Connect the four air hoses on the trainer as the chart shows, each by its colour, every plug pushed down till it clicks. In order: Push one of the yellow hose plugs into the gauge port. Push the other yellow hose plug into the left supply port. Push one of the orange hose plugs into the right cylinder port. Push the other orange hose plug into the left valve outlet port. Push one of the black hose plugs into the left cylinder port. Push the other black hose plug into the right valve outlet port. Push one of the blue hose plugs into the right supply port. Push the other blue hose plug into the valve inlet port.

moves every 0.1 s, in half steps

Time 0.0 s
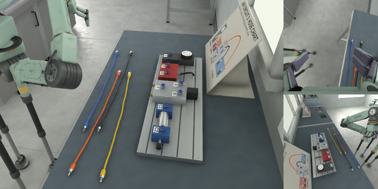C539 R425619520504590544600493505120e437619423

R500500500500500500460
R513504493498500498460e491498489
R531510484498502498460e476494472
R550514474494506494460e473498464
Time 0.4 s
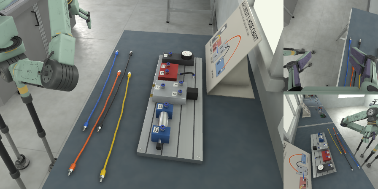C539 R430620518506590543600491504104e435619420

R567518465491506489460e465492461
R581524458487508485460e459486461
R592526453483512481460
R598528449480514478460
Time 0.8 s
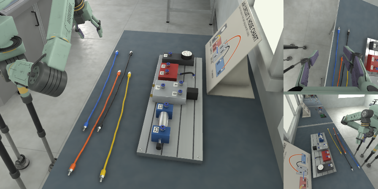C539 R448626508520593532598480499068e428617413

R602530447476516476460e461466479
R600528449476516476460e459458481
R596526447478516476468
R596534451481512491500
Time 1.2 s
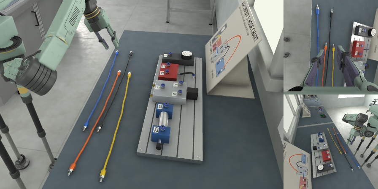C539 R470632497536592513593465493032e422612410

R590542455485508513500
R575556463490508529500
R554568474495506538500
R531572486497502536500e530520522
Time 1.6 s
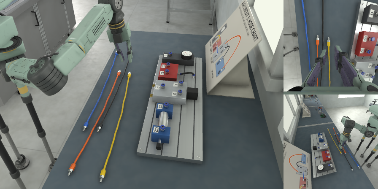C539 R485645489514599506599487490022e428615415

R514568497500502530500e517506515
R504554502501502518500e511506509
R500538502499500508500
R500524500500500504500
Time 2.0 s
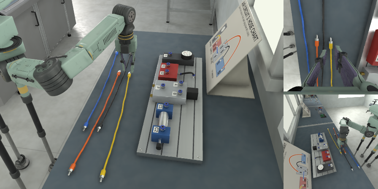C539 R486656489501600505599500490022e431617417

R500508500
hold
hold
hold
R500514502500498500500
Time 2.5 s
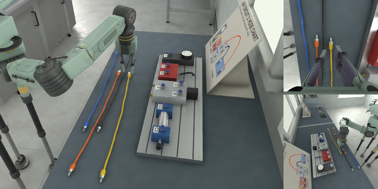C539 R486657489501600506599500489022e431618417

R500528502
R502536502500498500500
R502538502
R500532502
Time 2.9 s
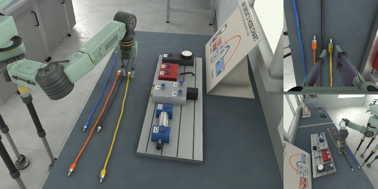C539 R486664490500600506600500491022e432621416

R500522502
R500510500
hold
hold
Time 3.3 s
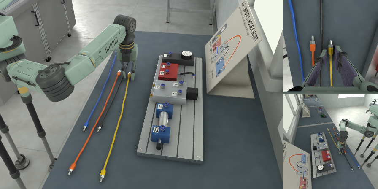C539 R486666490501600505600500491022e432623416

R500504500500500500478
hold
hold
hold
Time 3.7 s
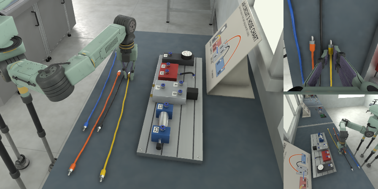C539 R486667490501600505600499491014e432622416

hold
hold
hold
hold
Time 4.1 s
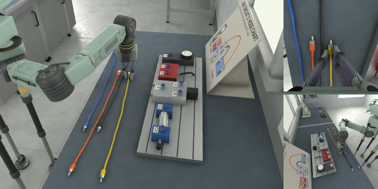C539 R486667490501600505600499491013e432623416

R498486500
R498468502500500498500
R502454504495498486500
R504450506490498473500
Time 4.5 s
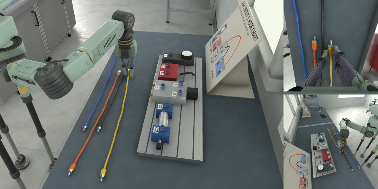C539 R486661490506600504599495492013e431619416

R507446511485498463500
R509446515481496458500
R513446519477492458500
R515450519473492460500e504460530
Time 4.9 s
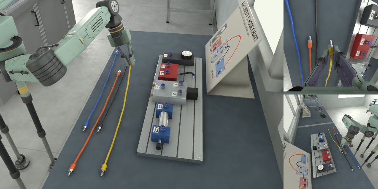C539 R488649493535593491594465498013e428607419

R518456523469490462500e517474539
R522462526464490465500e520470548
R526468526462488467500e526480552
R526472528462486471500e524482552
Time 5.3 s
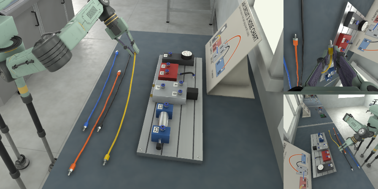C539 R493640499559576473580443517013e432601428

R528478528460484473500e522482554
R528480530458484477500e526494552
R528484530457482481500e522492552
R528488530457482483500e520494548
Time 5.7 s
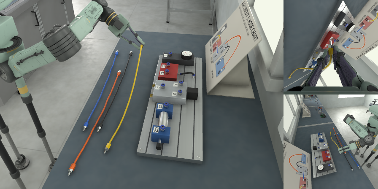C539 R499636505575553461566440545013e437599440

R528488530455482485500e521502544
R530492532455480487500e521510542
R530492530455480491500e517508535
R530492530454480493500e511500535
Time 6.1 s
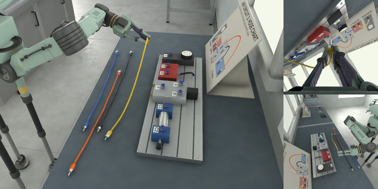C539 R506634512585531457553455572013e442600449

R534496529454482495500e512504529
R536498527454482497500e510506525
R540500525452482498500e502494524
R544502523456482501500e505502516
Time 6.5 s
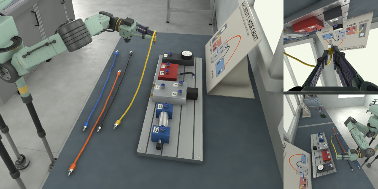C539 R514633518591514461541484590013e444600456

R561506511470488502500e514524503
R576516498482494501500e516530501
R571530491e514528501
R551538494e514528501
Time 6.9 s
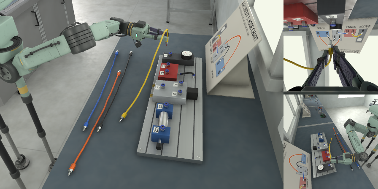C539 R528636518593508464536499593013e447605458

R528540496
R508534497
R500520498
hold
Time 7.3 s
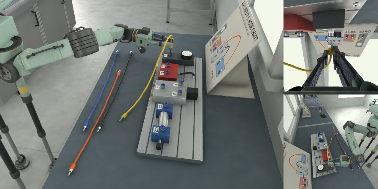C539 R532643518593508464536499593013e449609458

R500500500500500502500
hold
hold
hold
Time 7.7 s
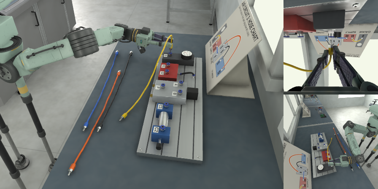C539 R532643518593509465536499593013e449609458

hold
R500502500
R502504502
R502506502
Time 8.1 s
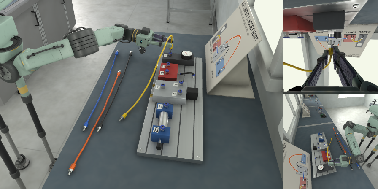C539 R532644518593509464536499593013e449609458

R500510500
R500512500
R500512500
R500510500
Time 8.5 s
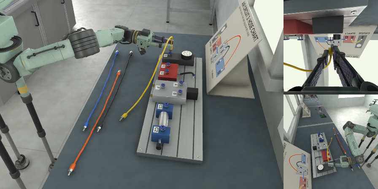C539 R532645518593508465536499593013e450611459

R502514498
R500516498
R500520498
R502520498500500502500
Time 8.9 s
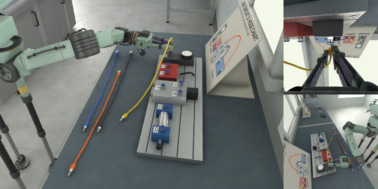C539 R532647518593507465535499593013e450611459

R502524498
R502528498
R502530498
R502530498
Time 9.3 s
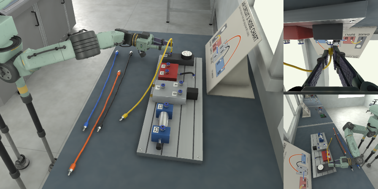C539 R532648518593506465535498593013e450612459

R502532498
R504536498
R504504498500500506500
hold
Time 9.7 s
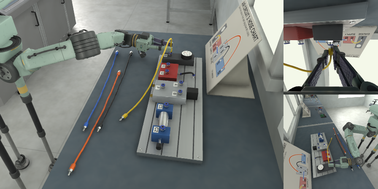C539 R532648518593506465535498594013e450612459

hold
hold
hold
hold
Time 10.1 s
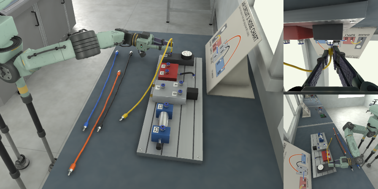C539 R532648518593507465535499594013e450612459

R502500498500500504500
R502496498
hold
hold
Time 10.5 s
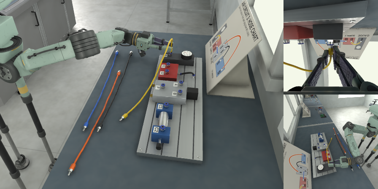C539 R532648518593509465535499594013e450611459

hold
hold
R500498498500500500514
R500500498
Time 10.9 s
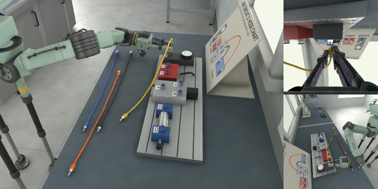C539 R532648518593509465535499594014e450611459

hold
hold
hold
hold
hold
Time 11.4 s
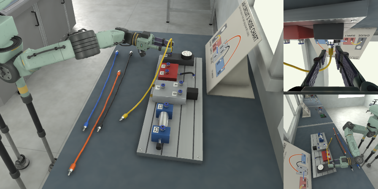C539 R532648518593509465535499594027e450611459

hold
R479496508
R457488517502500500500
R436482521510500503500
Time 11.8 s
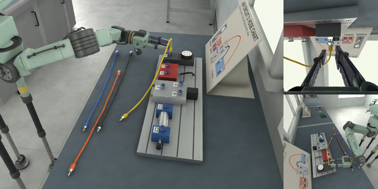C539 R526647521593510465535498594027e449610459

R425480516522502506500
R427480488535502511500e489498455
R437484459543504513500e484508421
R457490437547506516500e477518406
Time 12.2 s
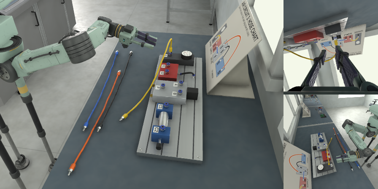C539 R511643517591527469537475590027e447609450

R473494428549508518495
R482496424547510518500
R483496427547512518500
R483496429545516517500
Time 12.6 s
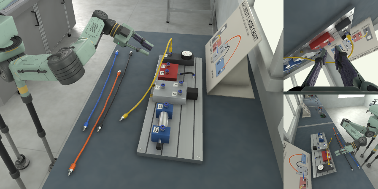C539 R506642501584548476548451573022e439616428

R483498429545518519500
R485498431543520519500e459524437
R485496433541522519500e456512445
R483494433541524519500
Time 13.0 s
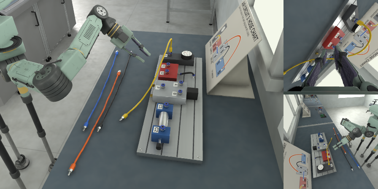C539 R502641486573566483565440546022e430621414

R483496433539526519500
R485498431537528521500e459506461
R483498431535530521500e455496463
R481494426533532520500e456492469
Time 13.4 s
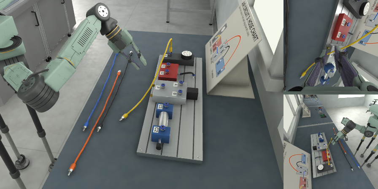C539 R498640470559580489581443512022e421624405

R481496426529534520500e452482470
R480494422527536520500e452482472
R478494416525540520500e446470476
R479494410519542519500e449470480
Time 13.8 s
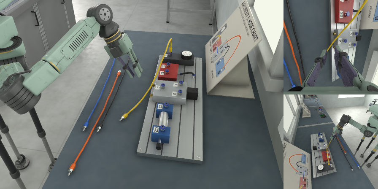C539 R494639452543590492587456478022e410620399

R479494410513542519500e463478487
R478504414510538527500e468466496
R478516420510534533500e482466503
R481532434509532535500e502486506
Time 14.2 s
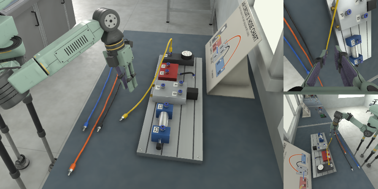C539 R489641434520597491584478450022e403614397

R484548449507526537500e509490509
R488560467506516533500e511490509
R491560481504506524500e514504505
R495552490503502514500
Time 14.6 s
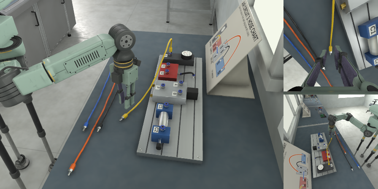C539 R486653427498600494581499441022e406613399

R498536498502500506500
R500518500
R500506500
hold
hold
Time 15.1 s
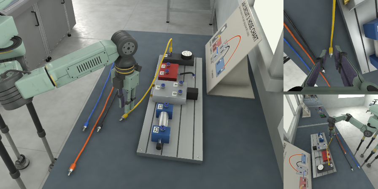C539 R486657427496600495581500441022e406616398

hold
R500512500
R500526498
R500536498
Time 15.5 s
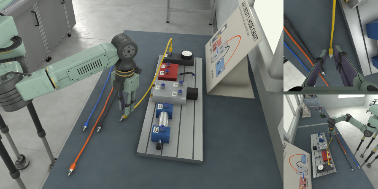C539 R486661427496600495581500441022e406617398

R500538498500502500500
R500530498
R498522498
hold
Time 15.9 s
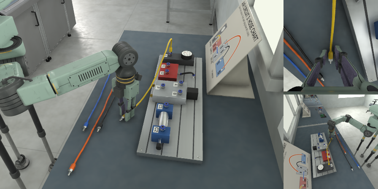C539 R486666427496600495580500440022e406620396

hold
hold
R500504500500500500478
hold
R500502500
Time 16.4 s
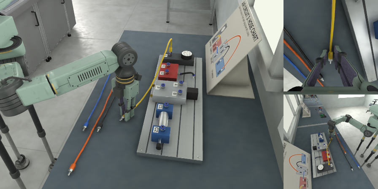C539 R486666426497600495580499440016e405620396

hold
hold
hold
hold
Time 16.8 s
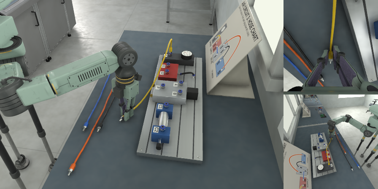C539 R486667426497600495580499440013e405620396

hold
hold
R500484500
R502464504502500498500
R505442514505500486500
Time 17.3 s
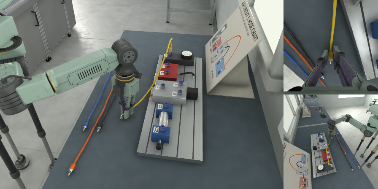C539 R486663427497600495580499440013e405619397

R508430525508500475500
R517424543511502465500
R524426560515506457500
R527438566515508455500
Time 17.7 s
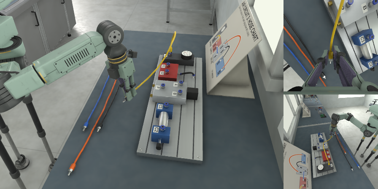C539 R490647436523597503577484438013e399615395

R527452564518510453500
R529462564520512453500
R529468562520514453500
R529476564520516453500
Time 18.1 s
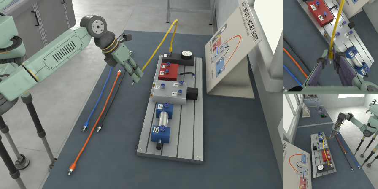C539 R496637450556582511562468428013e395618392

R530482560519518455500e495528490
R530486560521520457500e508528495
R529490562521520457500e518526499
R527492562521522459500e534526507
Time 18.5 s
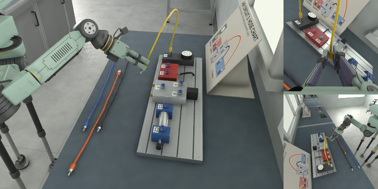C539 R503634464581558511538463415013e396623392

R528494560523524462500
R531494563525526462500
R533494567527526464500
R537496567529528466500
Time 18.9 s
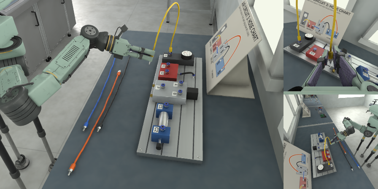C539 R509632477595532503512472405013e411630397

R543500569528530468500
R550506560526526474500e598528578
R556512550524522478500e577486576
R555522538519518483500e547424564
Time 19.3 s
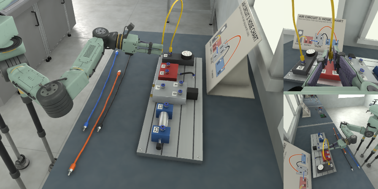C539 R520633491598513488489492401013e432634412

R550534526511512489500e528404556
R537540511504506496500e513426541
R520540501e504448526
R506528498e499466514
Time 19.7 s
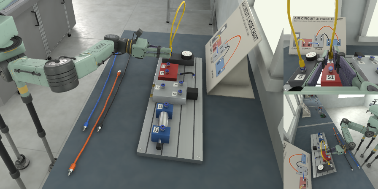C539 R528641495598508483483499401013e436618422

R500514498e498484506
hold
hold
hold
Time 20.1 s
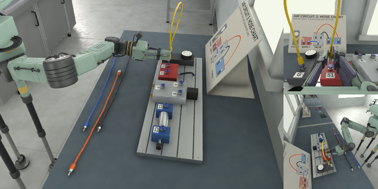C539 R528643494598509483483498401013e436616423

hold
R500502500
R498506500e500492504
R498510500e500490504
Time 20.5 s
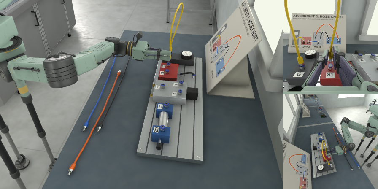C539 R528644494598509483483499401013e436615423

R498512500e500488506
R500512500e500486506
R500510500e500488506
R500510498e500488506
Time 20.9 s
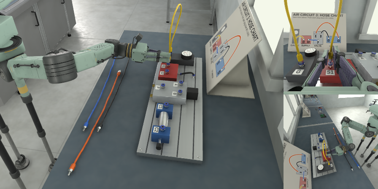C539 R528646494598509483483498401013e436613425

R502514498e501492508
R502516500e501490508
R502520500e501490508
R502520500e501490508
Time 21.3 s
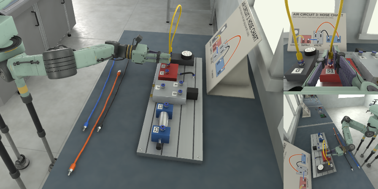C539 R528647494598507483483499401013e436610427

R502524498e501492508
R502526498e501494508
R502530498e501494508
R502528500e503492510
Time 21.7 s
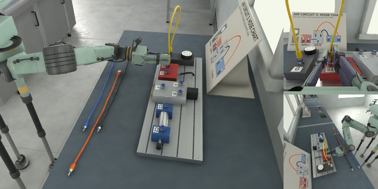C539 R528648494598506483483499401013e436608429

R502532498e503494510
R504504500500500502500e500504498
R504504500502500506500e497504492
hold
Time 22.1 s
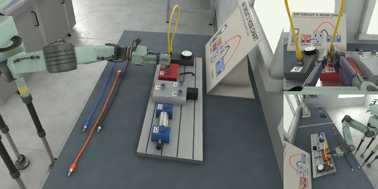C539 R528648494598507483483498401013e436607429

hold
hold
hold
R502502500502500504500e499506492
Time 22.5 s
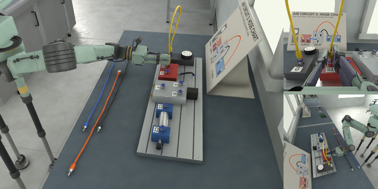C539 R528648494598507483483498401013e436607429

R502498500e499512488
Re501512492
hold
hold
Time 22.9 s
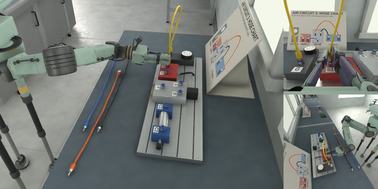C539 R528648494598509483483499401013e436609427

hold
hold
R500500500500500500514
R500502500
hold
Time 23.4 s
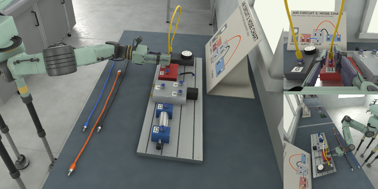C539 R528648494598509483483499401025e436609428

hold
hold
hold
hold
R478494502
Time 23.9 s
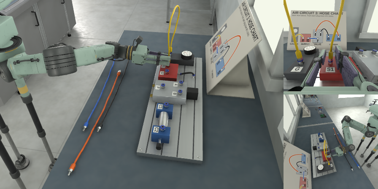C539 R527649494598509483483499401027e436609427

R453488507e491504483
R431482509498498504500e486506477
R418480502493498508500e480510468
R414480473487498517500e458514441
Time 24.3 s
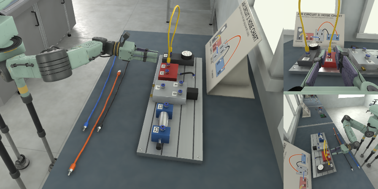C539 R511644495598513484485494401027e432610422

R418484440482496527500e428512416
R432488413478492532500e401520400
R444492397475490534495e377514403
R452496394473488536500e368506418
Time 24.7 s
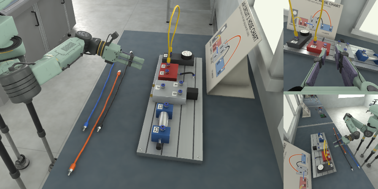C539 R497642475593534486494475403024e411613402

R452496394471488540500e375512434
R454496396471486540500
R457496403473484540500
R455496402473482540500
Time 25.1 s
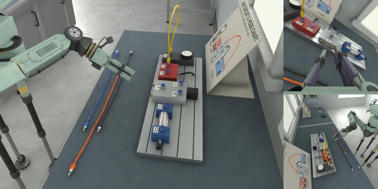C539 R487641453581558486516456412022e384612392

R457496409473480538500
R459496409473480538500
R459496409473480538500
R459496409473478538500
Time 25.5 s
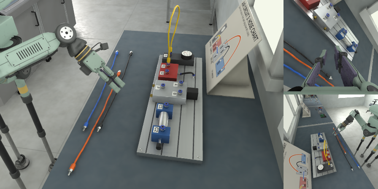C539 R477640433564575484543448426022e367610391

R459496409473478538500
R459496409475478538500
R457494407475476538500
R455494402475474538500
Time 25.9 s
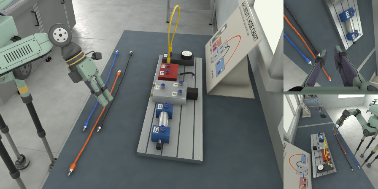C539 R467639413544587479569452446022e360608392

R453494398475474536500
R452494394476474530500
R452496392480474525500
R452500392494474532500
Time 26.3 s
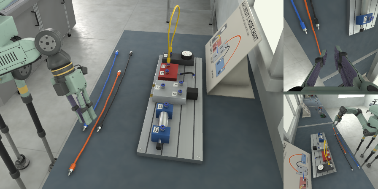C539 R456638390529592474588463468022e354609392

R455508402507478539500
R460532415515480539500
R467554431519484536500e531510492
R479568456518492527500
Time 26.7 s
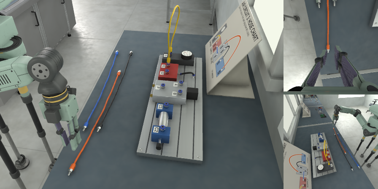C539 R448646373505599489597492479022e358611391

R490566479513498519500
R497554492507500511500
R500538496
R500520498
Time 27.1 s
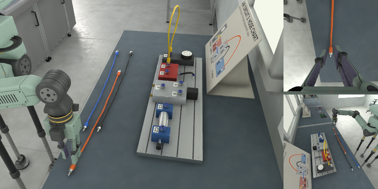C539 R447657371499600494598500479022e361615389

hold
hold
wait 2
R502512500
R502526500
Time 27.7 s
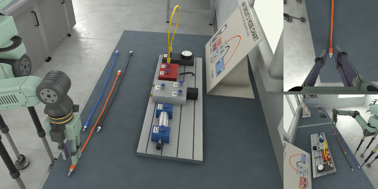C539 R447658371499600494598500479022e361616389

R502534498
R500536498
R500532498
R500522498
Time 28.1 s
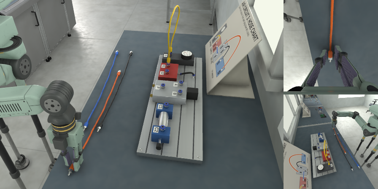C539 R448665371499600494598500479022e360620388

R500510500
hold
hold
R500502500500500502478
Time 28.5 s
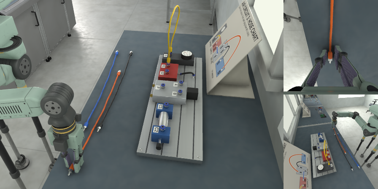C539 R448666370499600493598500479022e360620388

hold
hold
hold
R498502500
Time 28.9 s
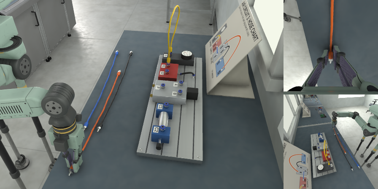C539 R448666370498600493598500479014e361620388

hold
hold
hold
R500486500500500500500
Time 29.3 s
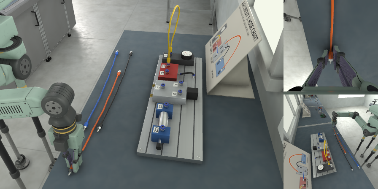C539 R448666370498600493598500479013e360620388

R500468502502500496500
R502452504507496488500
R504446506514490479500
R509444513520486469500
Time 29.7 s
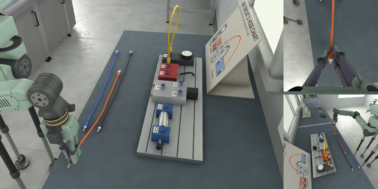C539 R448655372511599501598490483013e358619388

R515444517525486466500
R519446517527486466500
R521450520531488466500
R525458520535490466500
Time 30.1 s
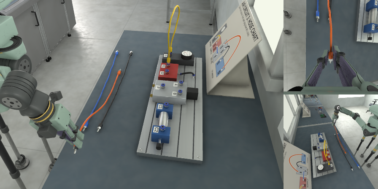C539 R453644376535591524594467488013e354626387

R529464520537492465500
R535470519537494467500
R537474519538498471500
R539478519542500475500
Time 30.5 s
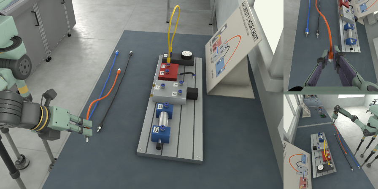C539 R460637380553570548584451479013e356637385

R539480519544504475500
R541484519544508479500
R545484519546512481500
R547488520545516485500
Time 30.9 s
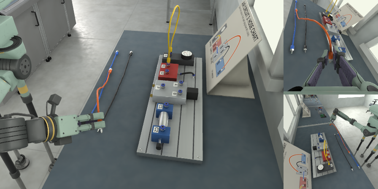C539 R470633384566542563574449456013e360650385

R547490520543518489500
R545490519541524493500e491546507
R545490519538530497500e479540508
R547492520538534499500e477536508
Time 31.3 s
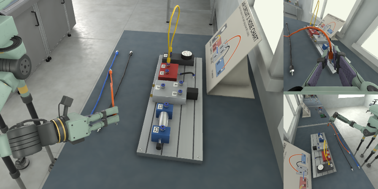C539 R480631389579520558561464429013e360661386

R549494520534534501500
R553494518534536503500
R559496518534538505500
R565500517531536508500
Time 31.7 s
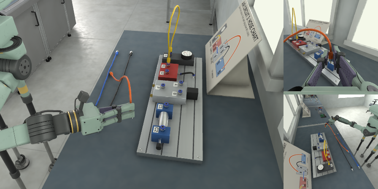C539 R492630393592509539540487409013e356663387

R573502516529534508500
R585508510520524505500
R590516505508512503500
R574530500
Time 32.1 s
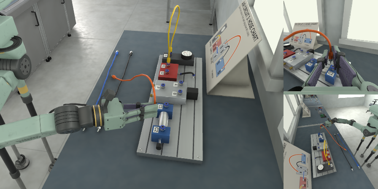C539 R511632394596509527527500404013e363652385

R552540498
R526542498
R508532501
R500518500
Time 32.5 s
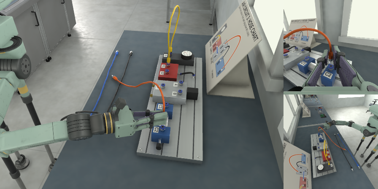C539 R516640394596509526527500404013e369657385

R500506500500500502500
hold
hold
hold
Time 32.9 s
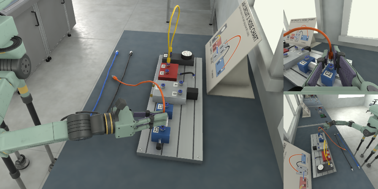C539 R516640394596509526527500404013e369656385

hold
R500502498
R500506498
R500510498
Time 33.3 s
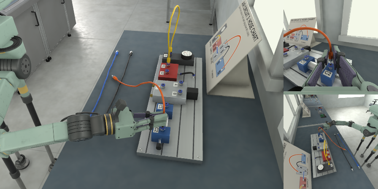C539 R516641394596509526527500404013e369657385

R500512498
R500512498
R500512500
R500512500
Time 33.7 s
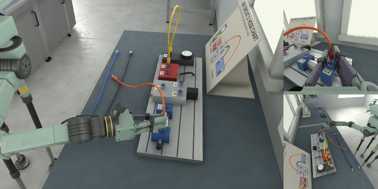C539 R516643394596509526526500404013e369659386

R502514500
R502516500
R502516500
R502520500
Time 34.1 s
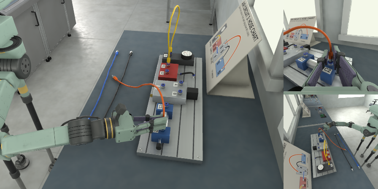C539 R516645394596508526526499404013e369661386

R502524500
R502528500
R502528500
R502528500
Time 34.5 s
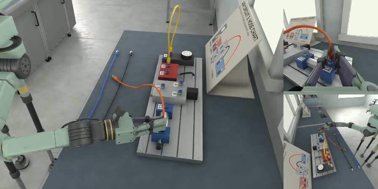C539 R515646394596507526526499404013e369663387

R504532500500500506500
R502504498500500502500
R504504500500500506500
hold
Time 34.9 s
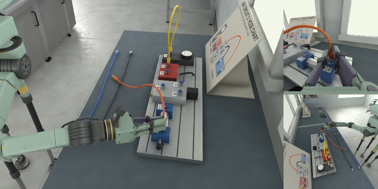C539 R516646394596508526526499403013e369662386

hold
R502504498
hold
hold
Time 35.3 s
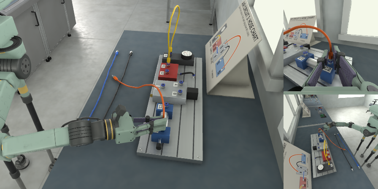C539 R516646394596508526526499404013e369662386

R502502500500500502500
R502498500
R502496500500500502500
hold
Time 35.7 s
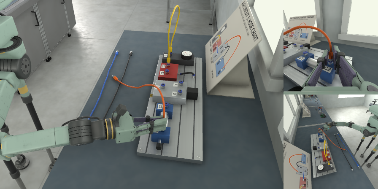C539 R516646394596509526526499404013e369660386

hold
hold
R500500500500500500514
hold
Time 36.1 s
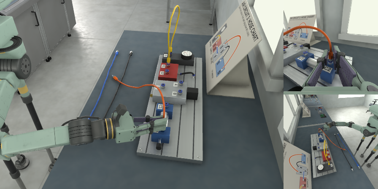C539 R516646394596510526526499404016e369660386

hold
R502502500
hold
hold
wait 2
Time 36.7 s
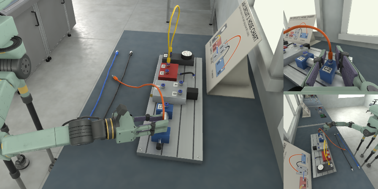C539 R516646394596510526526499404027e369660386

R476494494
R453488488
R429480483503502508500
R418478492506504521500
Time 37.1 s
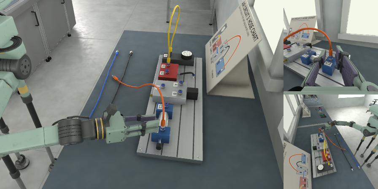C539 R507643391596512525525501403027e360658386

R422478528508508533500e420390500
R433484565509514543500e437356509
R455494587511516547500e469346518
R473498588511518543500e500366522
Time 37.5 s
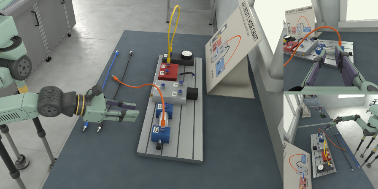C539 R492640403591538518514514402027e347629388

R488500555506512527500e513442509
R496500522e515518493
Re515558485
Re517564485
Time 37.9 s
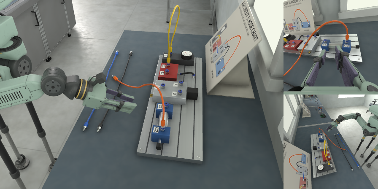C539 R490640410587548514506518402027e349627388

R500500502500500502495e519558487
R494500532503508516500e524490498
R485500569508518533500e533424509
R479496589509526541500e547398516
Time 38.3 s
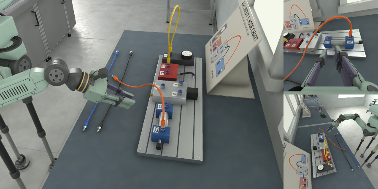C539 R489640418581558510498521402022e355626387

R479496591511530541500
R479498593511532539500e574414526
R477498597511532537500e597456519
R476496601513534537500e615478517
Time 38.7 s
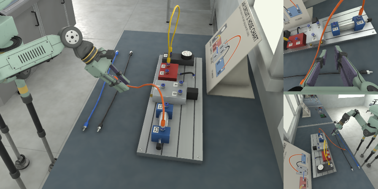C539 R484639438562578499468524408022e371608392

R476494607515536535500e629488524
R476496612518536531500e630502530
R476498612520534528500e626516535
R476504605522530530500e609508542
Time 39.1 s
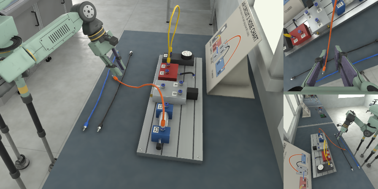C539 R478638462541591496439524424022e398608398

R479512595521526538500e587492547
R482530575517520541500e571492545
R483548561513518543500
R487560543509512539500
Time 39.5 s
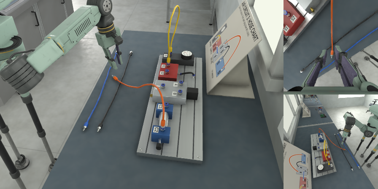C539 R474644480512599503422512439022e415607407

R490564523504504530500
R493556512503502518500
R498540506501500508500
R500522502
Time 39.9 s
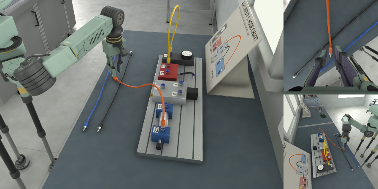C539 R473656483496600505419500441022e421612410

R500506500
R500500500500500500500
hold
hold
R496510506
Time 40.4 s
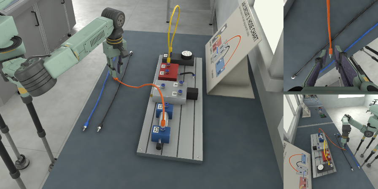C539 R473657483496600505419500441022e421612410

R493522512
R493532512
R493536510502500500500
R496530506
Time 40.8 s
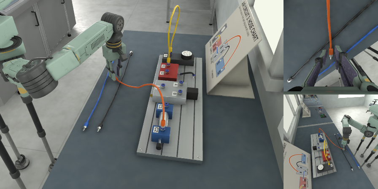C539 R471663486496600506419500441022e422614409

R500522500
R504514494
R509506489
hold
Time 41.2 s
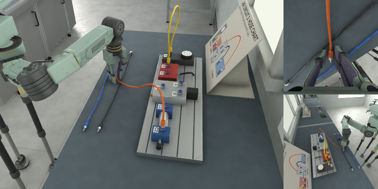C539 R472666485496600506419500441022e422616408

hold
R502504498
R502504498500500500478
hold
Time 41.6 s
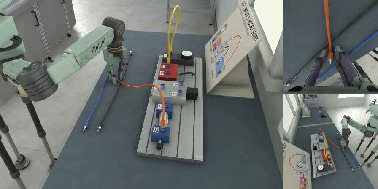C539 R472666485496600506419500441021e422616408

hold
hold
hold
hold
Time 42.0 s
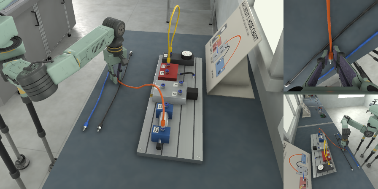C539 R472666484496600506419500441013e422616408

hold
hold
R502486500e502500502
R502466500498500498500e500488504
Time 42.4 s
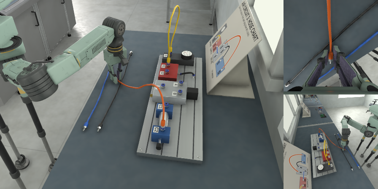C539 R472665484496600506419500441013e422616408

R506444498493500491500e495466512
R515428493485498483500e491448517
R529418488478498474500
R544414481472498468500e490436529
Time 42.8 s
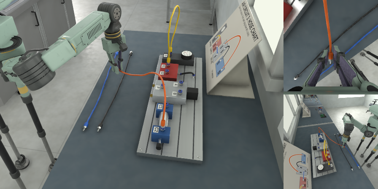C539 R476650483508600496420504440013e420606412

R554428478471496464500e504468524
R562444477471494462500e506480521
R568458475469494462500e505480518
R566468477467492461500e513496515
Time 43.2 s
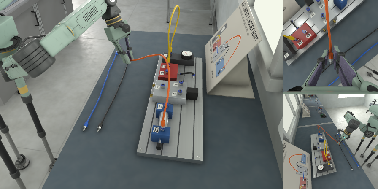C539 R489637477535590475425511435013e421599417

R566478479467492461500e511500511
R566484479467490463500e511504509
R564486481467488463500e514512505
R564488481465488463500e518522501
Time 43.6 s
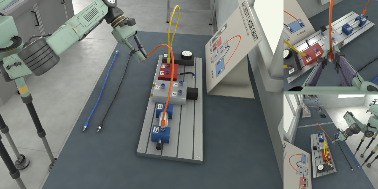C539 R504632473560568458433513427013e424600420

R566492479464488465500e518528499
R570498477464488467500e518534495
R574502475464486467500e517536493
R576508474464486467500e510526495
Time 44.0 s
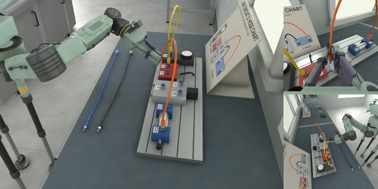C539 R519631468577538449443508419013e428607419

R583514468464486471500
R585520466468486476500
R568532471481492485500
R546542479
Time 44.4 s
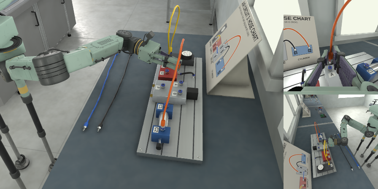C539 R536634461585513450449499414013e431611420

R525542488
R508536495
R500522498
hold
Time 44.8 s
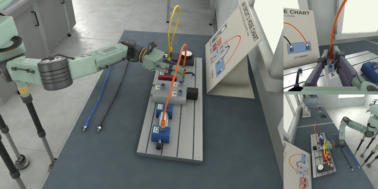C539 R539641459586512450450499413013e433616419

R500502500
hold
hold
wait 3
R500502498
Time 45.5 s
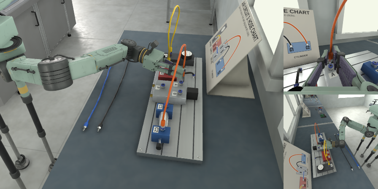C539 R539642459586513450450499413013e433616419

R498506498
R496510498
R498512500
R500512500
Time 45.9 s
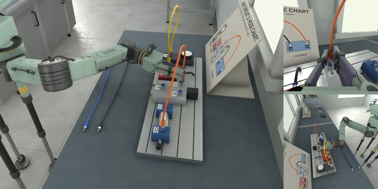C539 R539643459586512450450499413013e433617419

R500512500e502498502
R500512500
R502516500
R500518500
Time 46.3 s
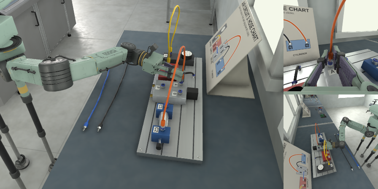C539 R538645459586512450450499413013e433617419

R500518500
R502520498
R502524498
R502528498
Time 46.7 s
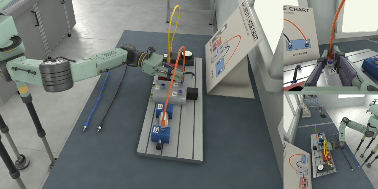C539 R538646459586510450450499413013e434618419

R502532498
R502534498
R502532498502500506500
R502536498
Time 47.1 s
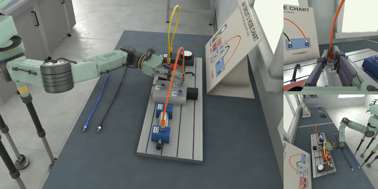C539 R538647459586509450450499413013e434619419

R504504500500500502500
hold
R502502498
hold
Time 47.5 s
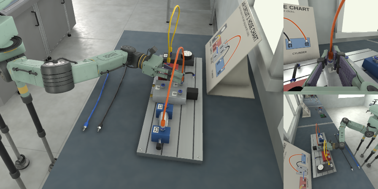C539 R538647459586509450450498413013e434619419

hold
hold
R502498498
R502496498
R502494498
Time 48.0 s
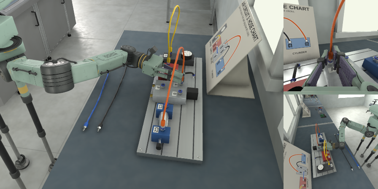C539 R538647459586510450450498413013e434619419

R502494498500500498500
hold
hold
R502496500500500498514
R502498500
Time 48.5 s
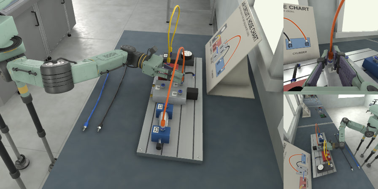C539 R538647459586510450450499413015e434619419

hold
R500502500
hold
hold
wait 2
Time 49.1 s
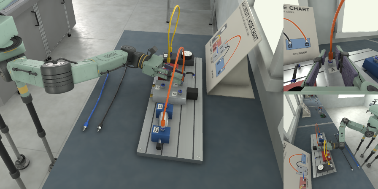C539 R539647459586510450450499413027e434619419

R481494511
R458486523498500502500
R444480530495498514500
R434476529490494525500e474450496
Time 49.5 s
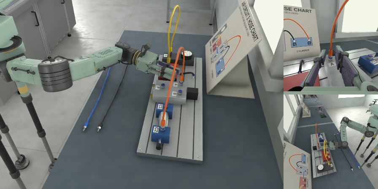C539 R531645464586513451451495413027e432616419

R427480515487490537500e459452481
R424484498485488543500e449476460
R431488479484484547500e440494447
R443492464484482547495e436508441
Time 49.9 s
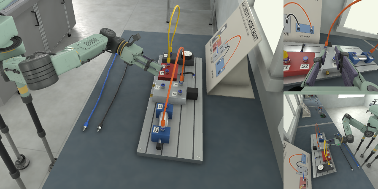C539 R515641464584533457465473410027e421609411

R447496454485478545500e434516443
R451498454485476543500e440524447
R455496455485474541500e441516457
R453496454485472543500e436502465
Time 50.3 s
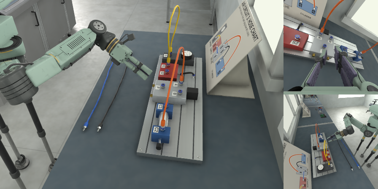C539 R504640454576555466493455411022e407613400

R455496457487472539500
R455496457487470539500
R455498457487468537500
R455498457487466535500
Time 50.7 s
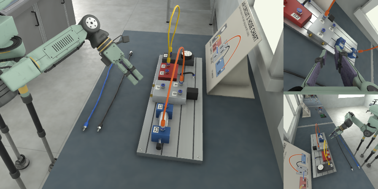C539 R494639445564573476527449418022e394613394

R453496454487464535500
R451496454485462535500
R451496454486464531500
R451496452486462531500
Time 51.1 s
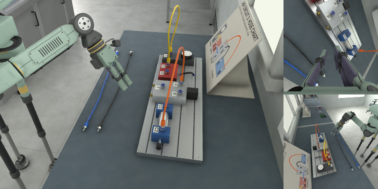C539 R483639435550585484561453436022e385614391

R451498452487462533500
R451500452489466535500e476486500
R451508452491466535500
R451518452493466538500
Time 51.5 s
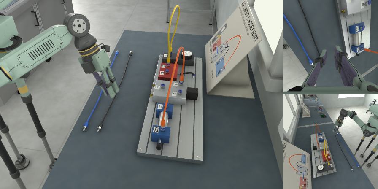C539 R472639424530595488586467460022e379613390

R459534459497470538500
R466548465501472536500e502506498
R478560476506480531500e506508498
R485562485506490525500e508500501
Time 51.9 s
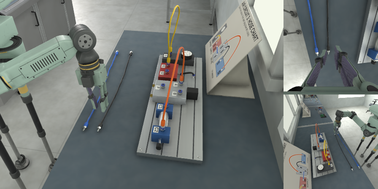C539 R464649417507600493598492479022e379615390

R494550494505496516500e502488504
R498536498e500494502
R500518498e498500500
R500506500500502500500
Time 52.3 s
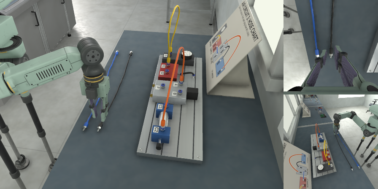C539 R463657416500600496598500481022e380614390

hold
hold
hold
R500512496498500500500
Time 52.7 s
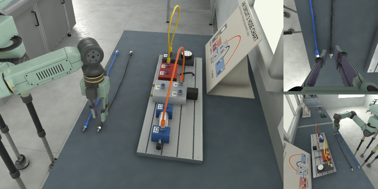C539 R463657416499600496598500480022e380614390

R500526494496500502500
R502534494496500502500
R502536496
R500532498498500500500
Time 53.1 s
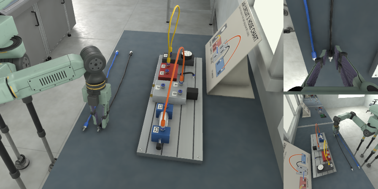C539 R464665414498600493598500480022e380616389

R500520500
R500510500
hold
hold
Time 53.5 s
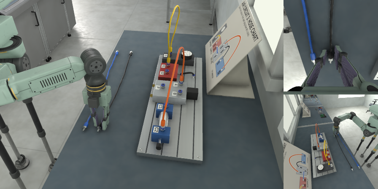C539 R464666415499600493598500480022e380617389

R500504500500500500478
hold
hold
hold
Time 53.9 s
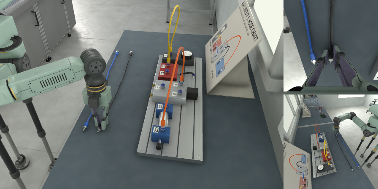C539 R464666415499600493598499480014e380617389

R498502500
hold
hold
hold
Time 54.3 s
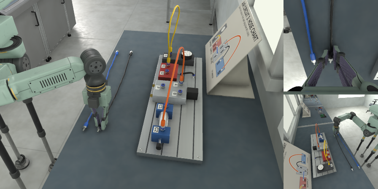C539 R464666415499600493598499480013e380617389

R498484498
R500468500502498498500
R502454502509496487500
R502448504518492477500
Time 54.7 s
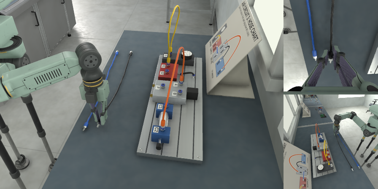C539 R464659415506600497598494483013e377616389

R504444504524490470500
R510444507527488466500
R513446509531490464500
R515450509535492463500
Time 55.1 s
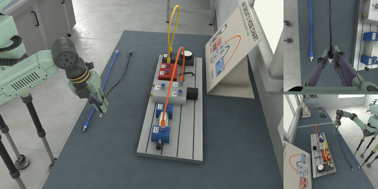C539 R466646417531593520595471487013e368625386

R519454509537494463500
R523460510539496467500
R529466508540500469500
R531472508542504471500
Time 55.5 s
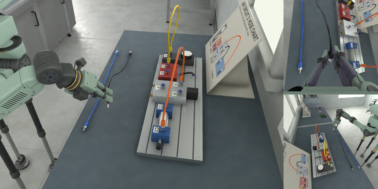C539 R471638418552573545585454477013e364641384

R533478511544506473500
R537480511544510475500
R539482509544514479500
R539484509543518483500
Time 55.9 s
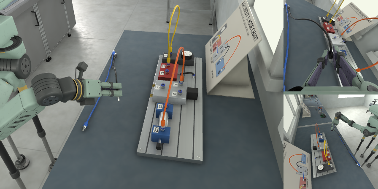C539 R480633420567545559574451453013e365657385

R541488511543522487500
R543490511543526491500
R543492511541530493500
R543492509538534497500
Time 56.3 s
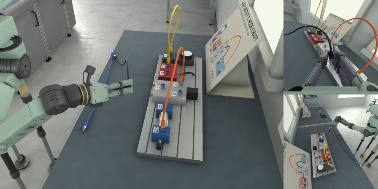C539 R489631423581522554559466426013e365669388

R547494510538536499500
R552496508536538501500
R558498506536538505500
R564500503534536505500e521460490
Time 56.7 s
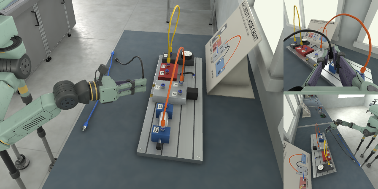C539 R502630424593511535536490407013e364665387

R576506498524524504500e556490498
R589514493514514503500e578506506
R579528490e566512509
R555540490500504500500e539516509
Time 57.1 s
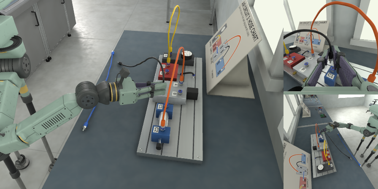C539 R518635423596510528528500404013e378664388

R529542492e516520507
R510534495e500516504
R500518498e498508502
R500506500
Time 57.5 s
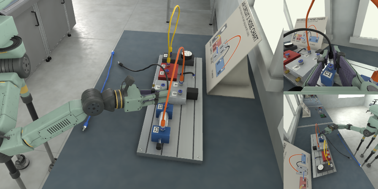C539 R521640422596509527527499404013e379668389

hold
R500500500
hold
hold
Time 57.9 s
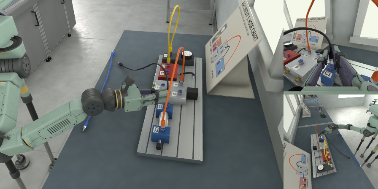C539 R521641422596510527527499404013e380668389

hold
hold
hold
Re494486496
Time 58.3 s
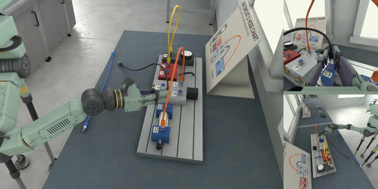C539 R521641422596510527527499404013e380668389

Re485456487
Re481434483
Re481430485
Re485430489
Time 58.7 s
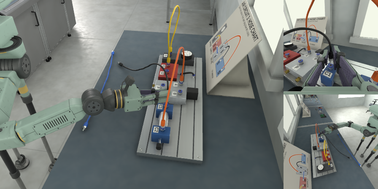C539 R521641422596510527527499404013e376656386

Re490432493
Re492440493
hold
hold
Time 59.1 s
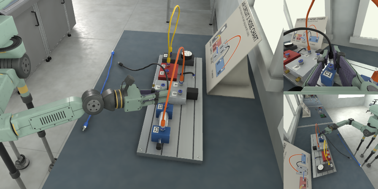C539 R521641422596510527527499404013e374644385

hold
hold
hold
R500502498
R500508498
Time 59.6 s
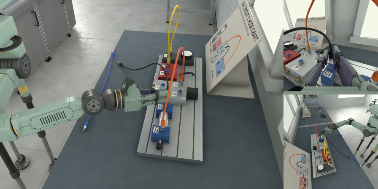C539 R521641422596510527527499404013e374644385

R500510498e498508500
R500512500e498508500
R500512500e498508500
R500512500e498512500
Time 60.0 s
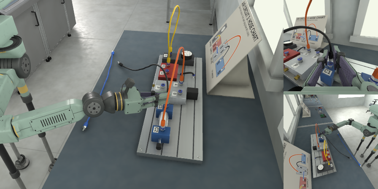C539 R521643422596510527527499404013e374646385

R500512500e498510500
R502514500e500506500
R502516500e500504500
R502520500e498508500
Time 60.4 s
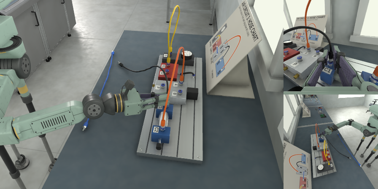C539 R521644422596509527527499404013e374648385

R502520500e498510500
R502524500e498508500
R502528500
R502530500
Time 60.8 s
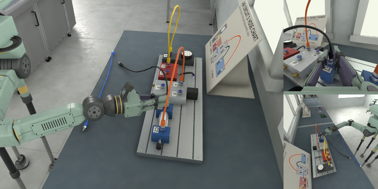C539 R520646422596507527527499404013e374650385

R502528500
R504532500
R502504500500500500500
hold
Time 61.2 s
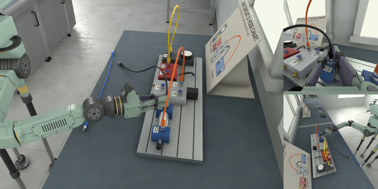C539 R520646422596506527527498404013e374652385

hold
hold
hold
hold
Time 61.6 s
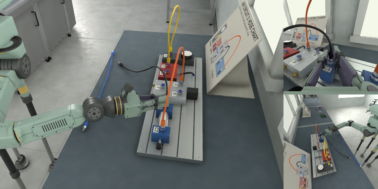C539 R520646422596506527527498404013e374652385

R502500500
R502496500
hold
hold
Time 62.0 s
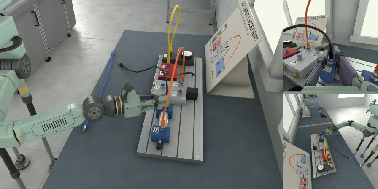C539 R520646422596507527527498404013e374651385

hold
hold
hold
R502498500500500500514
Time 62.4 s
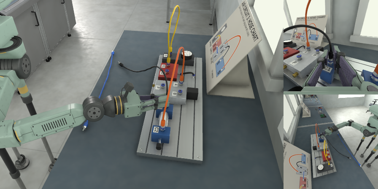C539 R520646422596507527527498404013e374651385

R502500500
hold
hold
hold
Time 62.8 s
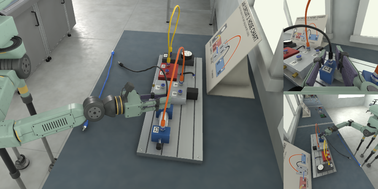C539 R521646422596507527527498404027e374651385

hold
hold
R479494492
R453486486
R431476483503502508500
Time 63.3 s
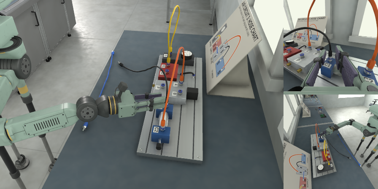C539 R514644420596508526527499404027e369648384

R420474494507504519500e419410504
R422478530510508531500e435432505
R433484569513512541500e475448508
R453490591515516547500e516434507
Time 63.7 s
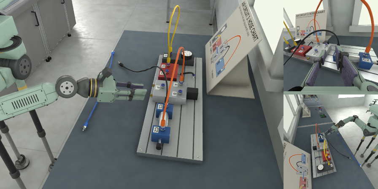C539 R498640429593530521517513402027e356634385

R471498598515520547495e545414509
R479498599513522545500e565400517
R479498599515524543500e576402526
R479498597515526543500e594434525
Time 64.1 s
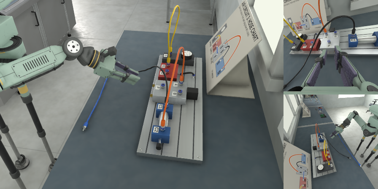C539 R493639450581557510494526404022e369615389

R479498591515526541500e617476523
R479496595515528541500e630486530
R479496597515530539500e631482544
R478496603517532537500e634488556
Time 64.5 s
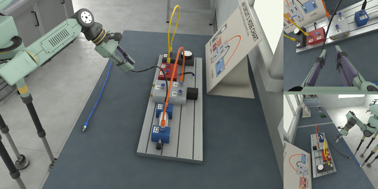C539 R488638471562578502464531412022e395609396

R478498605519532536500e630498564
R476498607520532532500e619502571
R476498608520532530500e598490578
R476504601517528535500e578478580
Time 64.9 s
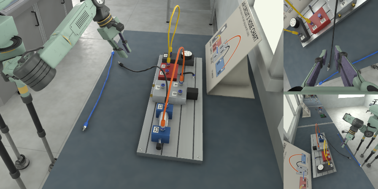C539 R482638495541591503436531429022e421608411

R477514589513524541500e566482579
R480534575507522543500
R483552561501518542500
R487562539497510536500
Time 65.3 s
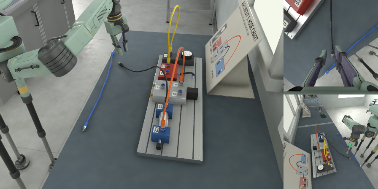C539 R478647510511599502420509441022e434606428

R492564521498504528500
R495552508499500516500
R498538504499500508500
R500518500
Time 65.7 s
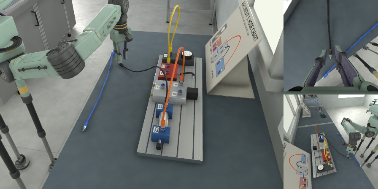C539 R477657512499600500418499442022e440611432

hold
R500500500
hold
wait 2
R500512502504498502500
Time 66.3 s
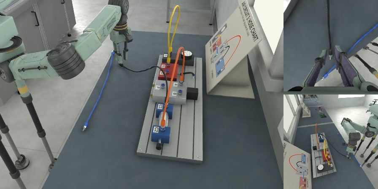C539 R477657512499600500419500442022e440612431

R498526506508498505500
R498534506508500505500
R498538504506500504500
R500530502e505526492
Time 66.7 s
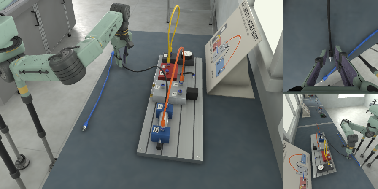C539 R477664513496600505419500441022e440617429

R500522502502500500500
hold
hold
R500504500500500500478
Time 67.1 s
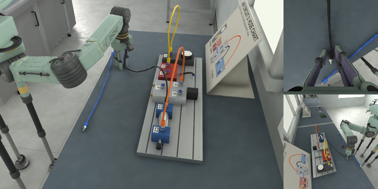C539 R477666513496600506419501441022e441619429

hold
hold
hold
hold
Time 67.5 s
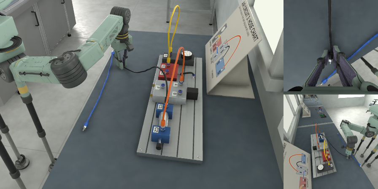C539 R477666513496600506419500441013e441619429

hold
hold
hold
R500486500
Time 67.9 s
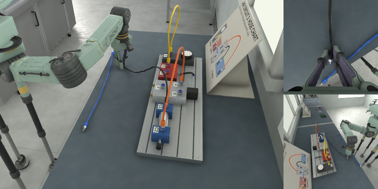C539 R477666513496600506419500441013e441619429

R502464498498500498500
R507442488493500491500
R512428477487498485500
R524420454480498476500
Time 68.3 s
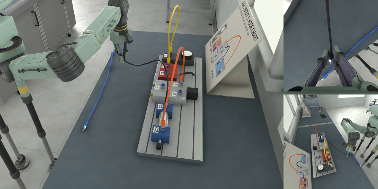C539 R478655510502600501419502441013e438611430

R533420434476498470500
R542426423471496464500
R548442419467496461500
R552456420465494461500e473482480
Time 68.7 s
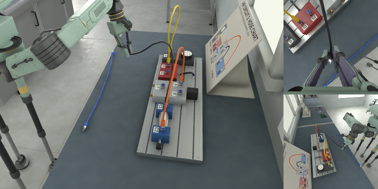C539 R487640495527594481423510437013e429598427

R554468420465492461500e484504475
R552478426467492461500e476498472
R550482428465490461500e478504470
R549486429465490463500e482516467
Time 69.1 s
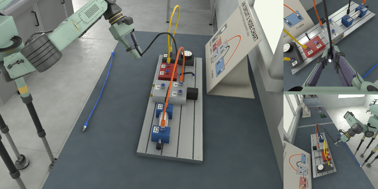C539 R498633478554575461431514429013e425599421

R552490428465488463500e485530463
R554490428463488465500e483532461
R556492428463488465500e483538459
R567498431462486467500e485542461
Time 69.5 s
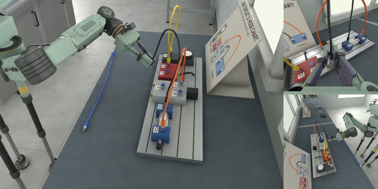C539 R510631461574545450440509420013e421606413

R579506434462486469500
R589512440466486471500
R592518451472488478500
R577532464483492487500
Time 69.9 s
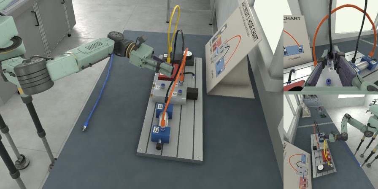C539 R529633448585515449449499414013e421612409

R554542476e516526501
R529542488498498498500e510508505
R510536497500498500500e506502504
R502522500
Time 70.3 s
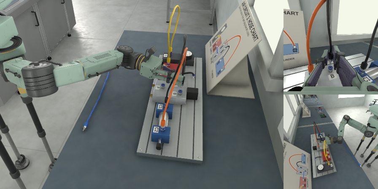C539 R536641444586511450450497413013e423615410

hold
hold
hold
hold
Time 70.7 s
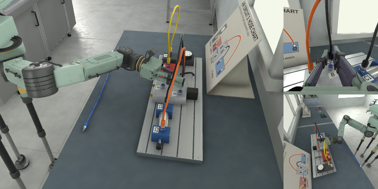C539 R536642444586512451451498413013e423615410

R498502500
R496506500
R496510500
R500512500
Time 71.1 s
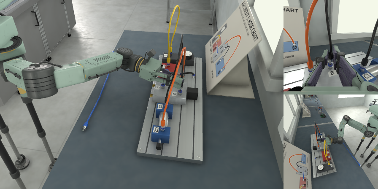C539 R536643444586512451451498413013e423616410

R500512500
R500512500
R500512500
R500514500
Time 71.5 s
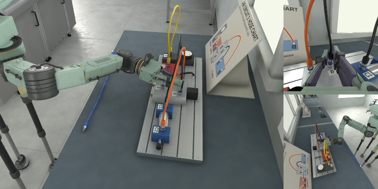C539 R536645444586511451450498413013e424617410

R500518500
R500520500
R500520500
R502524500
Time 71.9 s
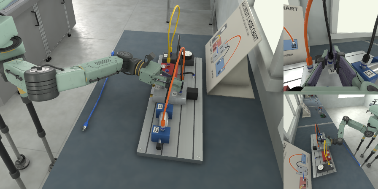C539 R536646444586509451451498413013e424619409

R502528500
R502530500
R502528500e504502502
R502534500e504502502
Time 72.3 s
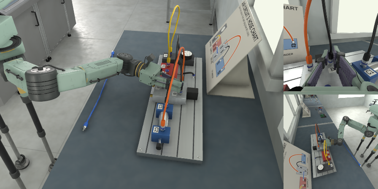C539 R536647445586508450450498413013e425619410

R504504500500500500500
R502504498502500504500
hold
hold
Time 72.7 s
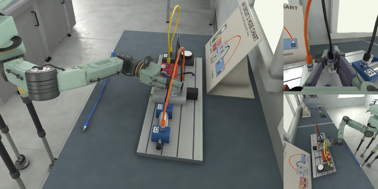C539 R536647445586509450450498413013e425618410

R502504500502500502500
hold
hold
R500502500502500504500
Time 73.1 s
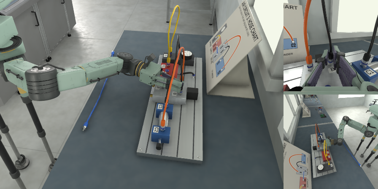C539 R536647444586510450450498413013e425618410

R500498500
hold
R500498500
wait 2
R500500500500500500514
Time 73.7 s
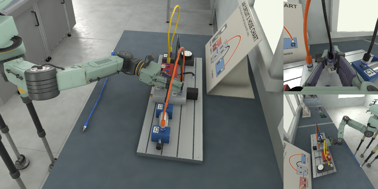C539 R536647444586512450450497413013e424618410

hold
R500502500
hold
hold
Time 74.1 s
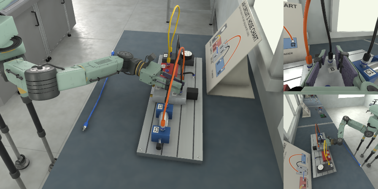C539 R536647444586512450450497413027e424618410

hold
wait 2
R481492511
R460484523
R443478532497498508500
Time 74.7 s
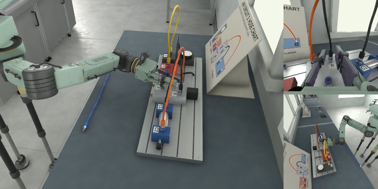C539 R530645448586512451451497413027e423617409

R435476541493494519500
R430476553486490531500e480462500
R429480563483486539500e488478501
R439488568483484543500e504500502
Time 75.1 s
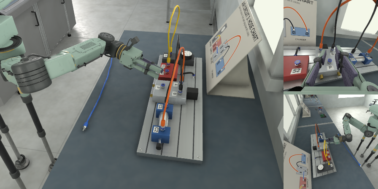C539 R515640460585528456462477411027e419610409

R447494570483480543495e513502511
R455498571485476541500e517508511
R457498569485474541500e519506513
R457500567487472541500e517494517
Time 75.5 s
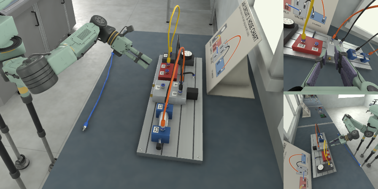C539 R504639476580550467489458410022e422611411

R459500565489470539500
R459500563489466537500
R461498561491464535500
R461498561494462532500
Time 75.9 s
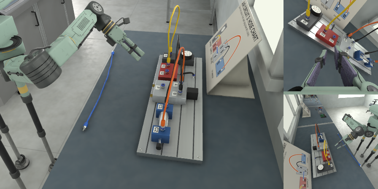C539 R496639490570569482524453415022e425608415

R459498565496460530500
R459498561498460528500
R459498563498458526500
R459498563498456524500
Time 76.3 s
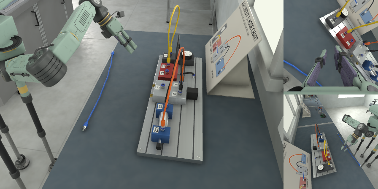C539 R486639504558582501558460429022e428609418

R459498567500454522500
R459498567503454518500e529528518
R455498571503452516500
R452498573499454514500
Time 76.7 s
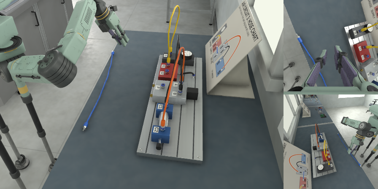C539 R477638519542589520584470455022e434613422

R450498576493454514500
R453506571487458519500
R453518569484462525500
R460536557484466529500
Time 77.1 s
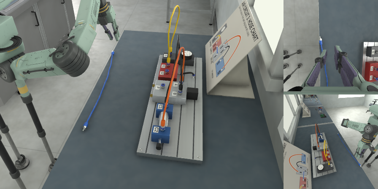C539 R466641535521596520597482486022e442613436

R470550546484472529500e530506560
R480562531486482527500
R489562517488494521500
R496552506493500512500
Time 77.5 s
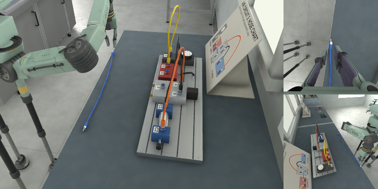C539 R462654541501599512600499498022e448616447

R500536502498500504500
R500518500
R500504500
hold
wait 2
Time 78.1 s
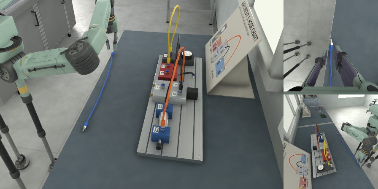C539 R462657541500599511600500498022e449618447

R500512500496500500500
R502526500494500500500
R502536500494500502500
R502538500494500502500
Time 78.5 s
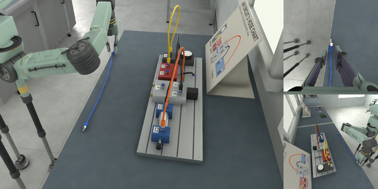C539 R463662541500600508600500498022e450619448

R500532500
R500522500
R500510500
hold
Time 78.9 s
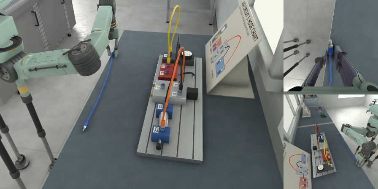C539 R463666541500600506600500498022e450621449

hold
R500504500500500500478
hold
hold
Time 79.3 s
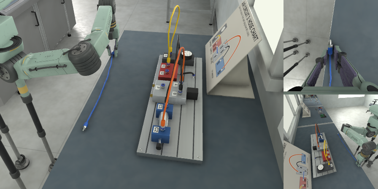C539 R463666541501600506600500498016e450620449

hold
hold
hold
hold
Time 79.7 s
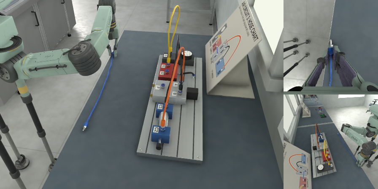C539 R463667541500600506600500498013e450620449

hold
R500486500
R500466498500500498500
R507446488497500488500
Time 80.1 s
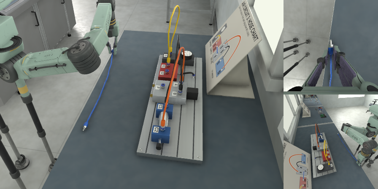C539 R463662540502600506600498498013e450619449

R514434479494498477500
R525426464488496467500
R536426449481496460500
R542438443475496458500
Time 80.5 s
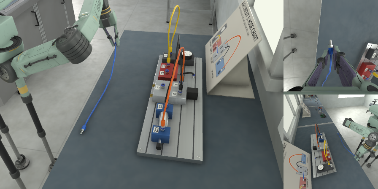C539 R469646531528596495596473503013e444606446

R546452443473494460500
R548464445469490462500
R548474449464488465500e488482497
R548478453462488467500e502500502
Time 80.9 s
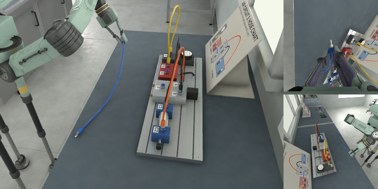C539 R480638519554581477584450520013e438597444

R545484457462488471500e496490504
R541486461460486475500e486476505
R541488463458484477500e492488503
R541490465455484479500e502502500
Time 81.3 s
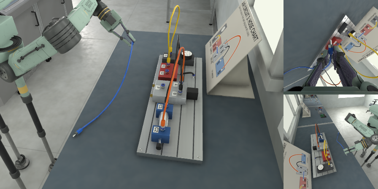C539 R489635511571560462571445545013e437595444

R541490467457484483500e498498500
R540490469455484485500e500502496
R540490469453484486500e501506492
R540494471455484489500e503512488
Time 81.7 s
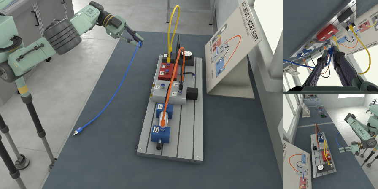C539 R498633503581537454558459570013e437596443

R540494469455482491500e503520480
R540496469454484495500e500516478
R544498469454484495500e498514478
R551502466452484496500e494510473
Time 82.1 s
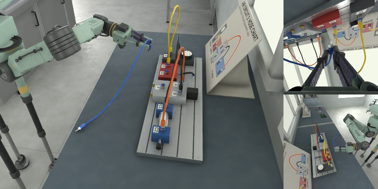C539 R508632497588517455547484587013e437599439

R555506460456486499500e492516467
R564510449474492500500e493530457
R571516439492496499500e491530457
R560528446e494526467
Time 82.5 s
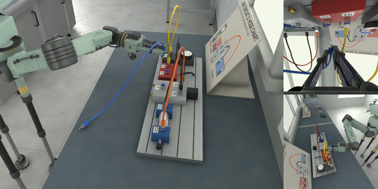C539 R522635485590509457543499590013e436604431

R539538465
R521540482
R506534494
R500518500
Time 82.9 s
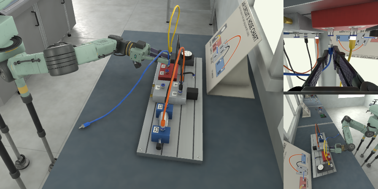C539 R526643481590509458542499591013e436609428

hold
hold
hold
hold
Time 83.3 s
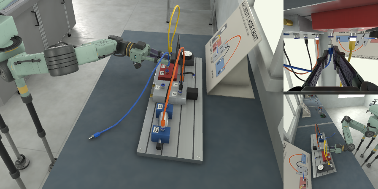C539 R526643481590509458542499591013e437609428

hold
hold
hold
hold
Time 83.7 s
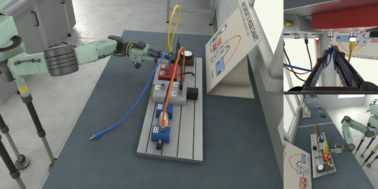C539 R526643481590509458542499591013e437609428

hold
hold
hold
hold
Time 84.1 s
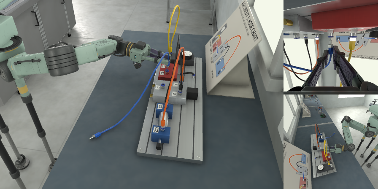C539 R526643481590509458542499591013e437609428

hold
R500502500
R500504500
R500508500
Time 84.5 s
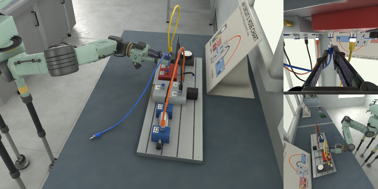C539 R526644481590509458542499591013e437609428

R500510500
R500510500
R498512500
R498512500
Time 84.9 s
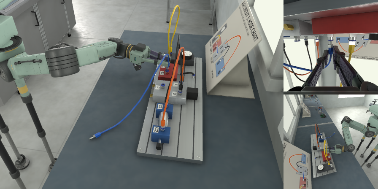C539 R526646482590508458542498591013e437610429

R500516500
R500518500
R500518500
R500520500
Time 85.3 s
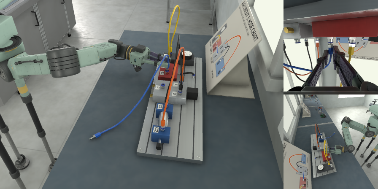C539 R526647482590507458542498591013e438611429

R500524500
R500528498
R502530498
R502528498
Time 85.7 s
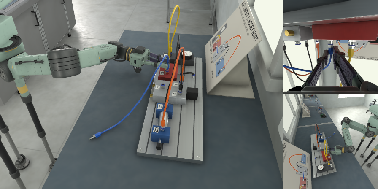C539 R526648482591506458542498591013e439612429

R502534498
R504504500500500502500
hold
hold
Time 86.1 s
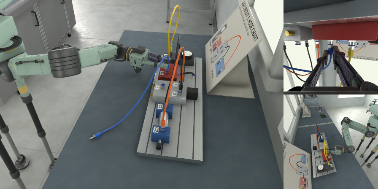C539 R526648482590506458543498590013e439612430

hold
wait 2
R502498500
R502496500
R502494500
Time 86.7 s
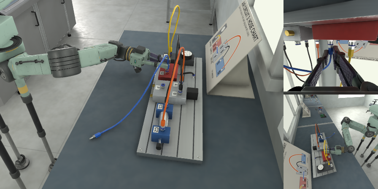C539 R526648482590507458542498591013e438611430

hold
hold
R502496500500500498514
R502498500
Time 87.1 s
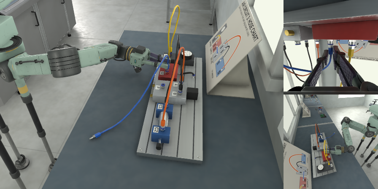C539 R526648482590507458543498590016e438611429

R502500500
hold
hold
hold
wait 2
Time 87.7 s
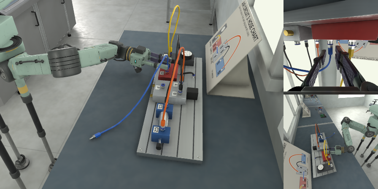C539 R526648482590507458542498591027e438611430

R479496508
R458490519502500500500
R440486526510500501500
R430484525522500504500e493502485
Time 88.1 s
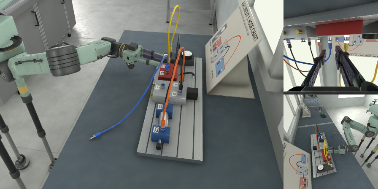C539 R516646486591510459542493591027e438610430

R425484504534502507500e483514465
R429486481543502509500
R441490457547504512500
R456492445547508512495
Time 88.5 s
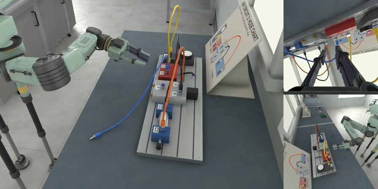C539 R501643481588529463545468583027e431614418

R464494439549510510500e433520425
R466494439547512512500e431516433
R466494439547514514500e435532437
R468496441545514513500e442546446
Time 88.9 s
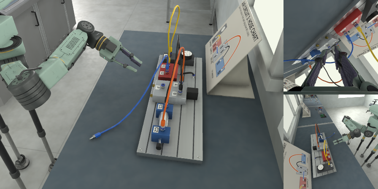C539 R494642468582549470556446563022e416620403

R470496442545518513500e451550456
R470496446543520513500e456542467
R470496446541522513500e446514470
R468494443539524515500e446504474
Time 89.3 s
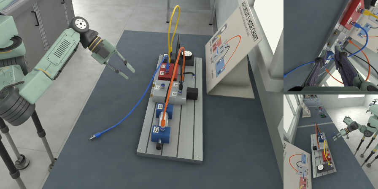C539 R487641456572565477569436533022e405628394

R468494443537528515500e449500478
R468496443537530517500e445488482
R468494443535530517500e447488484
R466492441533534517500e447484486
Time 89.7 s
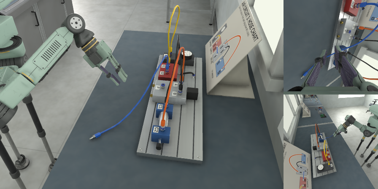C539 R479639443559579482580440499022e393627390

R466494439531536516500e447478490
R465494437527536516500e448480492
R463492433523540516500e444464498
R461492431521542516500e444462500
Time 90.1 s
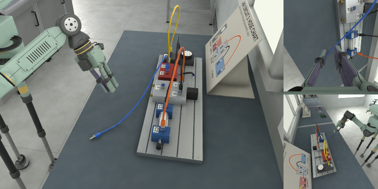C539 R471638429544588484581453464022e380621388

R459492429519542515500e452470502
R457492427517542517500e449458508
R459494429516540523500e463458511
R461496433516536529500e485472509
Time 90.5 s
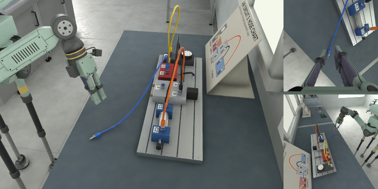C539 R462636414525596486571472435022e370613389

R463504435518532531500e498484506
R464514441516526529500e500488504
R470532452514516527500e494484506
R476544466512506523500e496490504
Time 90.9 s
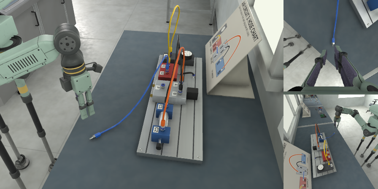C539 R455641402502600496562496422022e369610391

R487542481507502513500e498506498
R496532494502500504500e498510496
R498518498
hold
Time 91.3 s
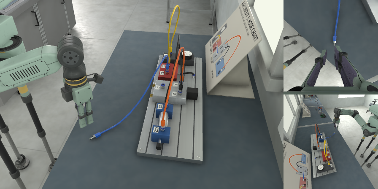C539 R453647400498600498562500422022e369611390

hold
hold
hold
R510512503498502502500
R522524506498502504500
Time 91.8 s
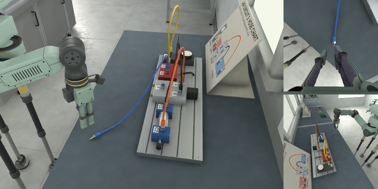C539 R455649400497600497562500421022e369611390

R529532508498504506500
R531536508496504506500
R533540509
R531542508498502502500
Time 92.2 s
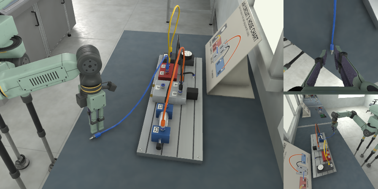C539 R462657402493600495560500420022e378613390

R520544503
R508546503
R502536500
R500526498
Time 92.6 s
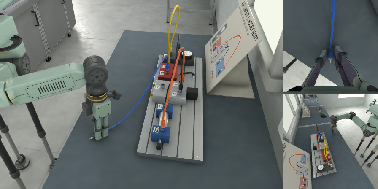C539 R464666403493600495560500420022e380617389

hold
R498504500
R498504500500500500478
hold
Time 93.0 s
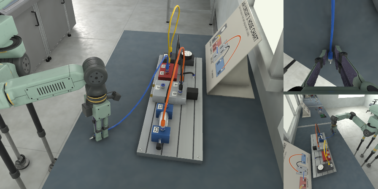C539 R464666402494600495560499420021e380617389

hold
hold
hold
hold
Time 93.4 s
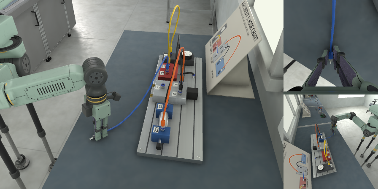C539 R464666402494600495559499420014e379618389

hold
hold
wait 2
R500486500
R500466502502500498500
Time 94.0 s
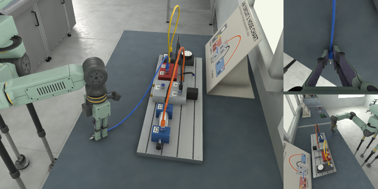C539 R464665402494600495560500420013e380617389

R505444510501500486500
R513432519502500476500
R524426534503502466500
R535426545503506456500
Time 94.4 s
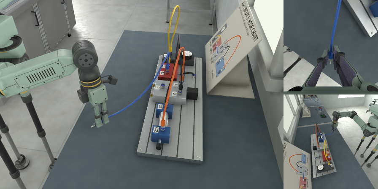C539 R467651407511599496558491419013e375613390

R542436551504508452500
R544448551506508452500
R546458552508510450500
R544466549508512450500
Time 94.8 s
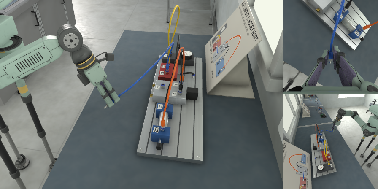C539 R476639418545589497546474415013e369615389

R544474549508514450500
R545480547508516452500
R545486545509516455500
R543490545509518455500e511528493
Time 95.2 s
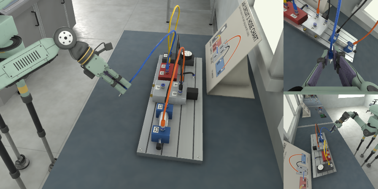C539 R486634428573568494524466409013e367619388

R545490545511520455500
R547492548513522457500
R548494550515522457500
R548494550515524459500
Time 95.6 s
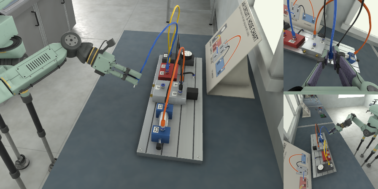C539 R496632439590542486498471404013e377625387

R552496550517524461500
R560500551519526461500
R569506547519526463500
R573516544518522467500e617528549
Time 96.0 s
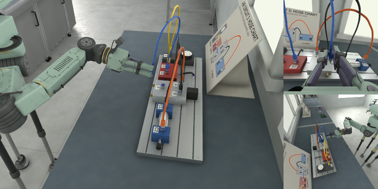C539 R510632449594518473474489404013e402633392

R564534535514514479500e577460546
R545544521505508490500e539402541
R521540508e514402531
R508532501e502428522
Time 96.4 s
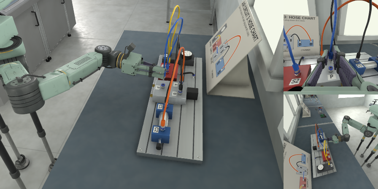C539 R520640455594509467467498406013e413620401

R502520496e497460512
Re498484504
hold
hold
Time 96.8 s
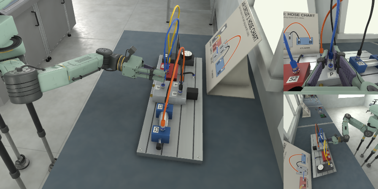C539 R520642455594510467467497406013e413615402

hold
hold
hold
hold
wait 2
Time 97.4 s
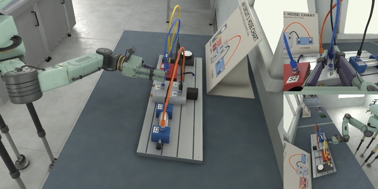C539 R520642455594510467467497406013e413615402

R498504498e498492502
R498508498e498482506
R498510500e499478508
R500512500e501478510
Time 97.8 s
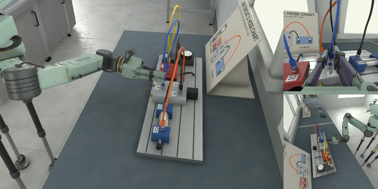C539 R520644454594510467467497406013e413612404

R500510500e501476512
R500512500e501478512
R500514500e503478514
R500516500e503478514
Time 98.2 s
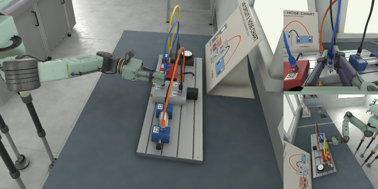C539 R520646454594509467467497406013e413607406

R500516500502500502500e503478514
R502520500e503478514
R502524500e505480516
R502528500e505482516
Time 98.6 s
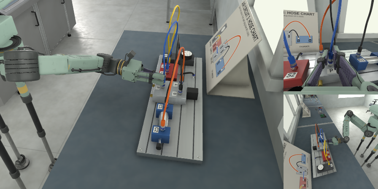C539 R520646454594508466467498406013e414601410

R502530500e505482516
R504500500500500502500e498504496
R502496500502500504500
hold
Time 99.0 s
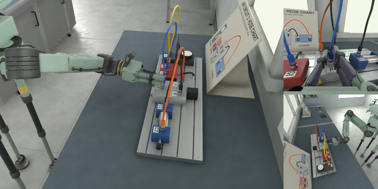C539 R520647454594510466466497406013e414600410

R502496500
hold
hold
R500492500500498500500e496506494
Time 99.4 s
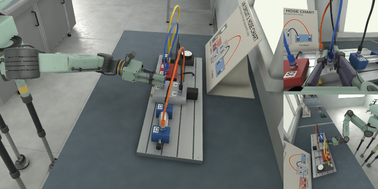C539 R520647454594510466466497406013e414600410

R500490500e495510490
R500490500500500500500e496508494
hold
R500490500
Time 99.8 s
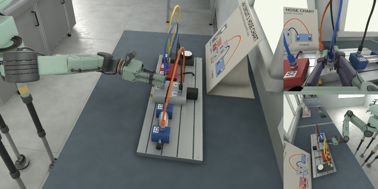C539 R520647454594512467467497406013e413602409

hold
hold
hold
R500498500e504512494
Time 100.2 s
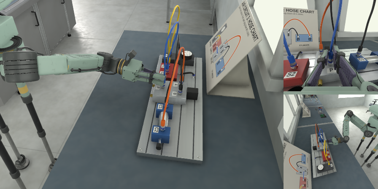C539 R520647454594512467467497406013e413602409

R500504500e507520492
R500508500e506508500
R500514500e505490510
R500518500e505482514
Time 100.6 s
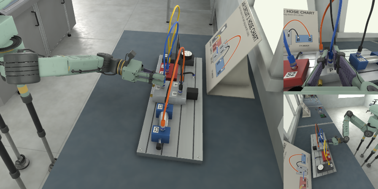C539 R520647454594509467467497406013e414603409

R502522500e505482516
R502528500e507482517
R502528500e507482519
R502532500e507484517
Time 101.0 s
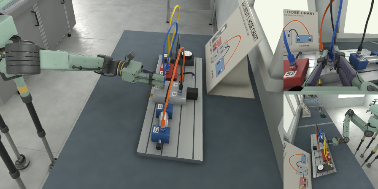C539 R519647455594507466466497406013e415598413

R502536498e507488515
hold
R504504500500500502500e498504496
hold
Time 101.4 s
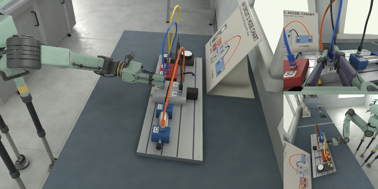C539 R519647455594506466466497406013e415596415

hold
hold
hold
hold
R502506500502500500514
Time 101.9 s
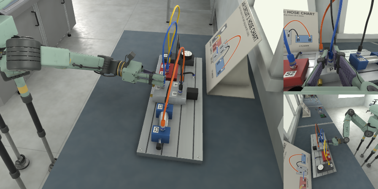C539 R519647455594507466466497406013e415596414

Re504496506
hold
R500504500500500502500
hold
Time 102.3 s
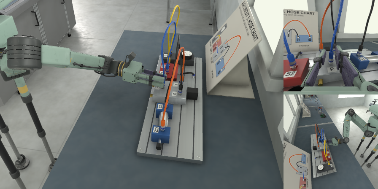C539 R520648455594507466466497406027e415595415

hold
hold
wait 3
R500504500
hold
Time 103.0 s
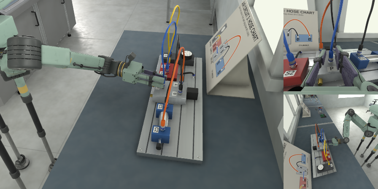C539 R520649455594508466466497406027e415595415

hold
hold
R482496505
R463492511e487500489
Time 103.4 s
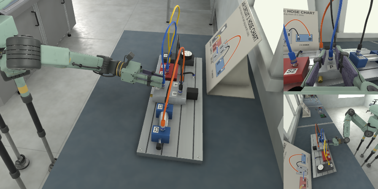C539 R517648455594508466466497406027e415595415

R447488518e482514475
R436484523502500504533e475526462
R428470527507500517500e461530453
R424458526512502527500e456534451
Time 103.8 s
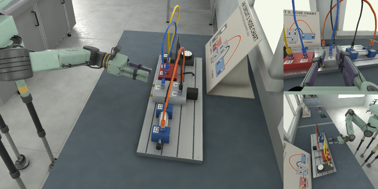C539 R502643461593517466466498406035e409599407

R428446525516502533500e465546453
R440440522515500535500e487552465
R452442519514500531500e495526484
R459448515512500527500
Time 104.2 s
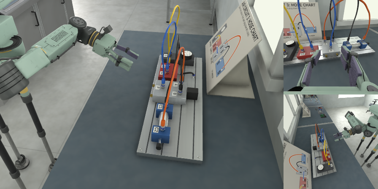C539 R490631465585543470466500406060e404608400

R469458512509500519500
R477466508505500510500
R490482505502500506500
R498494502
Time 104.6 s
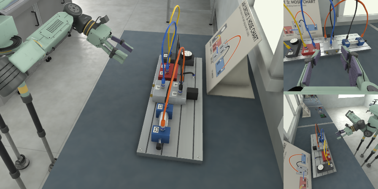C539 R485625467582550471467500406060e403605401

R500500500
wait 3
R500498500
hold
hold
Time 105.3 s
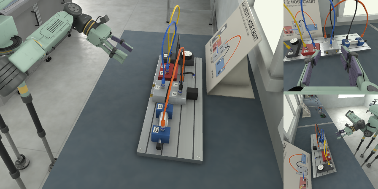C539 R485624467582550471466500406060e403605401

hold
hold
hold
hold
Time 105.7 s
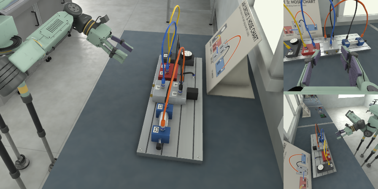C539 R485624467582550471466500406060e403605401

hold
hold
hold
hold
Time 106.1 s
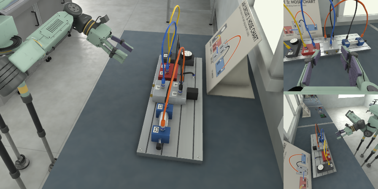C539 R485624467582550471466500406060e403605401

done
